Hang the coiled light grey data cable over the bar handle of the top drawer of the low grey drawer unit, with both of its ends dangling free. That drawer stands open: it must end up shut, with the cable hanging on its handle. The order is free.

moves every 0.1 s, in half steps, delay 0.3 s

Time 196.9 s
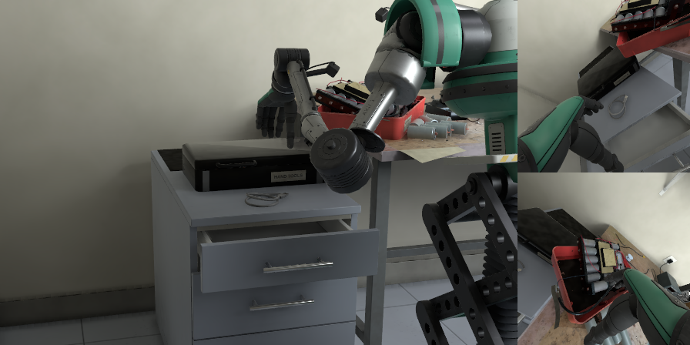C515 R587572736499600500474500596096t515488623i521606624m504606625r487607622l472604602e676541733 L516600688501600501526500404096t515512623i521394624m504394625r487393622l472396602e539589592

hold
Lm500502500
Li498500500m500519499r500511501l500502501
Li496500500m500544485r500542494l502524507
Li495500500m502555462r502564467l506554496
Lm502542456r503551448l507561468
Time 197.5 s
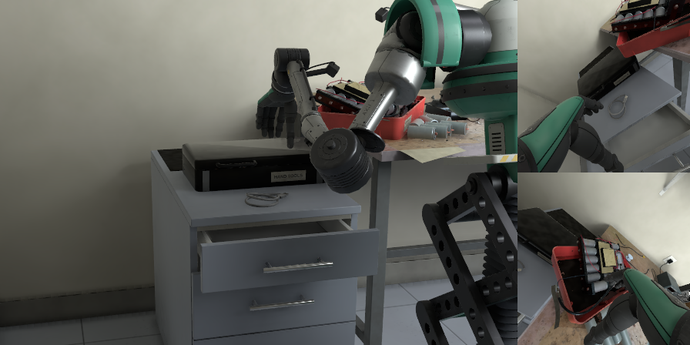C515 R587572736499600500474500596096t515488623i521606624m504606625r487607622l472604602e676541733 L516600688501600501526500404096t515512623i521394624m504399625r487395622l472396603e539589592

Li498500500m502518468r502524456l504538454
Lr501504479l502512463
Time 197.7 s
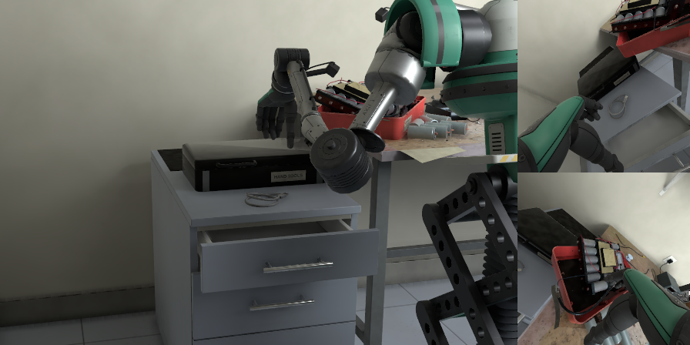C515 R587572736499600500474500596096t515488623i521606624m504606625r487607622l472604602e676541733 L516600688501600501526501404081t515512623i517394624m504438610r488437614l474422609e539589592

Lm500501494l500500483
Li500501500m500500496r500499495l501500494
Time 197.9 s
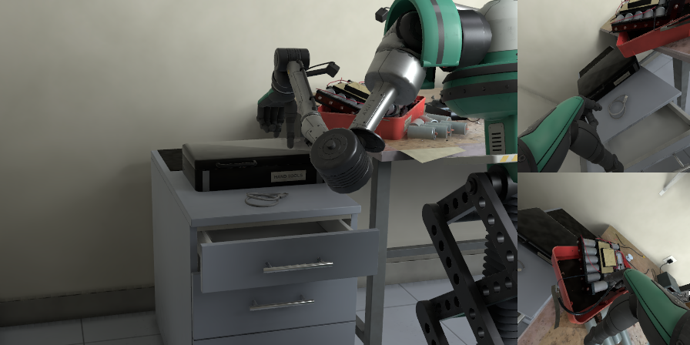C515 R587572736499600500474500596096t515488623i521606624m504606625r487607622l472604602e676541733 L516600688501600501526501404071t515512623i516396624m506456582r490460575l478462577e539589592

L501508492501506502500t500494501i500506501
L504524482504514505500t500489501i500511501
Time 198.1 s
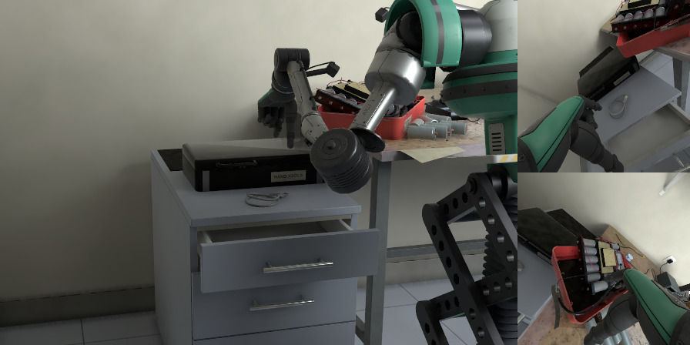C515 R587572736499600500474500596096t515488623i521606624m504606625r487607622l472604602e676541733 L516600688501600501526501404072t515512623i516395624m506456577r490461571l479461562e539589592

L506540468504524509500t500488501i500515501r500500499
L509554458507532512500t500487500i500514500
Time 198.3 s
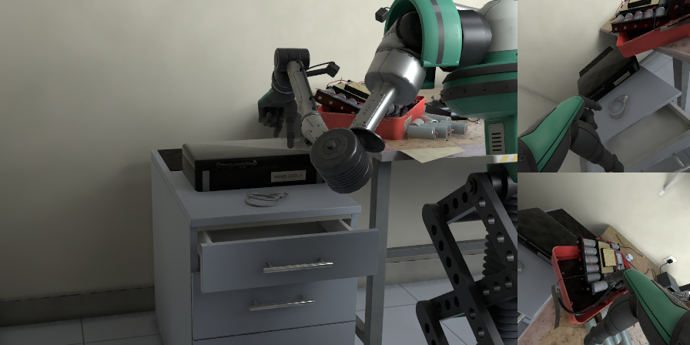C515 R587572736499600500474500596096t515488623i521606624m504606625r487607622l472604602e676541733 L516600688500600501525501403069t515511623i516397624m506456575r490460567l479461560e540589592

L510560453508536514500t500487500i500513500
L508564451508536514500t500487500i500513500
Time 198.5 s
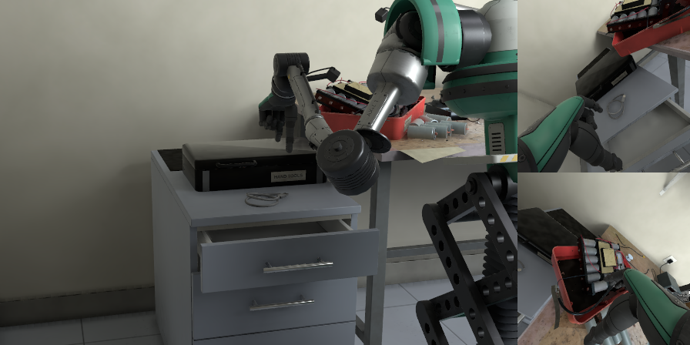C515 R587572736499600500474500596096t515488623i521606624m504606625r487607622l472604602e676541733 L516604685498600503518503402056t515502624i516406625m506456575r490460566l479461559e545589588

L508564451506538515500t500487500i500513500
L508564451506538515500t500489500i500512500
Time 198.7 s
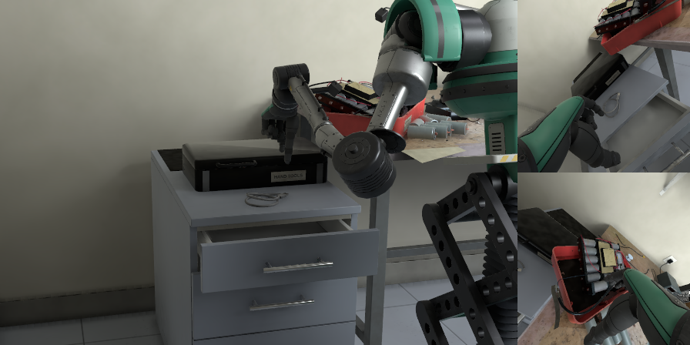C515 R587572736499600500474500596096t515488623i521606624m504606625r487607622l472604602e676541733 L517610681493600506505506400044t515495624i516415625m506456575r490460566l479461559e553589582

L508562451509538516500t500490500i500510500
L508564451508538514500t500491500i499504500
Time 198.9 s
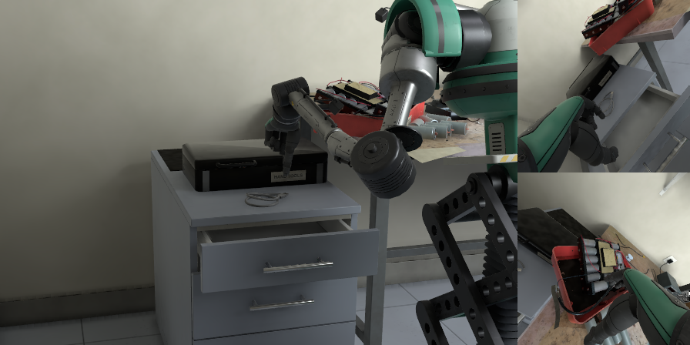C515 R587572736499600500474500596096t515488623i521606624m504606625r487607622l472604602e676541733 L518616676489599510492509401032t515487624i516423625m506456575r490460566l479461559e559586577

L508564451508538514500t500501500
L507564452506538515500t501489498i501513497m500500498r500500498l500499499
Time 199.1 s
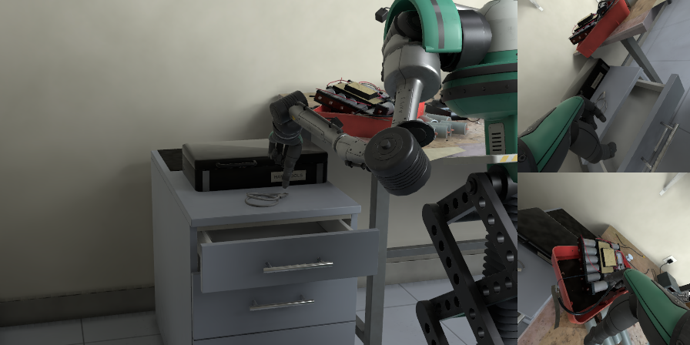C515 R587572736499600500474500596096t515488623i521606624m504606625r487607622l472604602e676541733 L518622672485598514479511403022t515480624i516430625m506456575r490460566l479461559e564584574

L508566457508538514500t500498500i500502500m501500500r500500499l500499500e522498496
L508568461508538514500t500492499i501507499m500500499
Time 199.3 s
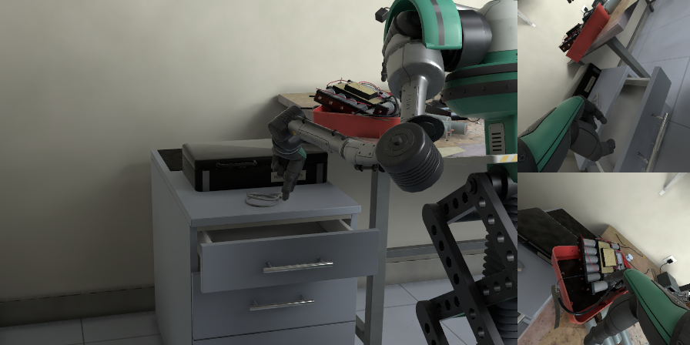C515 R587572736499600500474500596096t515488623i521606624m504606625r487607622l472604602e676541733 L519629667482597519466512407018t515477624i515431625m506456574r490460566l479461559e568582572

L509570466508538514500t501481494i502516494m500500498r500500498l500500498
L508570471506538515500t499501501i499496501m500500501r500500501l500501501
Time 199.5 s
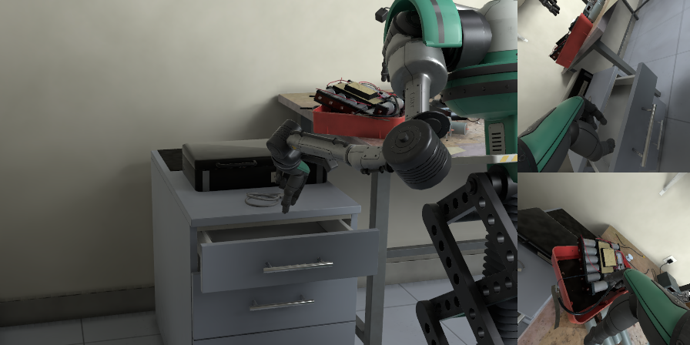C515 R587572736499600500474500596096t515488623i521606624m504606625r487607622l472604602e676541733 L520635663480595524454513412010t516472624i516438624m506456573r490460565l479461559e570581571

L509572476506538515500
L510576480506538515500m500500502
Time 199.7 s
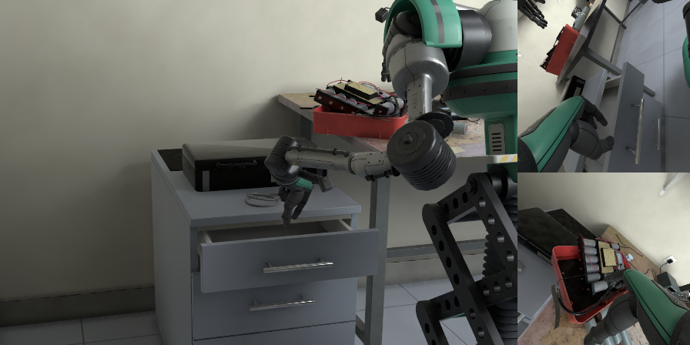C515 R587572736499600500474500596096t515488623i521606624m504606625r487607622l472604602e676541733 L521642660479593530443513419003t516467623i516442623m506456573r490460565l479460559e571581571

L508576481506538515500t500505501
L508576484506538515500
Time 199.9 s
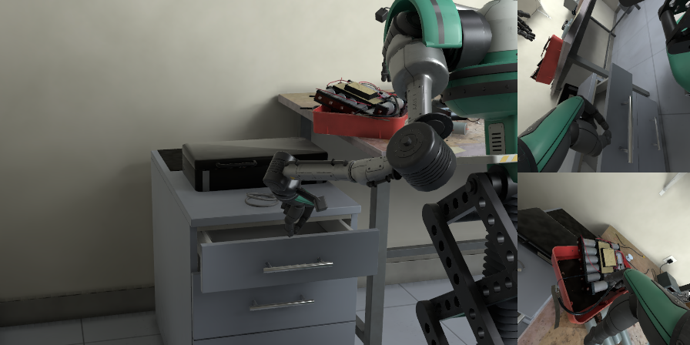C515 R587572736499600500474500596096t515488623i521606624m504606625r487607622l472604602e676541733 L522649658478591535432512428007t515469624i515438625m507456574r490460566l479461559e571583572

L508574484508536514500
L506568488508536514500
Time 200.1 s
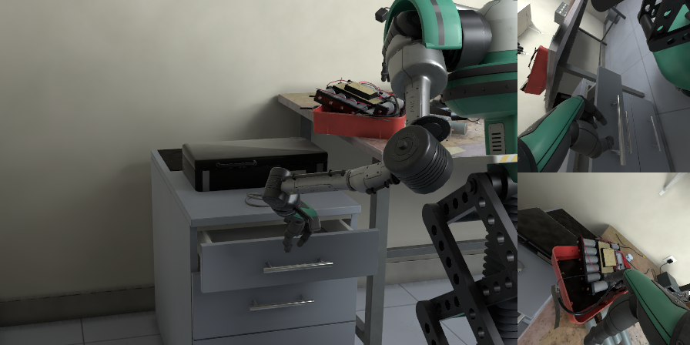C515 R587572736499600500474500596096t515488623i521606624m504606625r487607622l472604602e676541733 L523659656478588542421509440013t515473625i515433626m506456575r490460566l478461560e569585574

L500552500507530512500
L496530518503526510500
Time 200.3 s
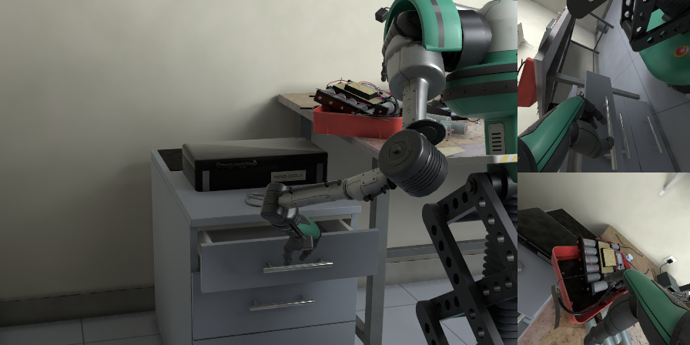C515 R587572736499600500474500596096t515488623i521606624m504606625r487607622l472604602e676541733 L524665655479587546415507448014t515473625i515433626m506456575r490460566l478461560e567587576

L490512533502520509500
L486504545503518508500
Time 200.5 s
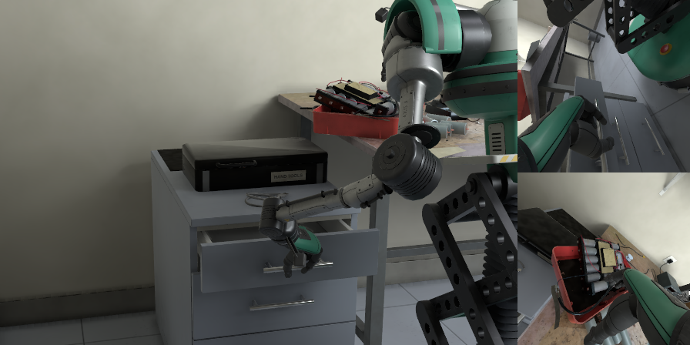C515 R587572736499600500474500596096t515488623i521606624m504606625r487607622l472604602e676541733 L524670655481584550410505458014t515473625i515433626m506456575r490460566l478461560e565589578

L483500558504514505500
L480500573
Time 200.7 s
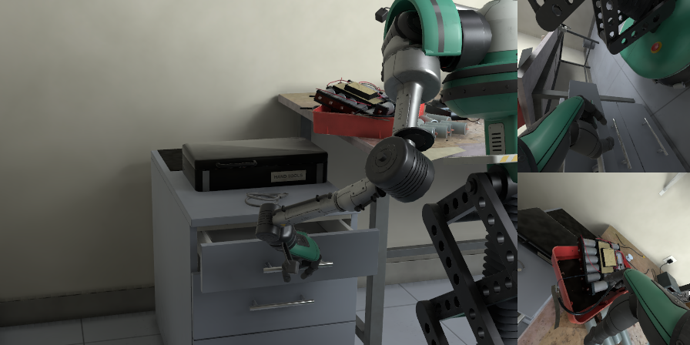C515 R587572736499600500474500596096t515488623i521606624m504606625r487607622l472604602e676541733 L523672659482583553406501466014t515473625i515433626m506456575r490460566l478461560e562590581

L475498586
L472498599501498502500
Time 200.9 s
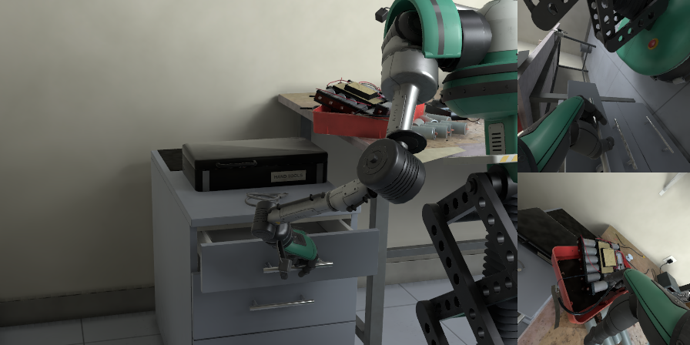C515 R587572736499600500474500596096t515488623i521606624m504606625r487607622l472604602e676541733 L522672663483582554405500470014t516474625i515433626m506456575r490460566l478461560e558592584

L474498589
R500500500 L479496576t497500499
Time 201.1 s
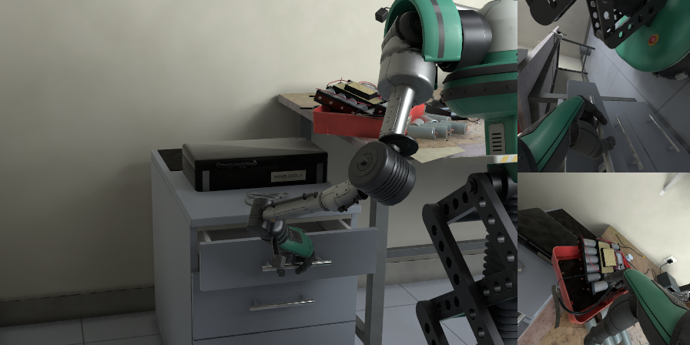C515 R587572735499600500473500596096t515488623i521606624m504606625r487607622l472604602e676541733 L519672673484582555404501471014t517473625i515433626m506456575r490460566l478461560e555595588

L483496560
L484498549
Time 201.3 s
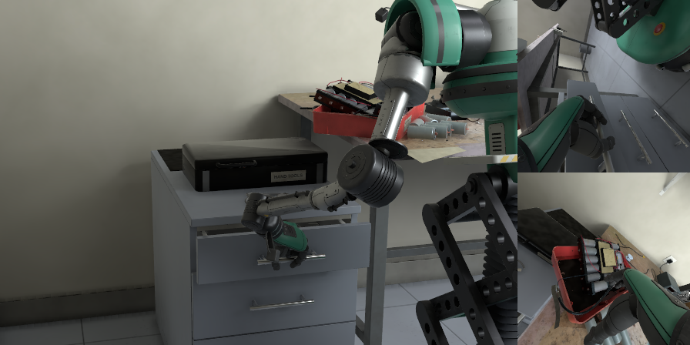C515 R587572736499600500474500596096t515488623i521606624m504606625r487607622l472604602e676541733 L517672680484582555404500471014t516473625i515433626m506456575r490460566l478461560e551597594

L490498533t497501500
L493496518i499500499
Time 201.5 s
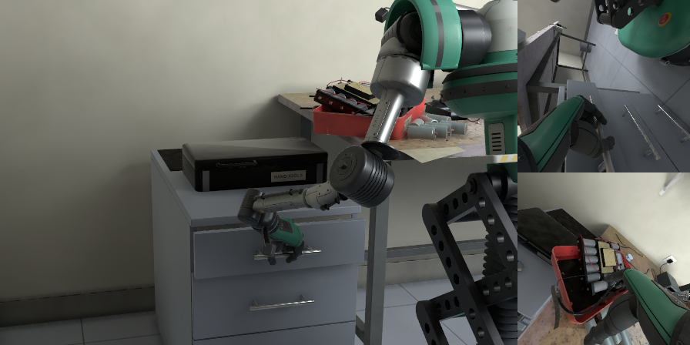C515 R587572736499600500474500596096t515488623i521606624m504606625r487607622l472604602e676541733 L516672686484582555404500471013t516473624i515433626m506456575r490460566l478461560e548598598

hold
Lt501500500
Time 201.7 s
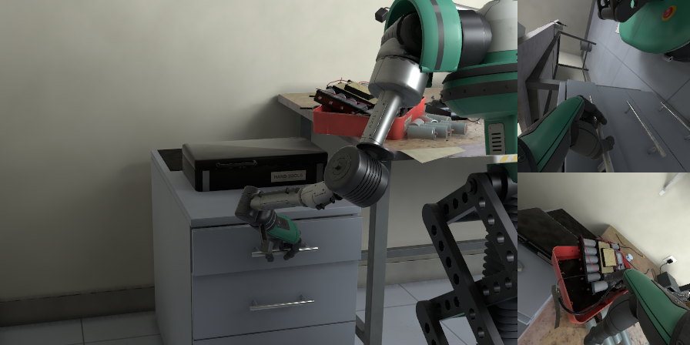C515 R587572736499600500474500596096t515488623i521606624m504606625r487607622l472604602e676541733 L514672690484582555404500471013t515473624i515433626m506456575r490460566l478461560e547599601

L502500499
Li500500501
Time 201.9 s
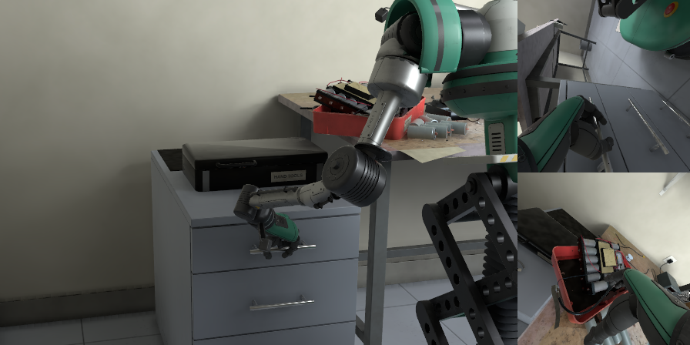C515 R587572736499600500474500596096t515488623i521606624m504606625r487607622l472604602e676541733 L514672691483582555404500471014t513474624i515433625m506456575r490460566l478461560e546599602

hold
L502484496
L502460493
L504432492
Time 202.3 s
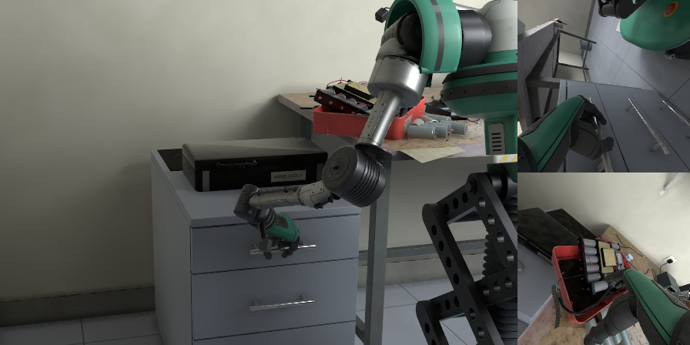C515 R587572736499600500474500596096t515488623i521606624m504606625r487607622l472604602e676541733 L514672691483582555404500470014t515473624i515433626m506456574r490460566l478461560e547599602

L501410492
L496396498497504500500
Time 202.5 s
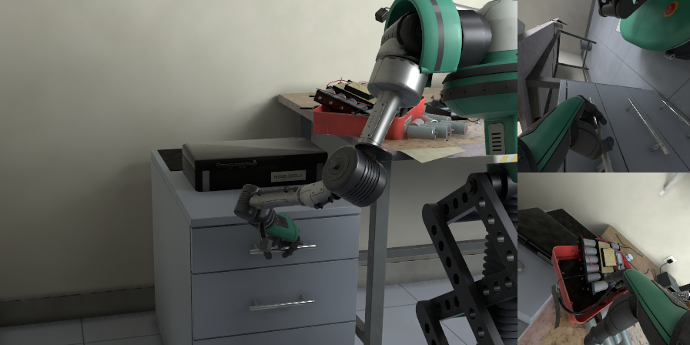C515 R587572736499600500474500596096t515488623i521606624m504606625r487607622l472604602e676541733 L514670690483582555404500470014t515473624i515433626m506456574r490460566l478461560e547598600

L486392508494506499500
L478402524493508498500
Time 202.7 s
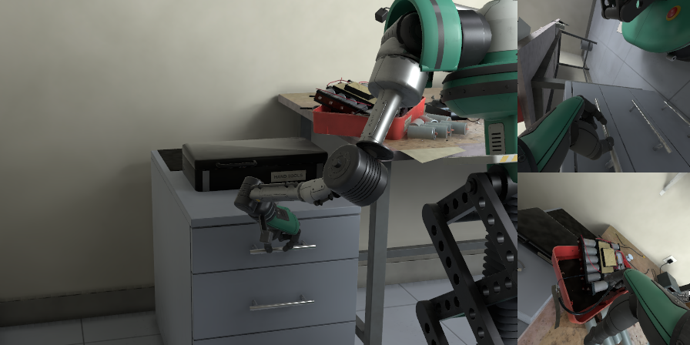C515 R587572736499600500474500596096t515488623i521606624m504606625r487607622l472604602e676541733 L515663689483582555405500470014t515473624i515433626m506456574r490460566l478461560e546596596

L472414536493508498500
L464432555494506499500
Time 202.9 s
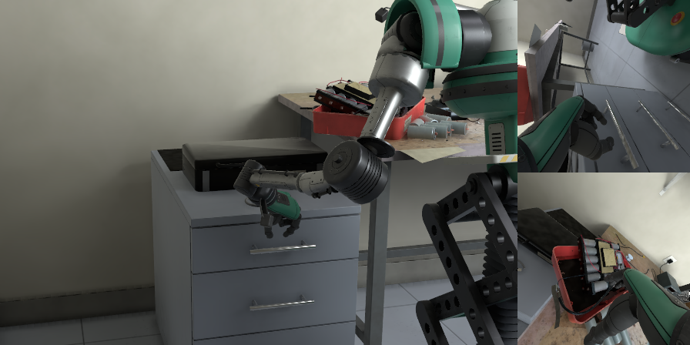C515 R587572736499600500474500596096t515488623i521606624m504606625r487607622l472604602e676541733 L514652689484583554404500472014t515473624i515433626m506456574r490460566l478461560e543593594

L456450571494504499500
L450466583496504498500
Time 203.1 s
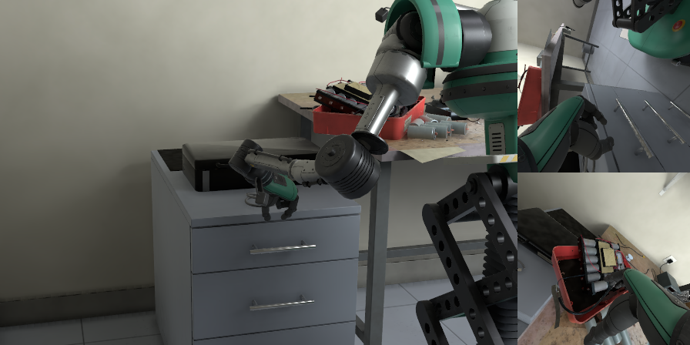C515 R587572736499600500474500596096t515488623i521606624m504606625r487607622l472604602e676541733 L512643691486584552403500474014t515473624i515433626m506456574r490460566l478461560e538591596

L448474587496504498500
L455478576
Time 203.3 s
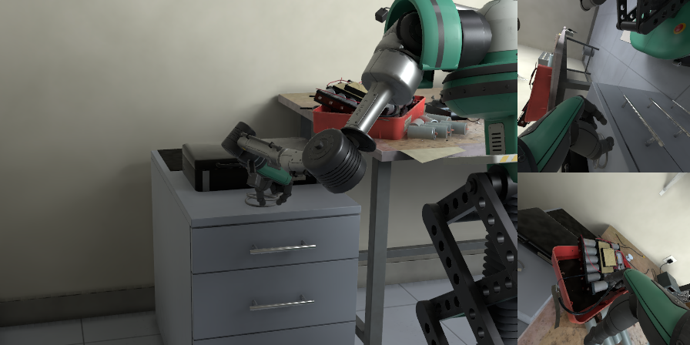C515 R587572736499600500474500596096t515488623i521606624m504606625r487607622l472604602e676541733 L508637697487585551403499477014t515473624i515433626m506456574r490460566l478461560e531590602

L464482559498502501500
L478490534
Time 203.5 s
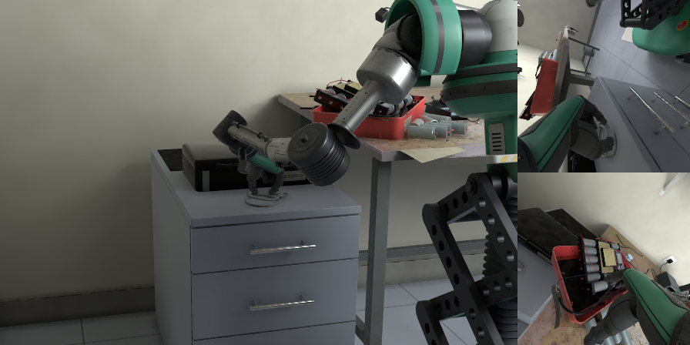C515 R587572736499600500474500596096t515488623i521606624m504606625r487607622l472604602e676541733 L503634705489586550402500478014t515473624i515433626m506456574r490460566l478461560e525588612

L491494514
hold
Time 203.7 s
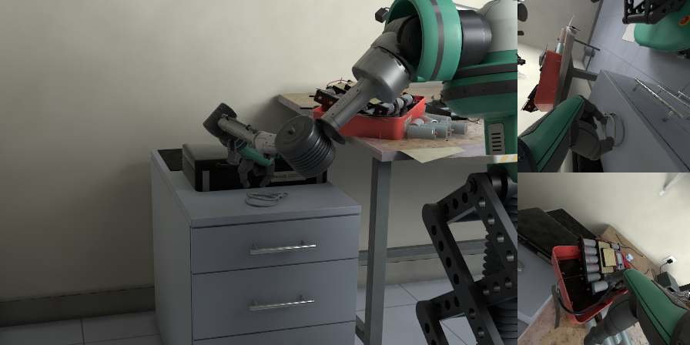C515 R587572736499600500474500596096t515488623i521606624m504606625r487607622l472604602e676541733 L498631714490587549402500480014t515473624i515433626m506456574r490460566l478461560e522587619

hold
hold
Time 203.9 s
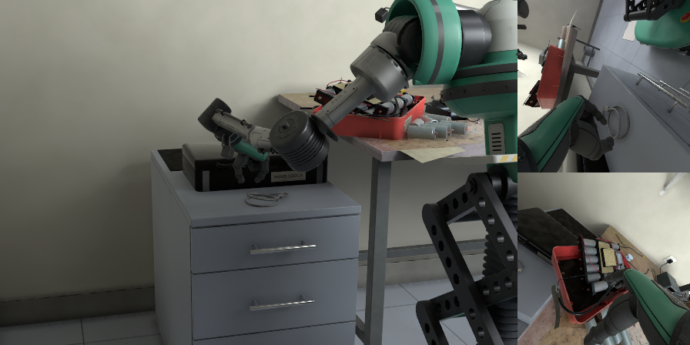C515 R587572736499600500474500596096t515488623i521606624m504606625r487607622l472604602e676541733 L497631716490587549402500480014t515473624i515433626m506456574r490460566l478461560e521586622

L498518514500502500500
L496536528499506498500
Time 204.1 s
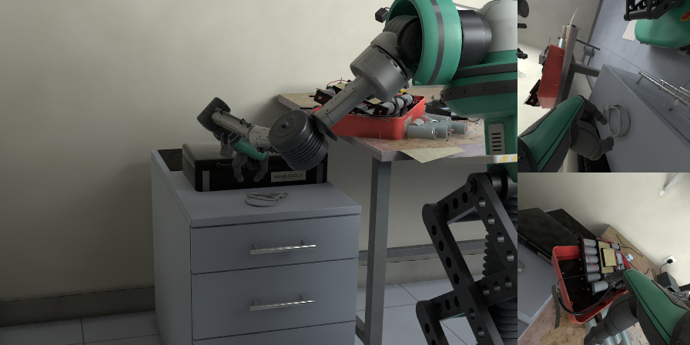C515 R587572736499600500474500596096t515488623i521606624m504606625r487607622l472604602e676541733 L497631716490587549402500480014t515473624i515433626m506456574r490460566l478461560e521586621

L497546532499506498500
L496542525500504500500
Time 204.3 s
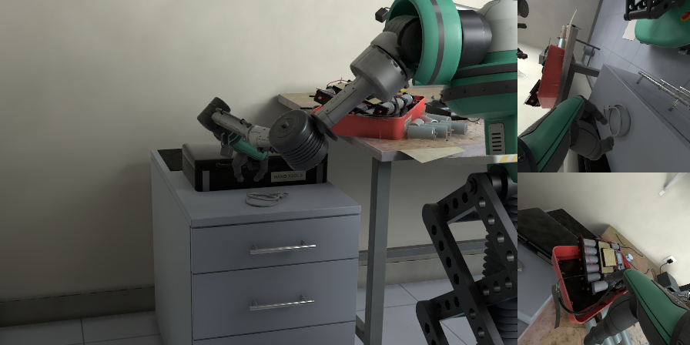C515 R587572736499600500474500596096t515488623i521606624m504606625r487607622l472604602e676541733 L497631716490587549402500480014t515473624i515433626m506456574r490460566l478461560e521586622

L498536517
L497530512
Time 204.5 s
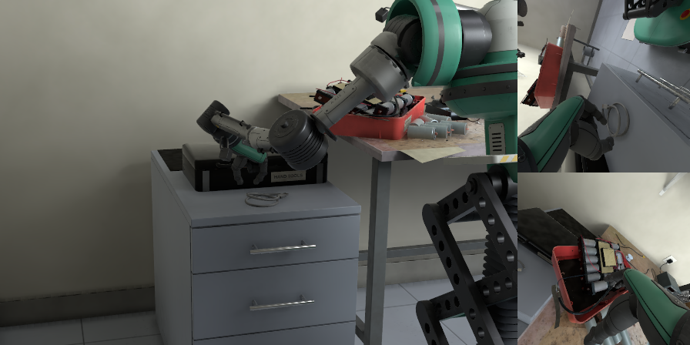C515 R587572736499600500474500596096t515488623i521606624m504606625r487607622l472604602e676541733 L497635720492587549402500483014t515473624i515433626m506456574r490460566l478461560e521587628

L499518508
hold
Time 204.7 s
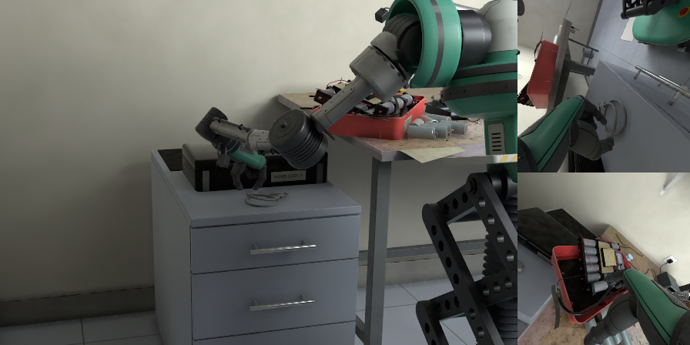C515 R587572736499600500474500596096t515488623i521606624m504606625r487607622l472604602e676541733 L496639722492587549401500484014t515473624i515433626m506456574r490460566l478461560e521588631

L500500500
hold
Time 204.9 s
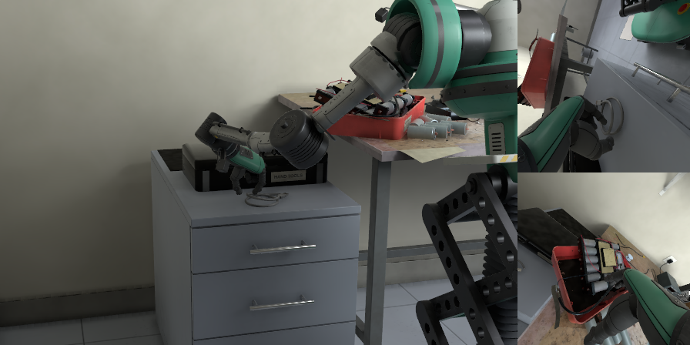C515 R587572736499600500474500596096t515488623i521606624m504606625r487607622l472604602e676541733 L496642724492587549401500484014t515473624i515433626m506456574r490460566l478461560e522588633

hold
Lt500496500i500507499
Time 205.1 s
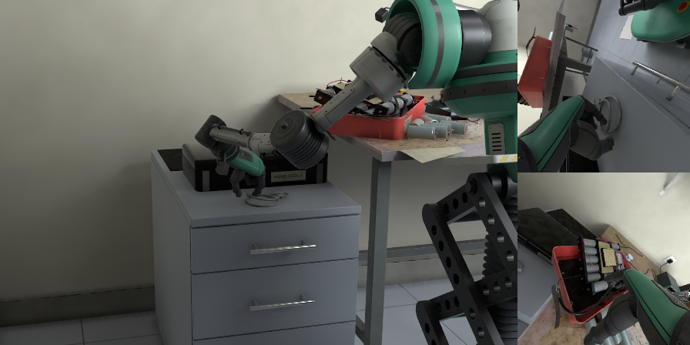C515 R587572736499600500474500596096t515488623i521606624m504606625r487607622l472604602e676541733 L496643724492587549401500484014t515473624i515433626m506456574r490460566l478461560e522588633

hold
Lt500496500
Lt500496500i500504500
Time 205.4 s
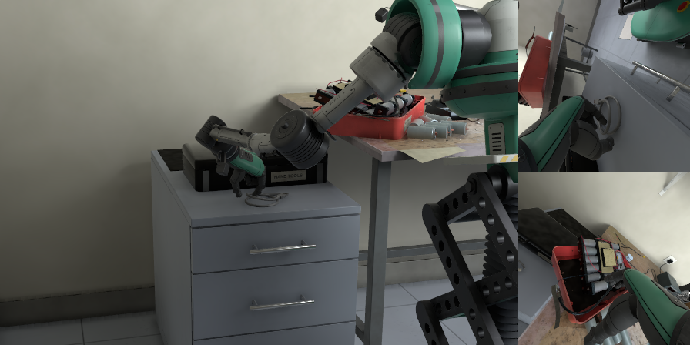C515 R587572736499600500474500596096t515488623i521606624m504606625r487607622l472604602e676541733 L496643724492587549401500484012t515473624i515434626m506456574r490460566l478461560e522588633

hold
Lt500497500i500503500
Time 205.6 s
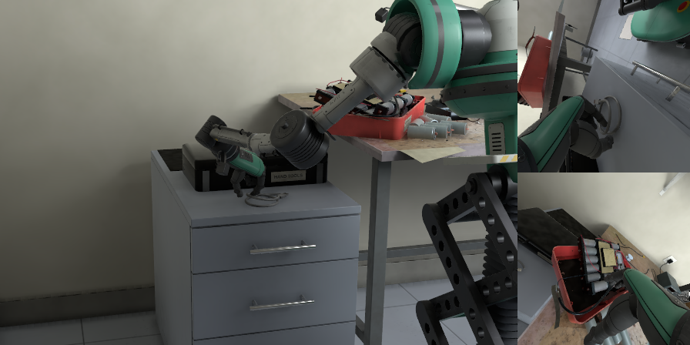C515 R587572736499600500474500596096t515488623i521606624m504606625r487607622l472604602e676541733 L496643724492587549401500484007t515470624i516439625m506456574r490460566l478461560e522588633

Lt500496500i500504500
Li500504500
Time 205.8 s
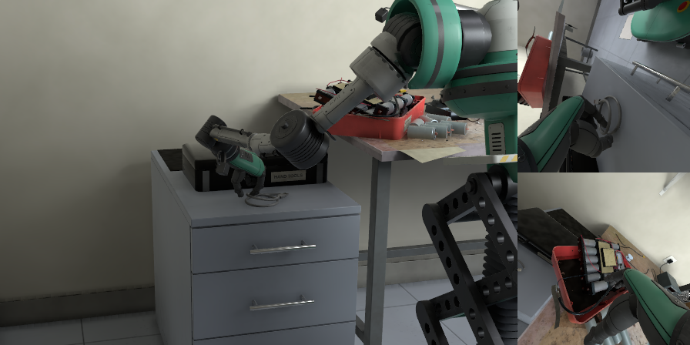C515 R587572736499600500474500596096t515488623i521606624m504606625r487607622l472604602e676541733 L496643724492587549401500484003t515467624i516441625m506456574r490460566l478461560e522588633

Lt500496500i500504500
Lt500496500i501505500
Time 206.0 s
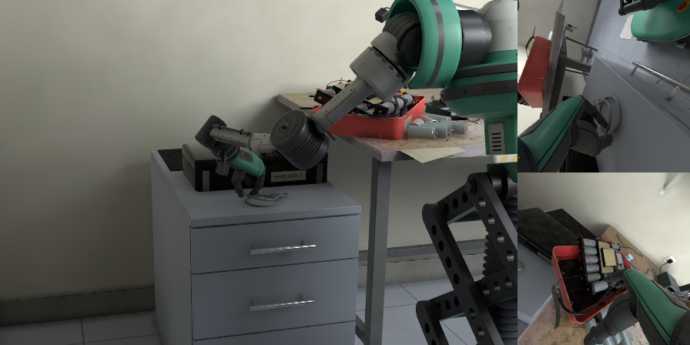C515 R587572736499600500474500596096t515488623i521606624m504606625r487607622l472604602e676541733 L496643724492587549401500484001t515466624i516443625m506456574r490460566l478461560e522588633

Lt500495500i501505500
Lt500494500i501506499
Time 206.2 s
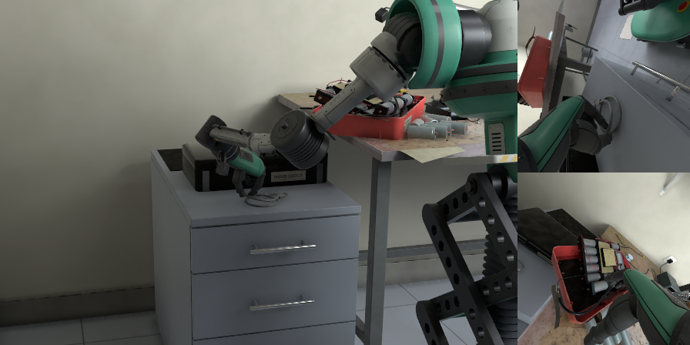C515 R587572736499600500474500596096t515488623i521606624m504606625r487607622l472604602e676541733 L496643724492587549401500484000t515465624i516444626m506456574r490460566l478461560e522588633

Lt500493500i501507498
Lt500491499
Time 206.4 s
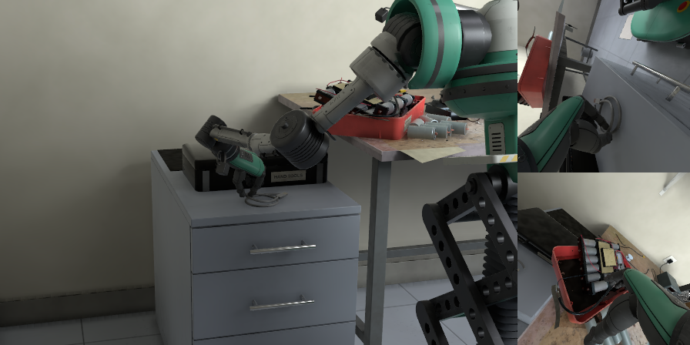C515 R587572736499600500474500596096t515488623i521606624m504606625r487607622l472604602e676541733 L496643724492587549401500484000t515464625i516446626m506456574r490460566l478461560e522588633

Lt501487496i502513496m500500499r500500499l500499499
Lt503471487i505529486m500500497r500500497l501499498
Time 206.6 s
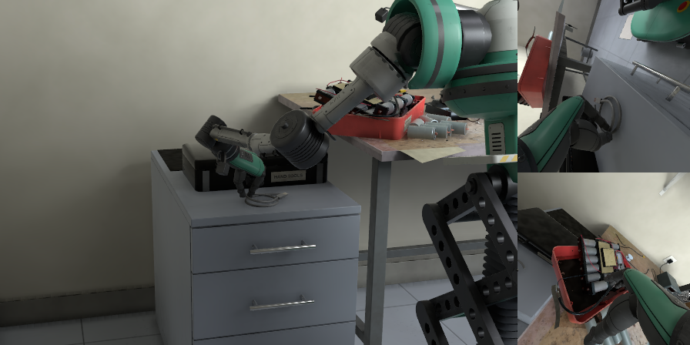C515 R587572736499600500474500596096t515488623i521606624m504606625r487607622l472604602e676541733 L496643724492587549401500484000t515463626i516446626m506456574r490460566l478461560e522588633

Lt506458475i509543473l501500497
Lt507454472i511546469m500500497r500500497l501500497
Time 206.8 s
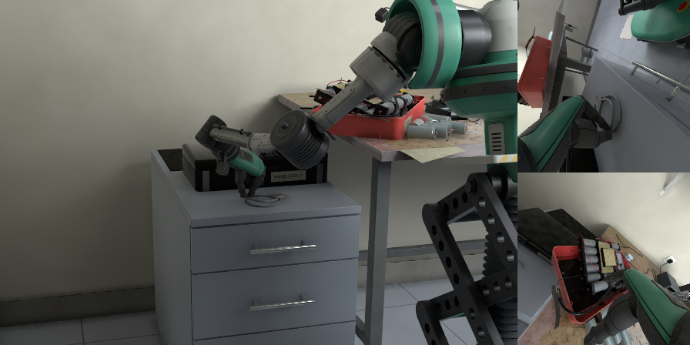C515 R587572736499600500474500596096t515488623i521606624m504606625r487607622l472604602e676541733 L496643724492587549401500484000t515462626i516445626m506456574r490460566l478461560e522588633

L500486500499496498500i510546469m500500497r500500497
L501466502498490491500m500500497r500500497l501500498
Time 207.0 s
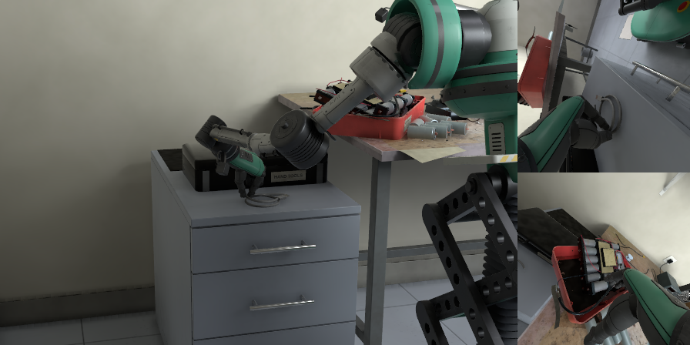C515 R587572736499600500474500596096t515488623i521606624m504606625r487607622l472604602e676541733 L496643724492587549401500484000t515462626i517446626m506456572r490460564l479461558e522588633

L501446502498482487500m500500497r500500497l500500498
L500438500495478484500m500500497r500500497l500500498
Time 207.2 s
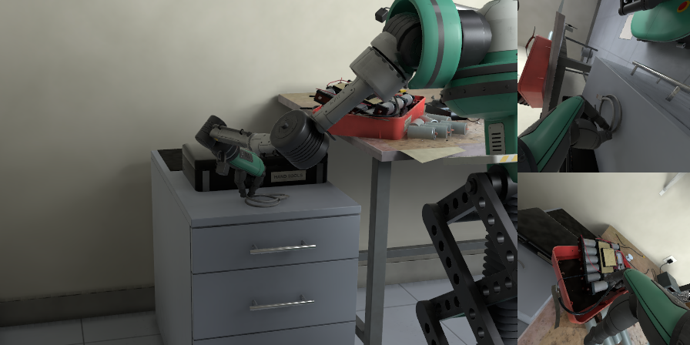C515 R587572736499600500474500596096t515488623i521606624m504606625r487607622l472604602e676541733 L496642724492587549401500483000t515461625i516446626m506456570r490460562l479461556e522588632

L502440496496474481500m500500497l500500498
L504446492496472478500m500500497r500499497l500499498
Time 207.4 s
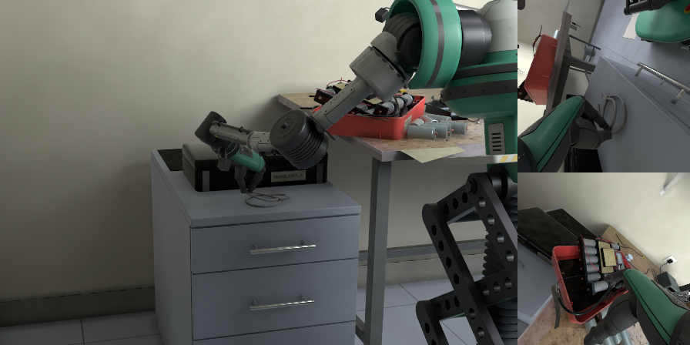C515 R587572736499600500474500596096t515488623i521606624m504606625r487607622l472604602e676541733 L496637724493588548403505478000t515461625i516446626m506456569r490460561l479461555e521588631

L505452486495470476500m500500497l500499498
L505454486495470476500
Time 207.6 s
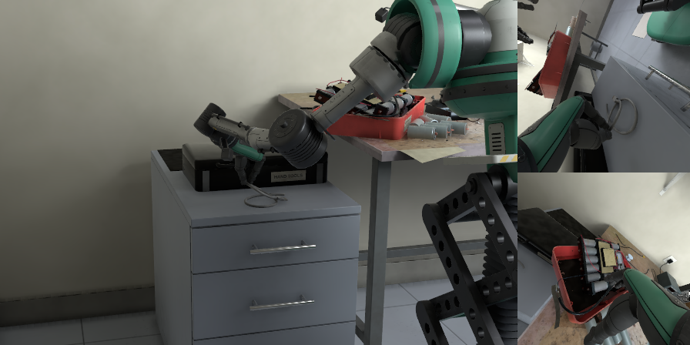C515 R587572736499600500474500596096t515488623i521606624m504606625r487607622l472604602e676541733 L496631723495589545405510469000t515461625i516446626m506456567r490460559l479461554e521587629

L505454486495468476500m500499498r500499499l500499499
L505454486495468476500l500499499
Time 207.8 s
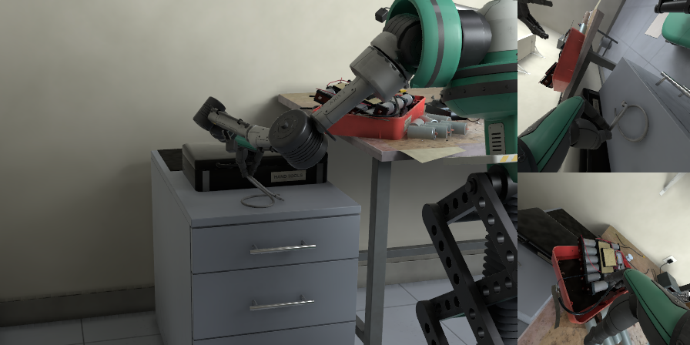C515 R587572736499600500474500596096t515488623i521606624m504606625r487607622l472604602e676541733 L497626722497590543410517459000t515461625i516446626m506456565r490459557l479460552e521587627

L505454484492468476500r499499499
L505456484494470475500r499499499l500499499
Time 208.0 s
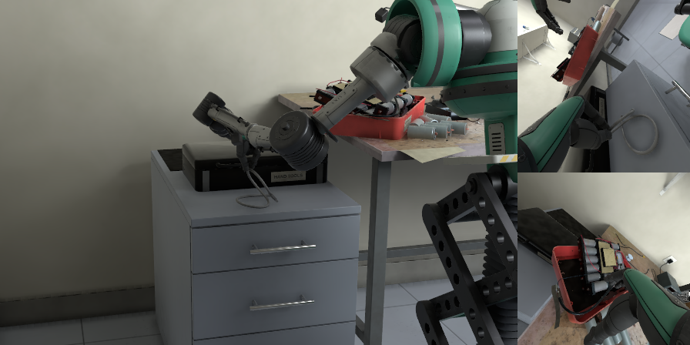C515 R587572736499600500474500596096t515488623i521606624m504606625r487607622l472604602e676541733 L497622720500591541417523450000t515461625i516446626m506456564r490459557l478459552e522588624

L505456486495468476500r499498499
L505456486495468476500
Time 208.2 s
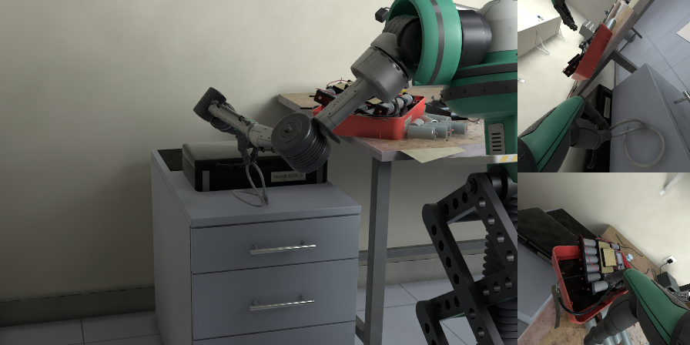C515 R587572736499600500474500596096t515488623i521606624m504606625r487607622l472604602e676541733 L497617719503592539425528440000t515461625i516446626m506455563r490459556l478459551e522588621

L505456484495468476500r500499500e507498470
L506460481495470476500
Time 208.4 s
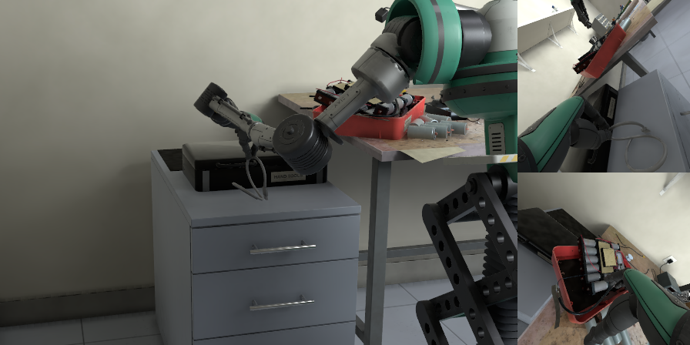C515 R587572736499600500474500596096t515488623i521606624m504606625r487607622l472604602e676541733 L498613717507592538435533432000t515461625i516446626m506455563r490458556l478458551e523588618

L506470475495470476500
L510482470494468475500
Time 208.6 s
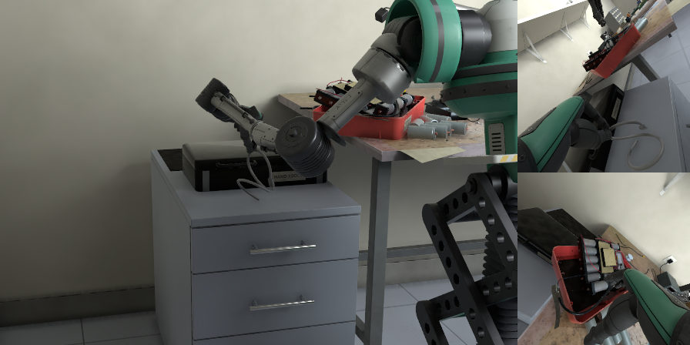C515 R587572736499600500474500596096t515488623i521606624m504606625r487607622l472604602e676541733 L499609715511592537445536424000t515461625i516446626m506455563r490457556l478458551e524588615

L512492466492468476500
L514500459493470478500
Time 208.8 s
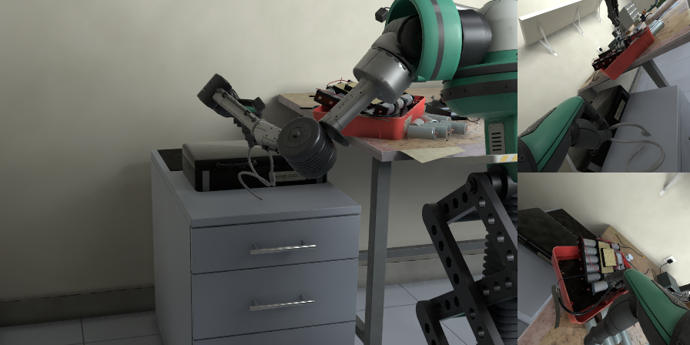C515 R587572736499600500474500596096t515488623i521606624m504606625r487607622l472604602e676541733 L499605712516592536460539417000t515461625i516446626m506455563r490457556l478458551e526589612

L515504456495470476500
L515508454494468475500
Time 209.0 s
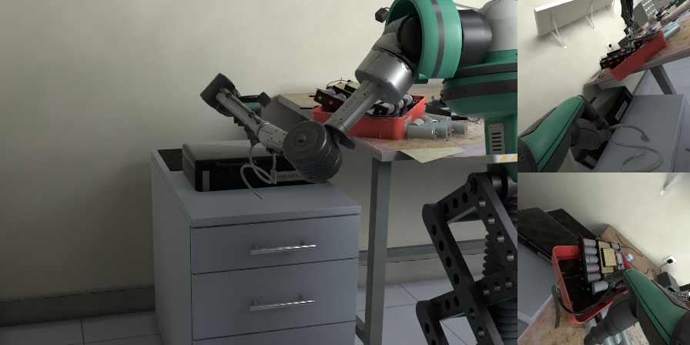C515 R587572736499600500474500596096t515488623i521606624m504606625r487607622l472604602e676541733 L501604708519592535473540412000t515461625i516446626m506455563r490457556l478458551e529590608

L515506456494468475500
L515508456493470478500
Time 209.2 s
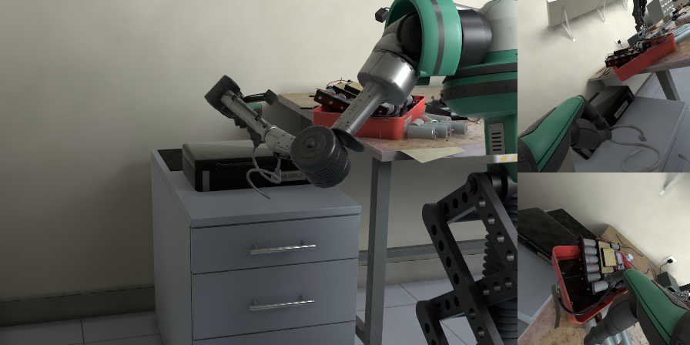C515 R587572736499600500474500596096t515488623i521606624m504606625r487607622l472604602e676541733 L502605705522591536482540410000t515461625i516446626m506455563r490457556l478458551e533592603

L516506455493470478500
L515508454495470476500
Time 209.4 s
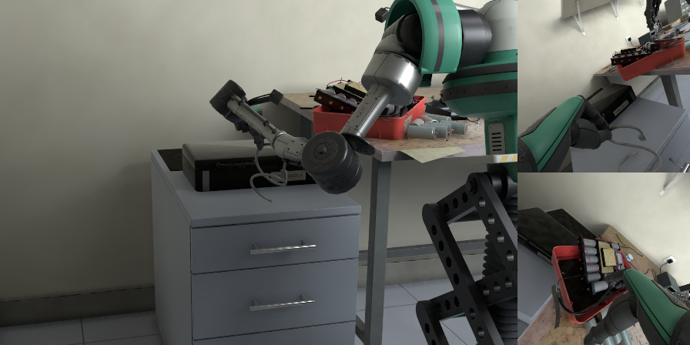C515 R587572736499600500474500596096t515488623i521606624m504606625r487607622l472604602e676541733 L503606700526589536496539408000t515461625i516446626m506455563r490457556l478458551e538593599

L515508454494468475500
L515508454494468475500
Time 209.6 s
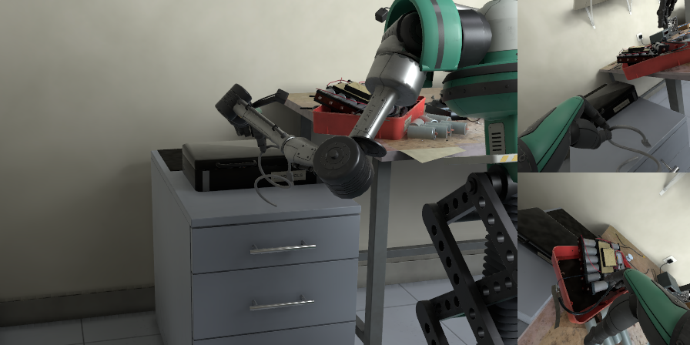C515 R587572736499600500474500596096t515488623i521606624m504606625r487607622l472604602e676541733 L505606696529588537509536407000t515461625i516446626m506455563r490457556l478458551e543594595

L516506455492470476500
L516506455493470478500
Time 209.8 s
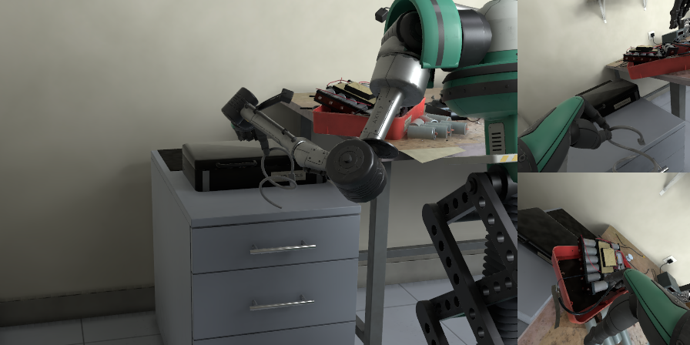C515 R587572736499600500474500596096t515488623i521606624m504606625r487607622l472604602e676541733 L507607691532586539522533408000t515461625i516446626m506455563r490457556l478458551e549595592

L516508455493470478500
L515508454495468476500
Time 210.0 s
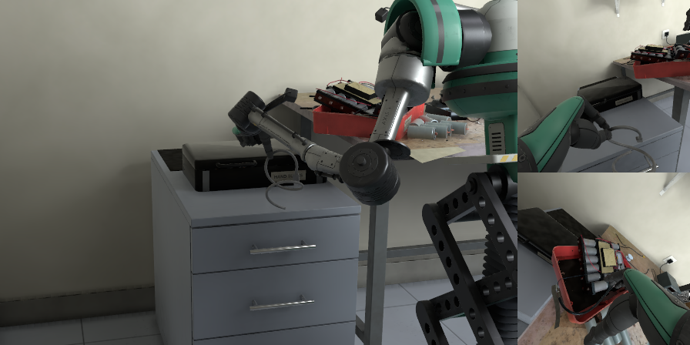C515 R587572736499600500474500596096t515488623i521606624m504606625r487607622l472604602e676541733 L508608687535584541535528411000t515461625i516446626m506455563r490457556l478458551e555595588

L514508455495470476500e549484468
L513506458493472478500e539470458
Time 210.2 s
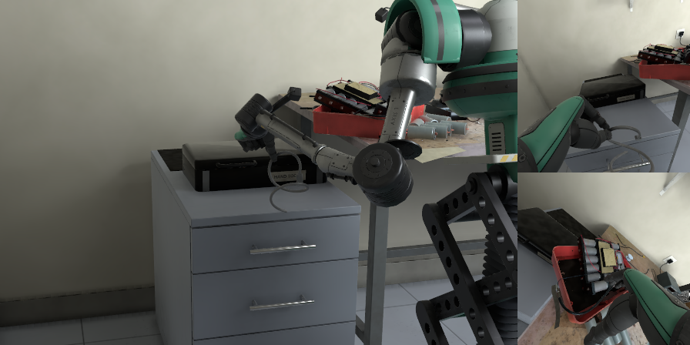C515 R587572736499600500474500596096t515488623i521606624m504606625r487607622l472604602e676541733 L510609682537582542546523414000t515461625i516446626m506455563r490457556l478458551e561594585

L512506466494478482500e526464458
R500498500 L508504474496484485500e518468467
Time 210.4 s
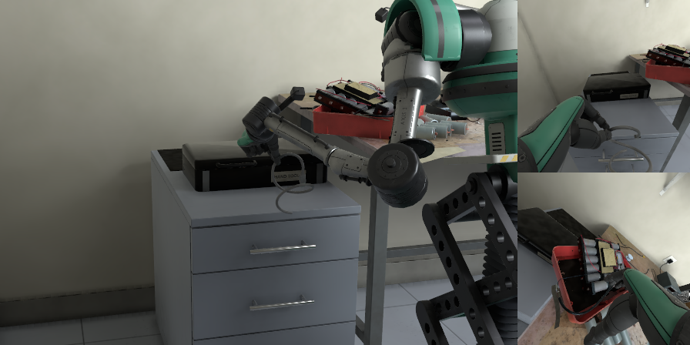C515 R587572736499600500474500596096t515488623i521606624m504606625r487607622l472604602e676541733 L511609678539580545557518420000t515461625i516446626m506455563r490457556l478458551e566593582

L505504484498490491500e512480479
Le504490489
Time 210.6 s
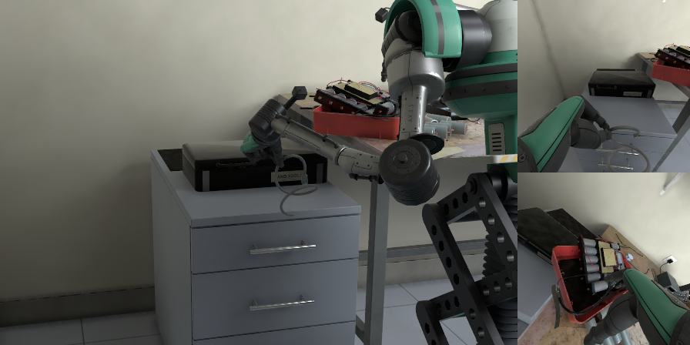C515 R587572736499600500474500596096t515488623i521606624m504606625r487607622l472604602e676541733 L513610674541578547565511425000t514461625i516446626m506455563r490457556l478458551e569589578

L502500499
hold
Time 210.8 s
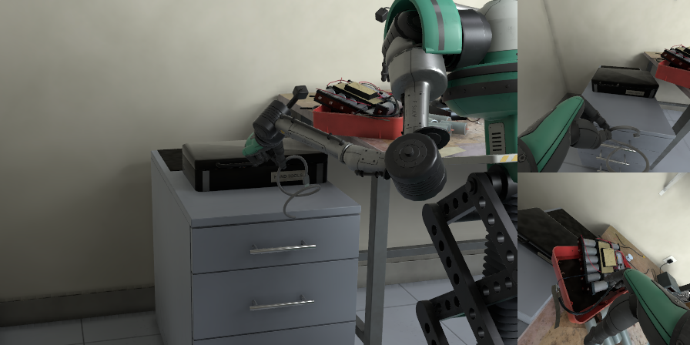C515 R587572736499600500473500596096t515488623i521606624m504606625r487607622l472604602e676541733 L513610672542577548568508427000t514461625i516446626m506455563r490457556l478458551e571587576

hold
hold
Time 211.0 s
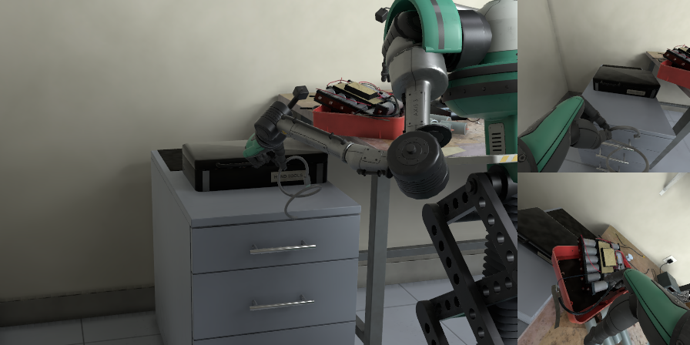C515 R587572736499600500474500596096t515488623i521606624m504606625r487607622l472604602e676541733 L514610672542577548568508428000t514461625i516446626m506455563r490457556l478458551e571586575

hold
hold
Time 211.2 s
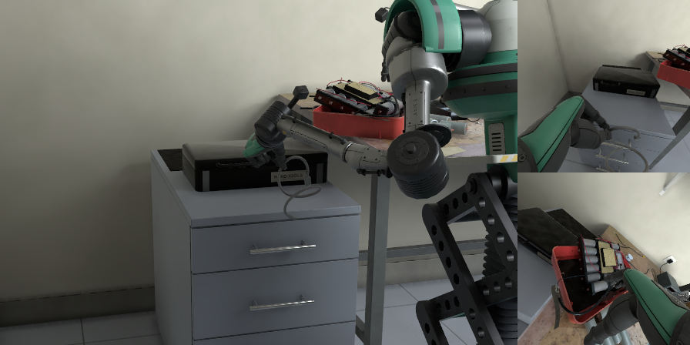C515 R587572736499600500474500596096t515488623i521606624m504606625r487607622l472604602e676541733 L514610672542577548568508427000t514461625i516446626m506455563r490457556l478458551e571586575

hold
hold
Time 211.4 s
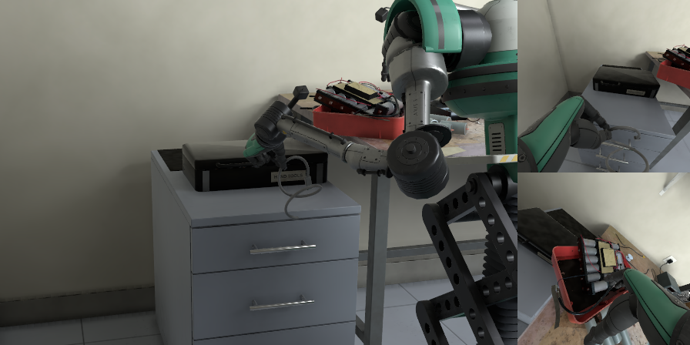C515 R587572736499600500474500596096t515488623i521606624m504606625r487607622l472604602e676541733 L514610672542577548568508427000t514461625i516446626m506455563r490457556l478458551e571586575

L500518500499500498500e494490492
L500542500498498497500e488482487
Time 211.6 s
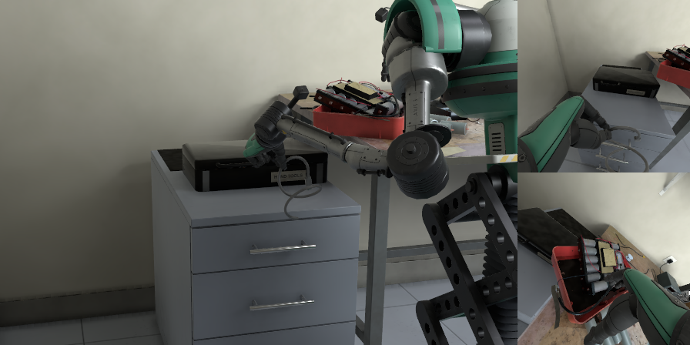C515 R587572736499600500474500596096t515488623i521606624m504606625r487607622l472604602e676541733 L514610672542577548568508427000t514461625i516446626m506455563r490457556l478458551e571586575

L502570499495498494500e491490492
L502586499494498495500
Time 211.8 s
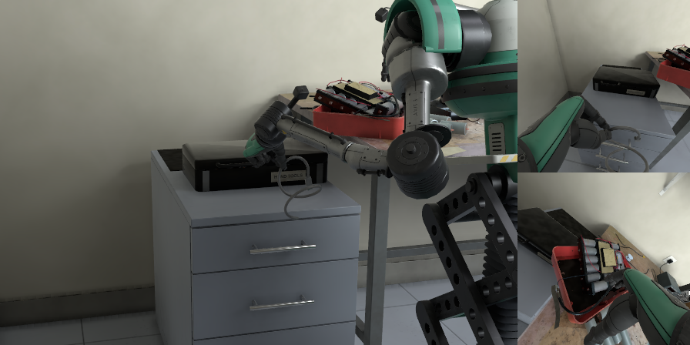C515 R587572736499600500474500596096t515488623i521606624m504606625r487607622l472604602e676541733 L514611672542577548568508427000t514461625i516446626m506455563r490457556l478458551e570586575

L502594499492498493500
L500596500492498493500
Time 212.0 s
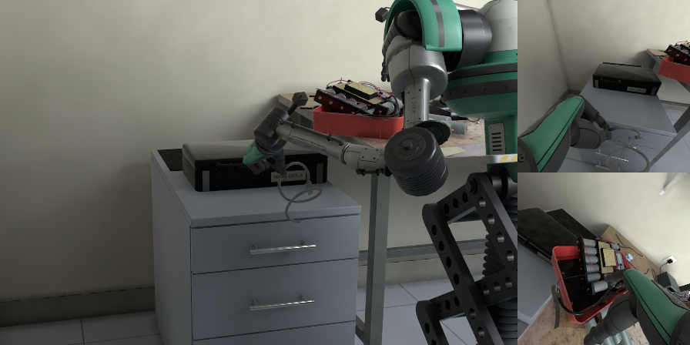C515 R587572736499600500474500596096t515488623i521606624m504606625r487607622l472604602e676541733 L514618672543577547569505428000t514461625i516446626m506455563r490457556l478458551e569584574

L500582507
L500566513496498498500
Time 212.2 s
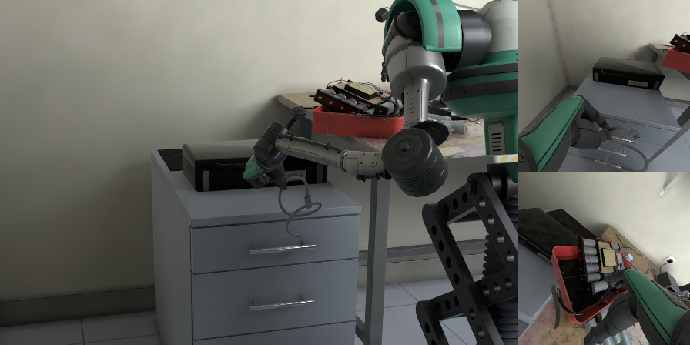C515 R587572736499600500474500596096t515488623i521606624m504606625r487607622l472604602e676541733 L514627672545577545569502428000t514461625i516446626m506455563r490457556l478458551e569586575

L499546518
L496534518
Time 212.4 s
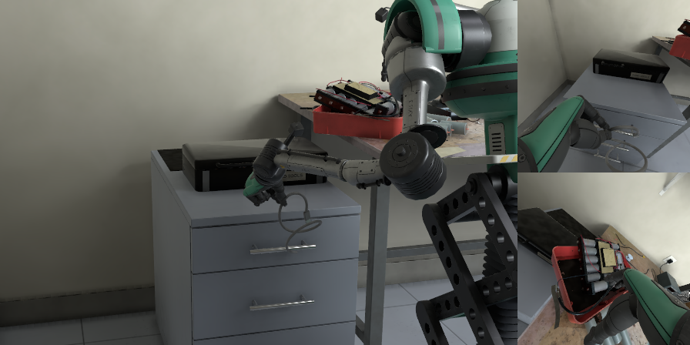C515 R587572736499600500474500596096t515488623i521606624m504606625r487607622l472604602e676541733 L514636673546577545570499428000t514461625i516446626m506455563r490457556l478458551e568588577

L497518512
hold
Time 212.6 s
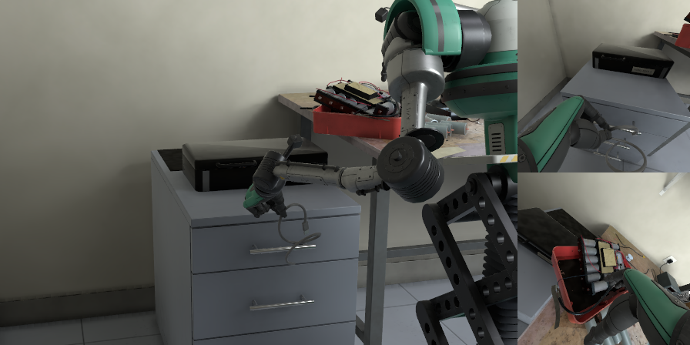C515 R587572736499600500474500596096t515488623i521606624m504606625r487607622l472604602e676541733 L514642675546577544570498429000t514461625i516446626m506455563r490457556l478458551e568590579

hold
hold
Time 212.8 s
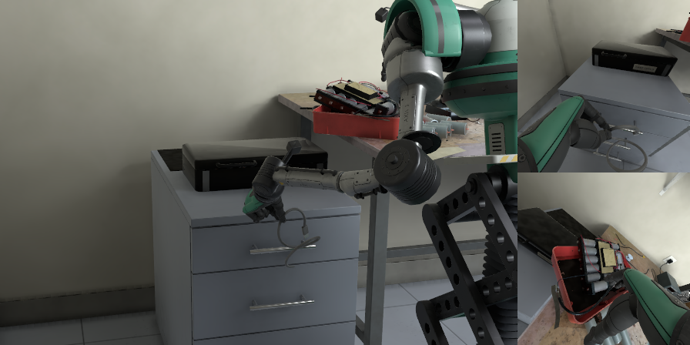C515 R587572736499600500474500596096t515488623i521606624m504606625r487607622l472604602e676541733 L513644676547577544570498429000t514461625i516446626m506455563r490457556l478458551e567592581

hold
hold
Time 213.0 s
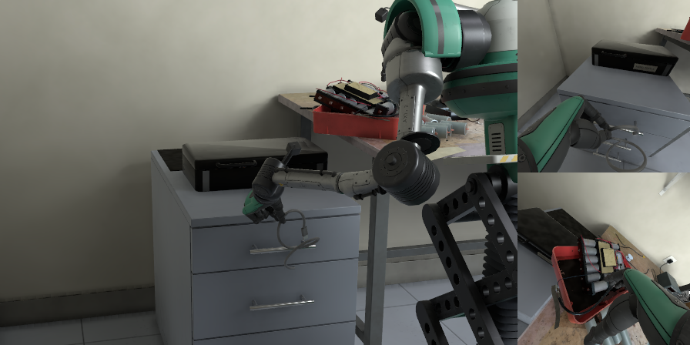C515 R587572736499600500474500596096t515488623i521606624m504606625r487607622l472604602e676541733 L513644676546577544570498429000t514461625i516446626m506455563r490457556l478458551e567592581

hold
hold
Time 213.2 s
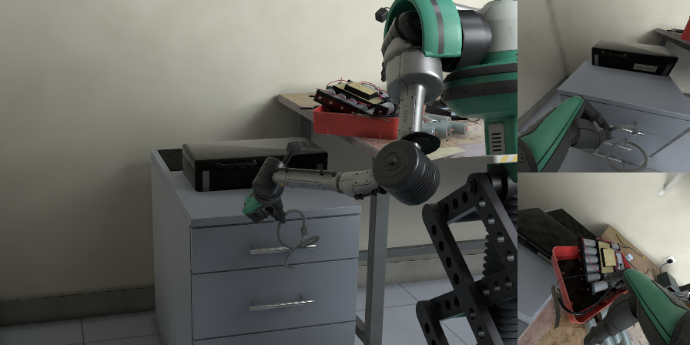C515 R587572736499600500474500596096t515488623i521606624m504606625r487607622l472604602e676541733 L513644676546577544570498429000t514461625i516446626m506455563r490457556l478458551e567592581

hold
hold
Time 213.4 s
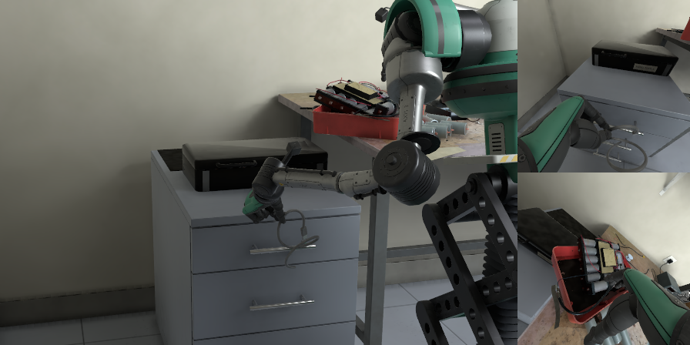C515 R587572736499600500474500596096t515488623i521606624m504606625r487607622l472604602e676541733 L513644676546577544570498429000t514461625i516446626m506455563r490457556l478458551e567592581

hold
L490502513
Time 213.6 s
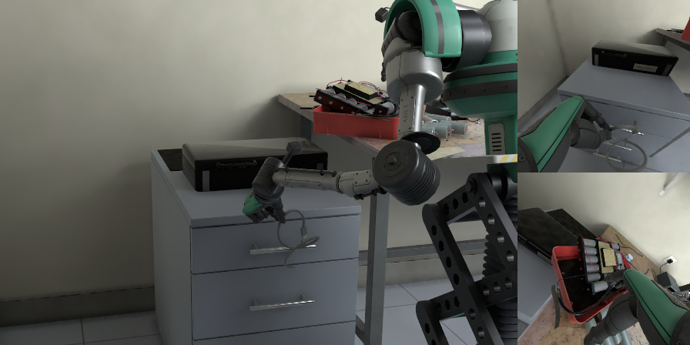C515 R587572736499600500474500596096t515488623i521606624m504606625r487607622l472604602e676541733 L513644676546577544570498429000t514461625i516446626m506455563r490457556l478458551e567592581

L478506527
L469512536
L470520537
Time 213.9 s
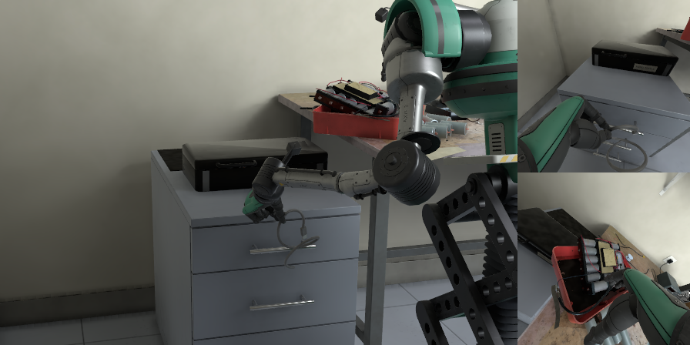C515 R587572736499600500474500596096t515488623i521606624m504606625r487607622l472604602e676541733 L513644677546577544570498429000t514461625i516446626m506455563r490457556l478458551e566592581

L477532530
L487544520
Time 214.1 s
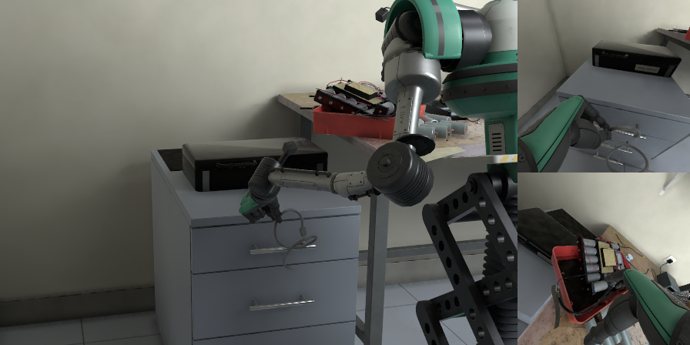C515 R587572736499600500474500596096t515488623i521606624m504606625r487607622l472604602e676541733 L510645680546577544570498429000t514461625i516446626m506455563r490457556l478458551e563594584

L494554512
L497556512500500503500
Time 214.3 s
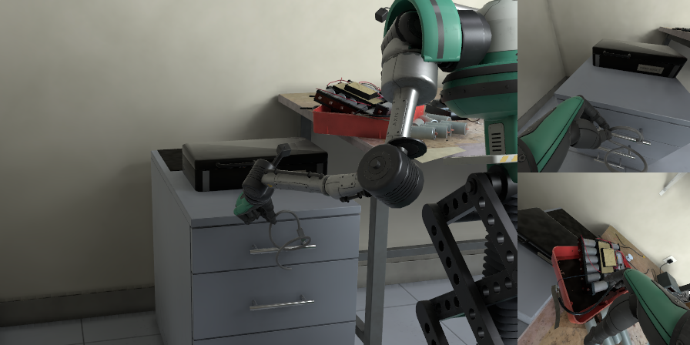C515 R587572736499600500474500596096t515488623i521606624m504606625r487607622l472604602e676541733 L507648684547577544570498429000t514461625i516446626m506455563r490457556l478458551e559595587

L498554511498498504500
L502546513498492507500
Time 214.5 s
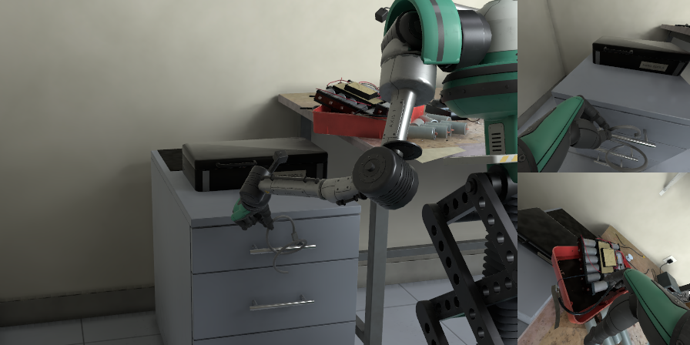C515 R587572736499600500474500596096t515488623i521606624m504606625r487607622l472604602e676541733 L507653685547577544570498429000t514461625i516446626m506455563r490457556l478458551e559597590

L506528518498484514500
L512512523497478522500
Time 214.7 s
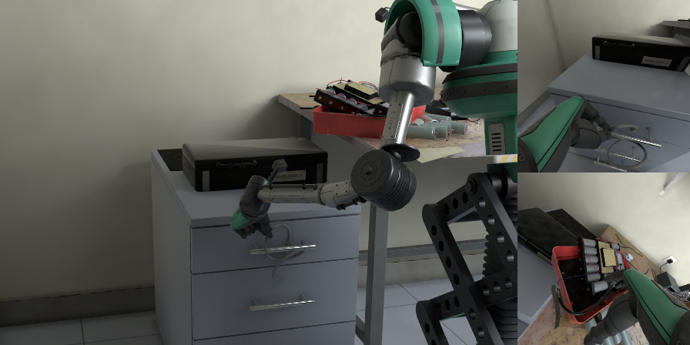C515 R587572736499600500474500596096t515488623i521606624m504606625r487607622l472604602e676541733 L506659687546577544570499429000t514461625i516446626m506455563r490457556l478458551e559599593

L516500528496474525500e555512504
L517496530496472525500e561514512
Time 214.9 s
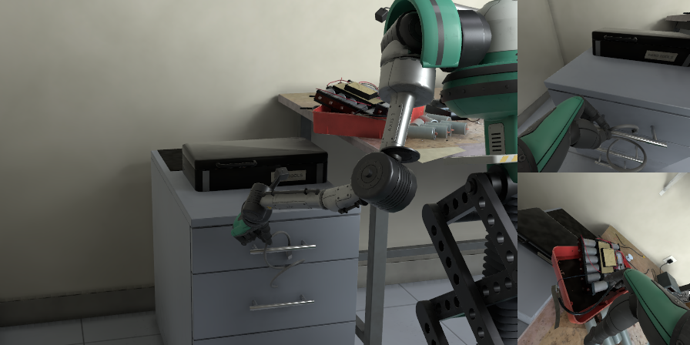C515 R587572736499600500474500596096t515488623i521606624m504606625r487607622l472604602e676541733 L507663689541579545574501432000t514461625i516446626m506455563r490457556l478458551e561600594

L513496528497476522500e559514518
L511496522498482517500i511546469e552514523
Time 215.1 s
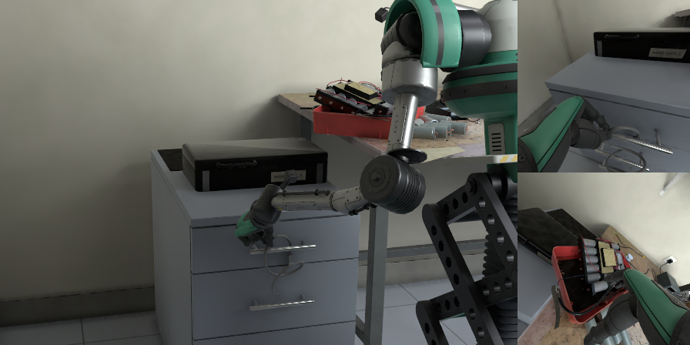C515 R587572736499600500474500596096t515488623i521606624m504606625r487607622l472604602e676541733 L508663691530583547579506439000t514461625i516445626m506455563r490457556l478458551e566601594

L506498511498490511500e532510516
L502500503e513504508
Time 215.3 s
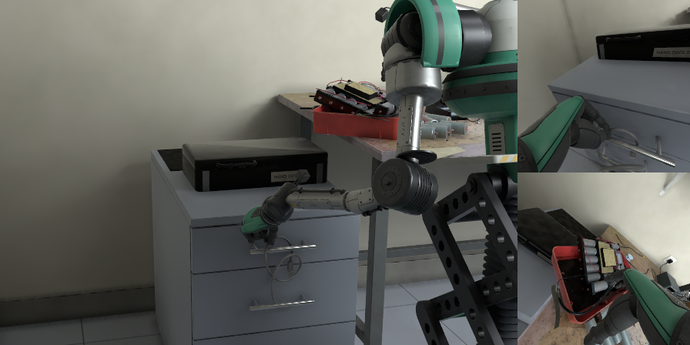C515 R587572736499600500474500596096t515488623i521606624m504606625r487607622l472604602e676541733 L508663694519586548584511447000t514461625i516445626m506455563r490457556l478458551e572603596

Le501500502
hold
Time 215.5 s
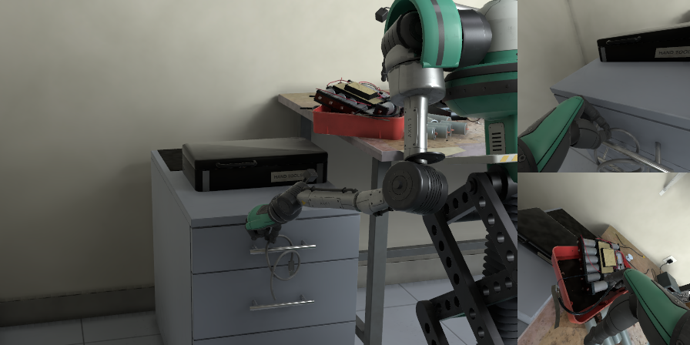C515 R587572736499600500474500596096t515488623i521606624m504606625r487607622l472604602e676541733 L509663695513587548585515450000t514461625i516445626m506455563r490457556l478458551e576604598

L500500500
hold
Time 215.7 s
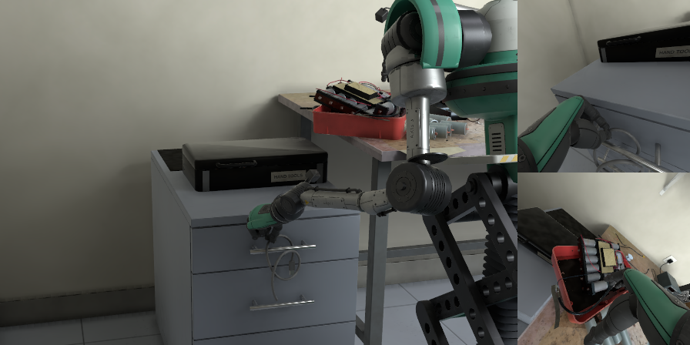C515 R587572736499600500474500596096t515488623i521606624m504606625r487607622l472604602e676541733 L509663695513587548586515450000t514461625i516445626m506455563r490457556l478458551e577604598

hold
L500500500
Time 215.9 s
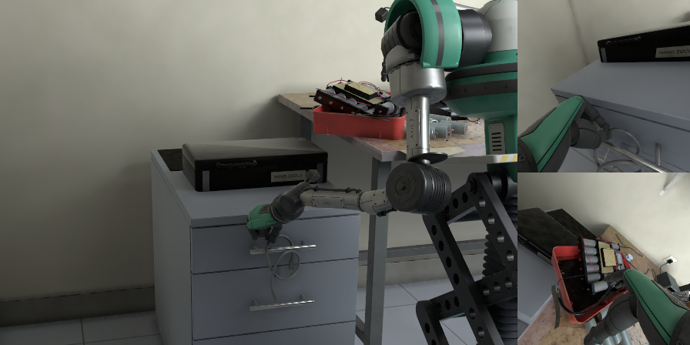C515 R587572736499600500474500596096t515488623i521606624m504606625r487607622l472604602e676541733 L509663695513587548585515450000t514461625i516445626m506455563r490457556l478458551e577604598

hold
hold
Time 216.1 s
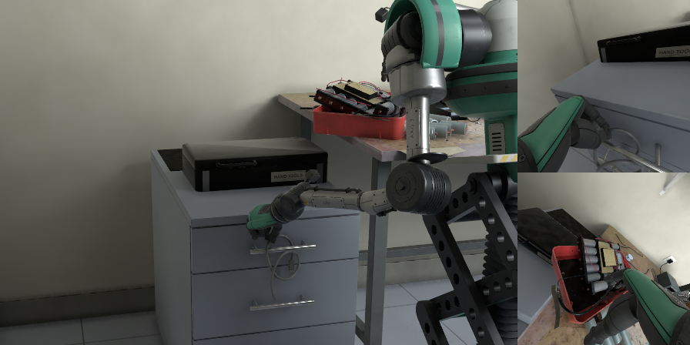C515 R587572736499600500474500596096t515488623i521606624m504606625r487607622l472604602e676541733 L509663695513587548585515450000t514461625i516445626m506455563r490457556l478458551e576604598

hold
hold
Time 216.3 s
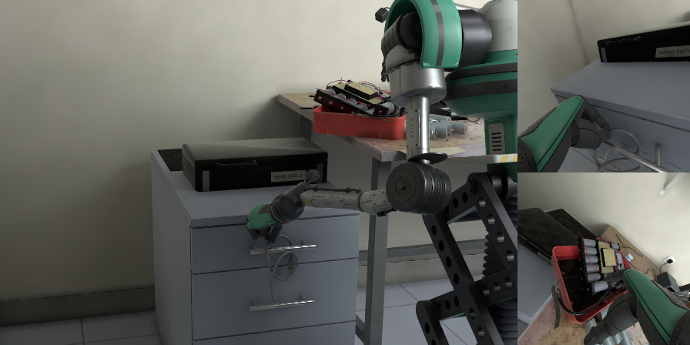C515 R587572736499600500474500596096t515488623i521606624m504606625r487607622l472604602e676541733 L509663695513587548585515450000t514461625i516445626m506455563r490457556l478458551e576604598

hold
hold
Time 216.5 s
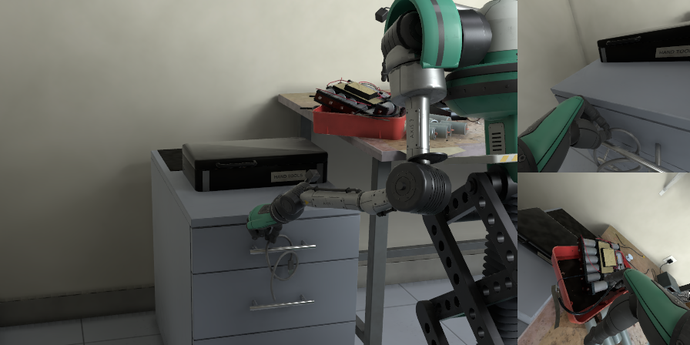C515 R587572736499600500474500596096t515488623i521606624m504606625r487607622l472604602e676541733 L509663695513587548585515450000t514461625i516445626m506455563r490457556l478458551e576604598

hold
hold
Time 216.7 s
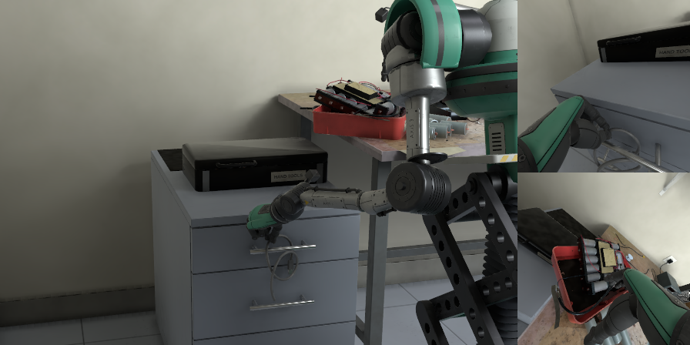C515 R587572736499600500474500596096t515488623i521606624m504606625r487607622l472604602e676541733 L509663695513587548585515450000t514461625i516445626m506455563r490457556l478458551e576604598

hold
hold
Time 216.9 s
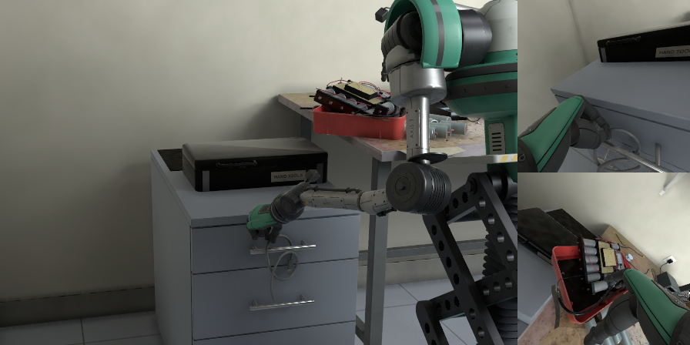C515 R587572736499600500474500596096t515488623i521606624m504606625r487607622l472604602e676541733 L509663695513587548585515450000t514461625i516445626m506455563r490457556l478458551e576604598

hold
hold
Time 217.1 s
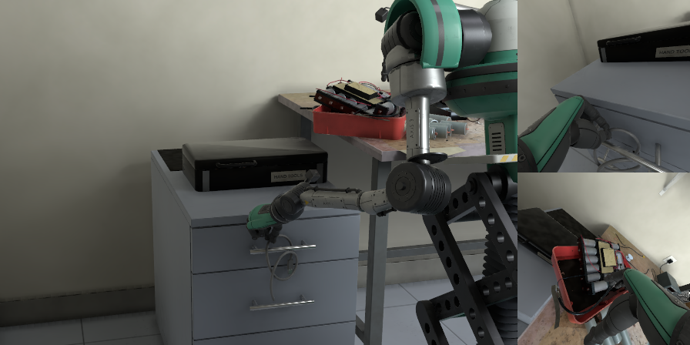C515 R587572736499600500474500596096t515488623i521606624m504606625r487607622l472604602e676541733 L509663695513587548585515450000t514461625i516445626m506455563r490457556l478458551e576604598

hold
Lt507458475i510543472l500500501
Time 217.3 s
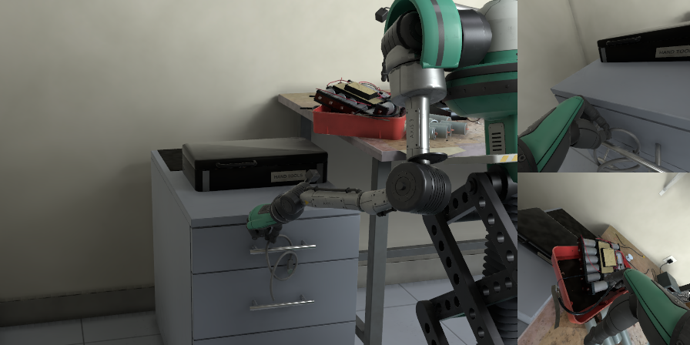C515 R587572736499600500474500596096t515488623i521606624m504606625r487607622l472604602e676541733 L509663695513587548585515450000t514461625i516445626m506455563r490457556l478458551e576604598

Lt504476488i505526487m500501504r500502504
Lt501501497i500500497m500501506r500504505l501501504
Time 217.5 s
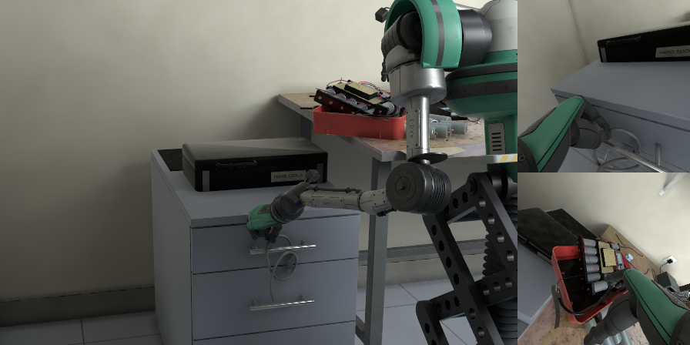C515 R587572736499600500474500596096t515488623i521606624m504606625r487607622l472604602e676541733 L509663695513587548585515450000t514461625i516445626m506455563r490457556l478458551e576604598

Lt501511499i499488499m500502508r500502509l502504506
Lt501512500i499486499m500501505l501503507
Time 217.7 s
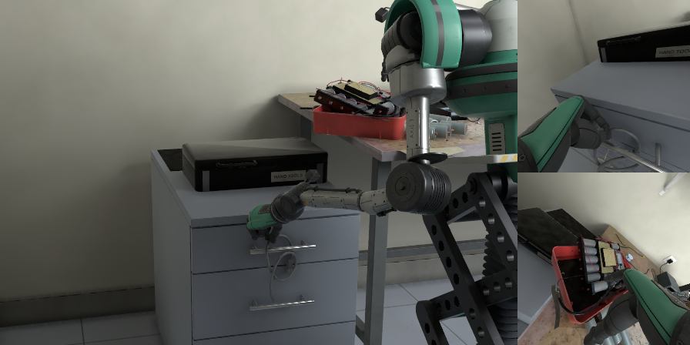C515 R587572736499600500474500596096t515488623i521606624m504606625r487607622l472604602e676541733 L509663695513587548585515450000t514462625i516446626m506456564r490457557l478458551e576604598

Lt501512500i499487500m500500502r500499504
Lt500504500i500495500m500500502r500500502
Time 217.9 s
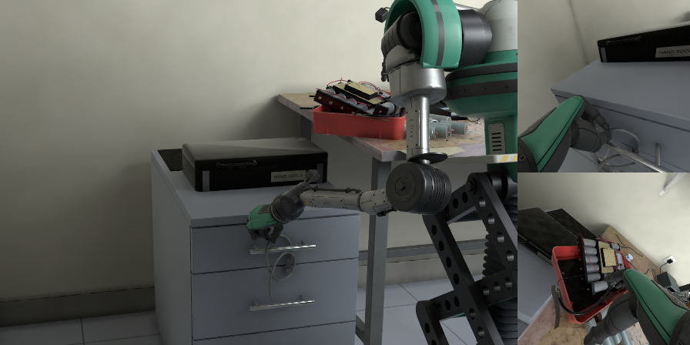C515 R587572736499600500474500596096t515488623i521606624m504606625r487607622l472604602e676541733 L509663695513587548585515450000t515464623i516444625m507457569r490460561l479460554e576604598

Li500500501m500500502
L499492496m500500502
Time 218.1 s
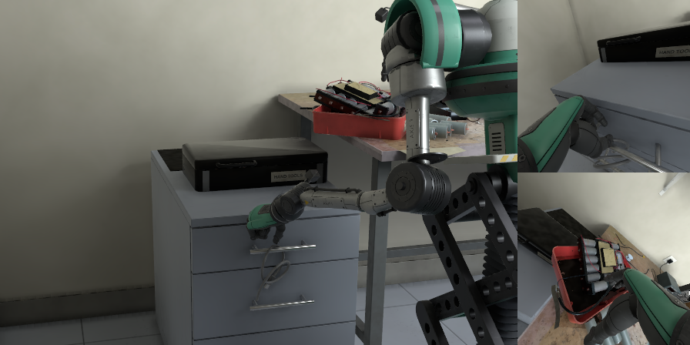C515 R587572736499600500474500596096t515488623i521606624m504606625r487607622l472604602e676541733 L509663695513587548585515450013t515473624i515433625m507457571r490460565l479461559e576604598

L496474485m500499502e487486472
L496460471e474472449
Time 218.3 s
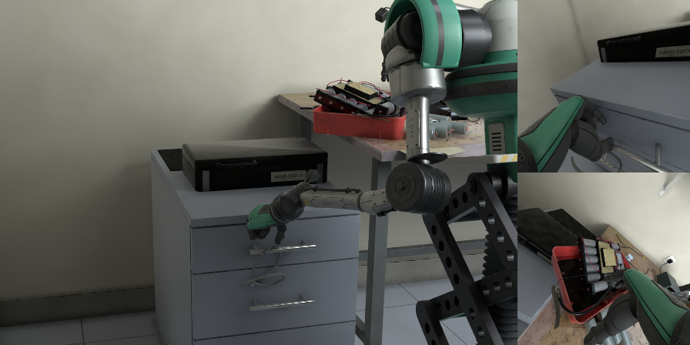C515 R587572736499600500474500596096t515488623i521606624m504606625r487607622l472604602e676541733 L509663695513587548585515450014t515474624i515432625m507457572r490460566l479461559e576604598

L497454452e466454428
L500452437e465438416
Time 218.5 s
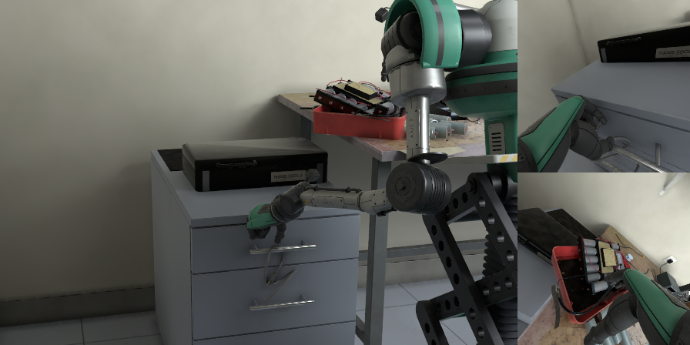C515 R587572736499600500474500596096t515488623i521606624m504606625r487607622l472604602e676541733 L508661694513587548586515450014t515474624i515433626m507457573r490460566l479461559e576603596

L502452423e472426413
L504458425e485428426
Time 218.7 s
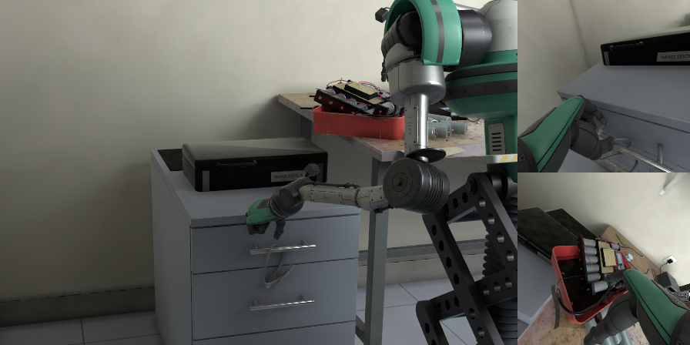C515 R587572736499600500474500596096t515488623i521606624m504606625r487607622l472604602e676541733 L508657690512587548586515450014t515473624i515433626m507456574r490460566l479461559e573599589

L502466439502500499500e494440445
L501478462e495458466
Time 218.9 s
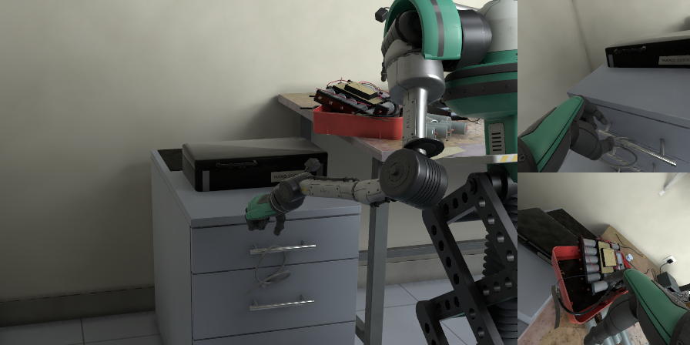C515 R587572736499600500474500596096t515488623i521606624m504606625r487607622l472604602e676541733 L508652682512587548586515451014t515473624i515433626m507456574r490460566l479461559e570592581

L500490483e495480484
L499496496e496494495
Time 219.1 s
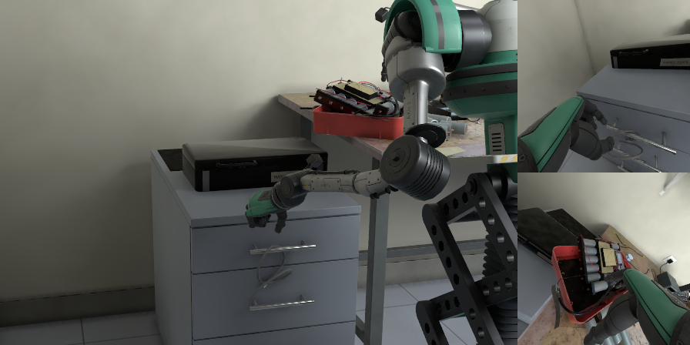C515 R587572736499600500474500596096t515488623i521606624m504606625r487607622l472604602e676541733 L508648676512587548586515451014t515473624i515433626m507456574r490460566l479461559e570585575

hold
hold
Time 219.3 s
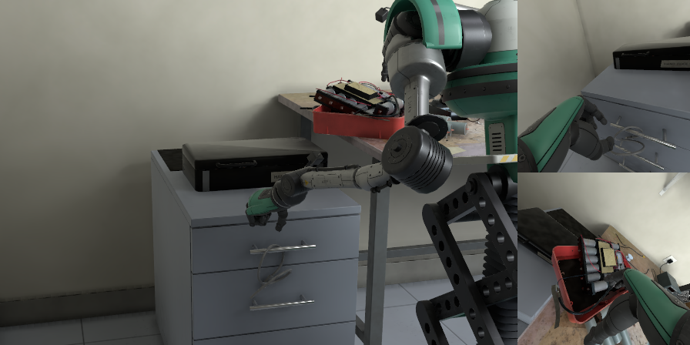C515 R587572736499600500474500596096t515488623i521606624m504606625r487607622l472604602e676541733 L508647674512587548586515451014t515473624i515433626m507456574r490460566l479461559e569583573

hold
hold
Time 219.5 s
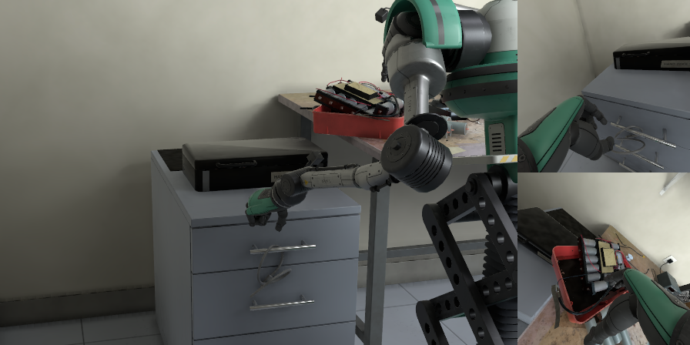C515 R587572736499600500474500596096t515488623i521606624m504606625r487607622l472604602e676541733 L508647673512587548586515451014t515473624i515433626m507456574r490460566l479461559e569583572

hold
hold
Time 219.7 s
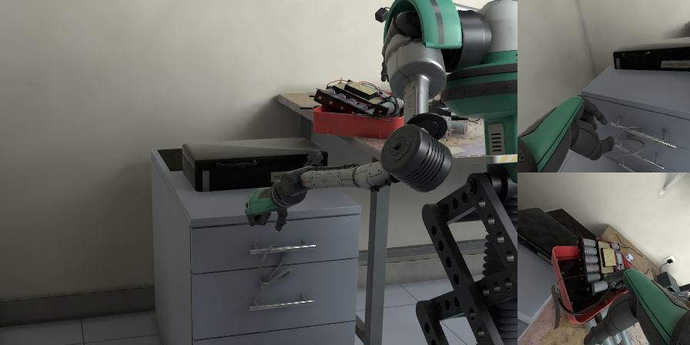C515 R587572736499600500474500596096t515488623i521606624m504606625r487607622l472604602e676541733 L508647673512587548586515451014t515473624i515433626m507456574r490460566l479461559e569583572

hold
hold
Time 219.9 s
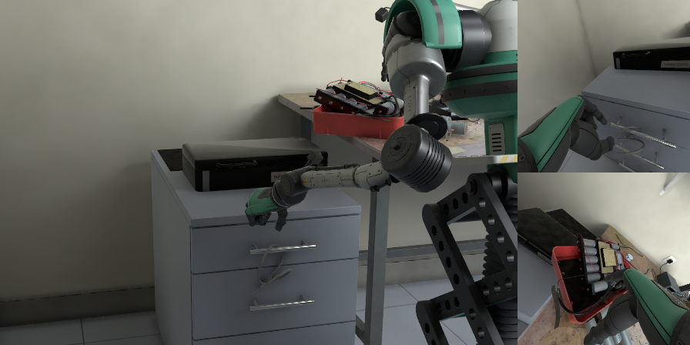C515 R587572736499600500474500596096t515488623i521606624m504606625r487607622l472604602e676541733 L508647673512587548586515451014t515473624i515433626m507456574r490460566l479461559e569583572

hold
hold
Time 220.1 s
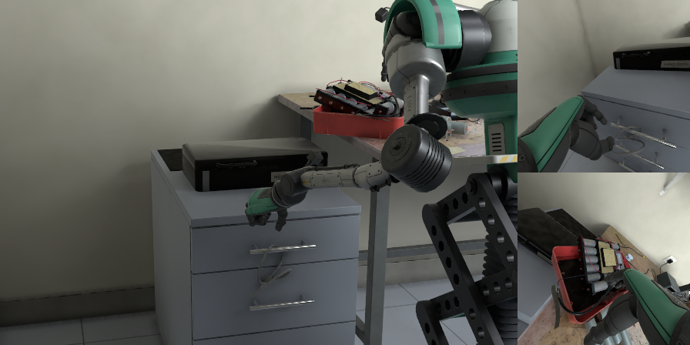C515 R587572736499600500474500596096t515488623i521606624m504606625r487607622l472604602e676541733 L508647673512587548586515451014t515473624i515433626m507456574r490460566l479461559e569583572

hold
hold
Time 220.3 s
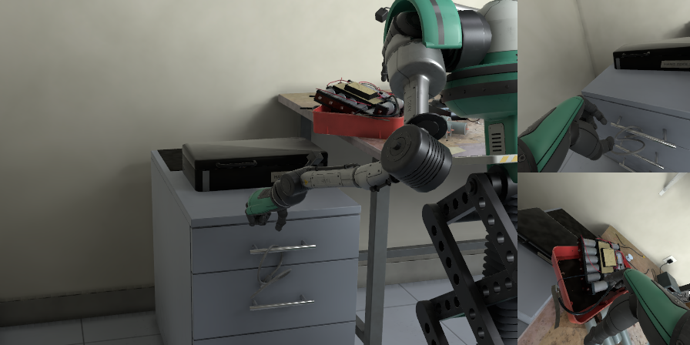C515 R587572736499600500474500596096t515488623i521606624m504606625r487607622l472604602e676541733 L508647673512587548586515451014t515473624i515433626m507456574r490460566l479461559e569583572

hold
hold
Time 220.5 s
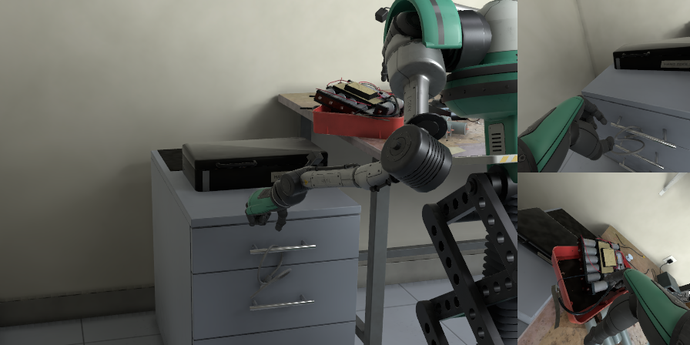C515 R587572736499600500474500596096t515488623i521606624m504606625r487607622l472604602e676541733 L508647673512587548586515451014t515473624i515433626m507456574r490460566l479461559e569583572

hold
hold
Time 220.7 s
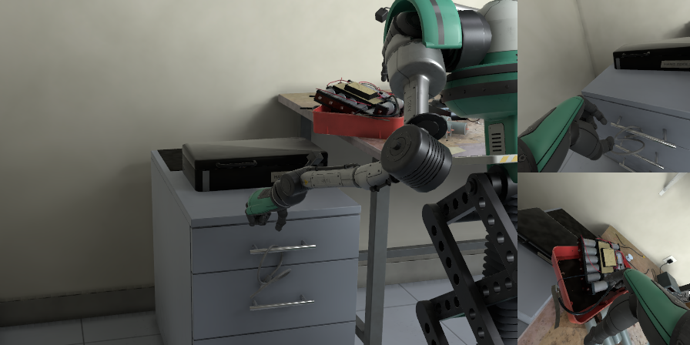C515 R587572736499600500474500596096t515488623i521606624m504606625r487607622l472604602e676541733 L508647673512587548586515451014t515473624i515433626m507456574r490460566l479461559e569583572

done
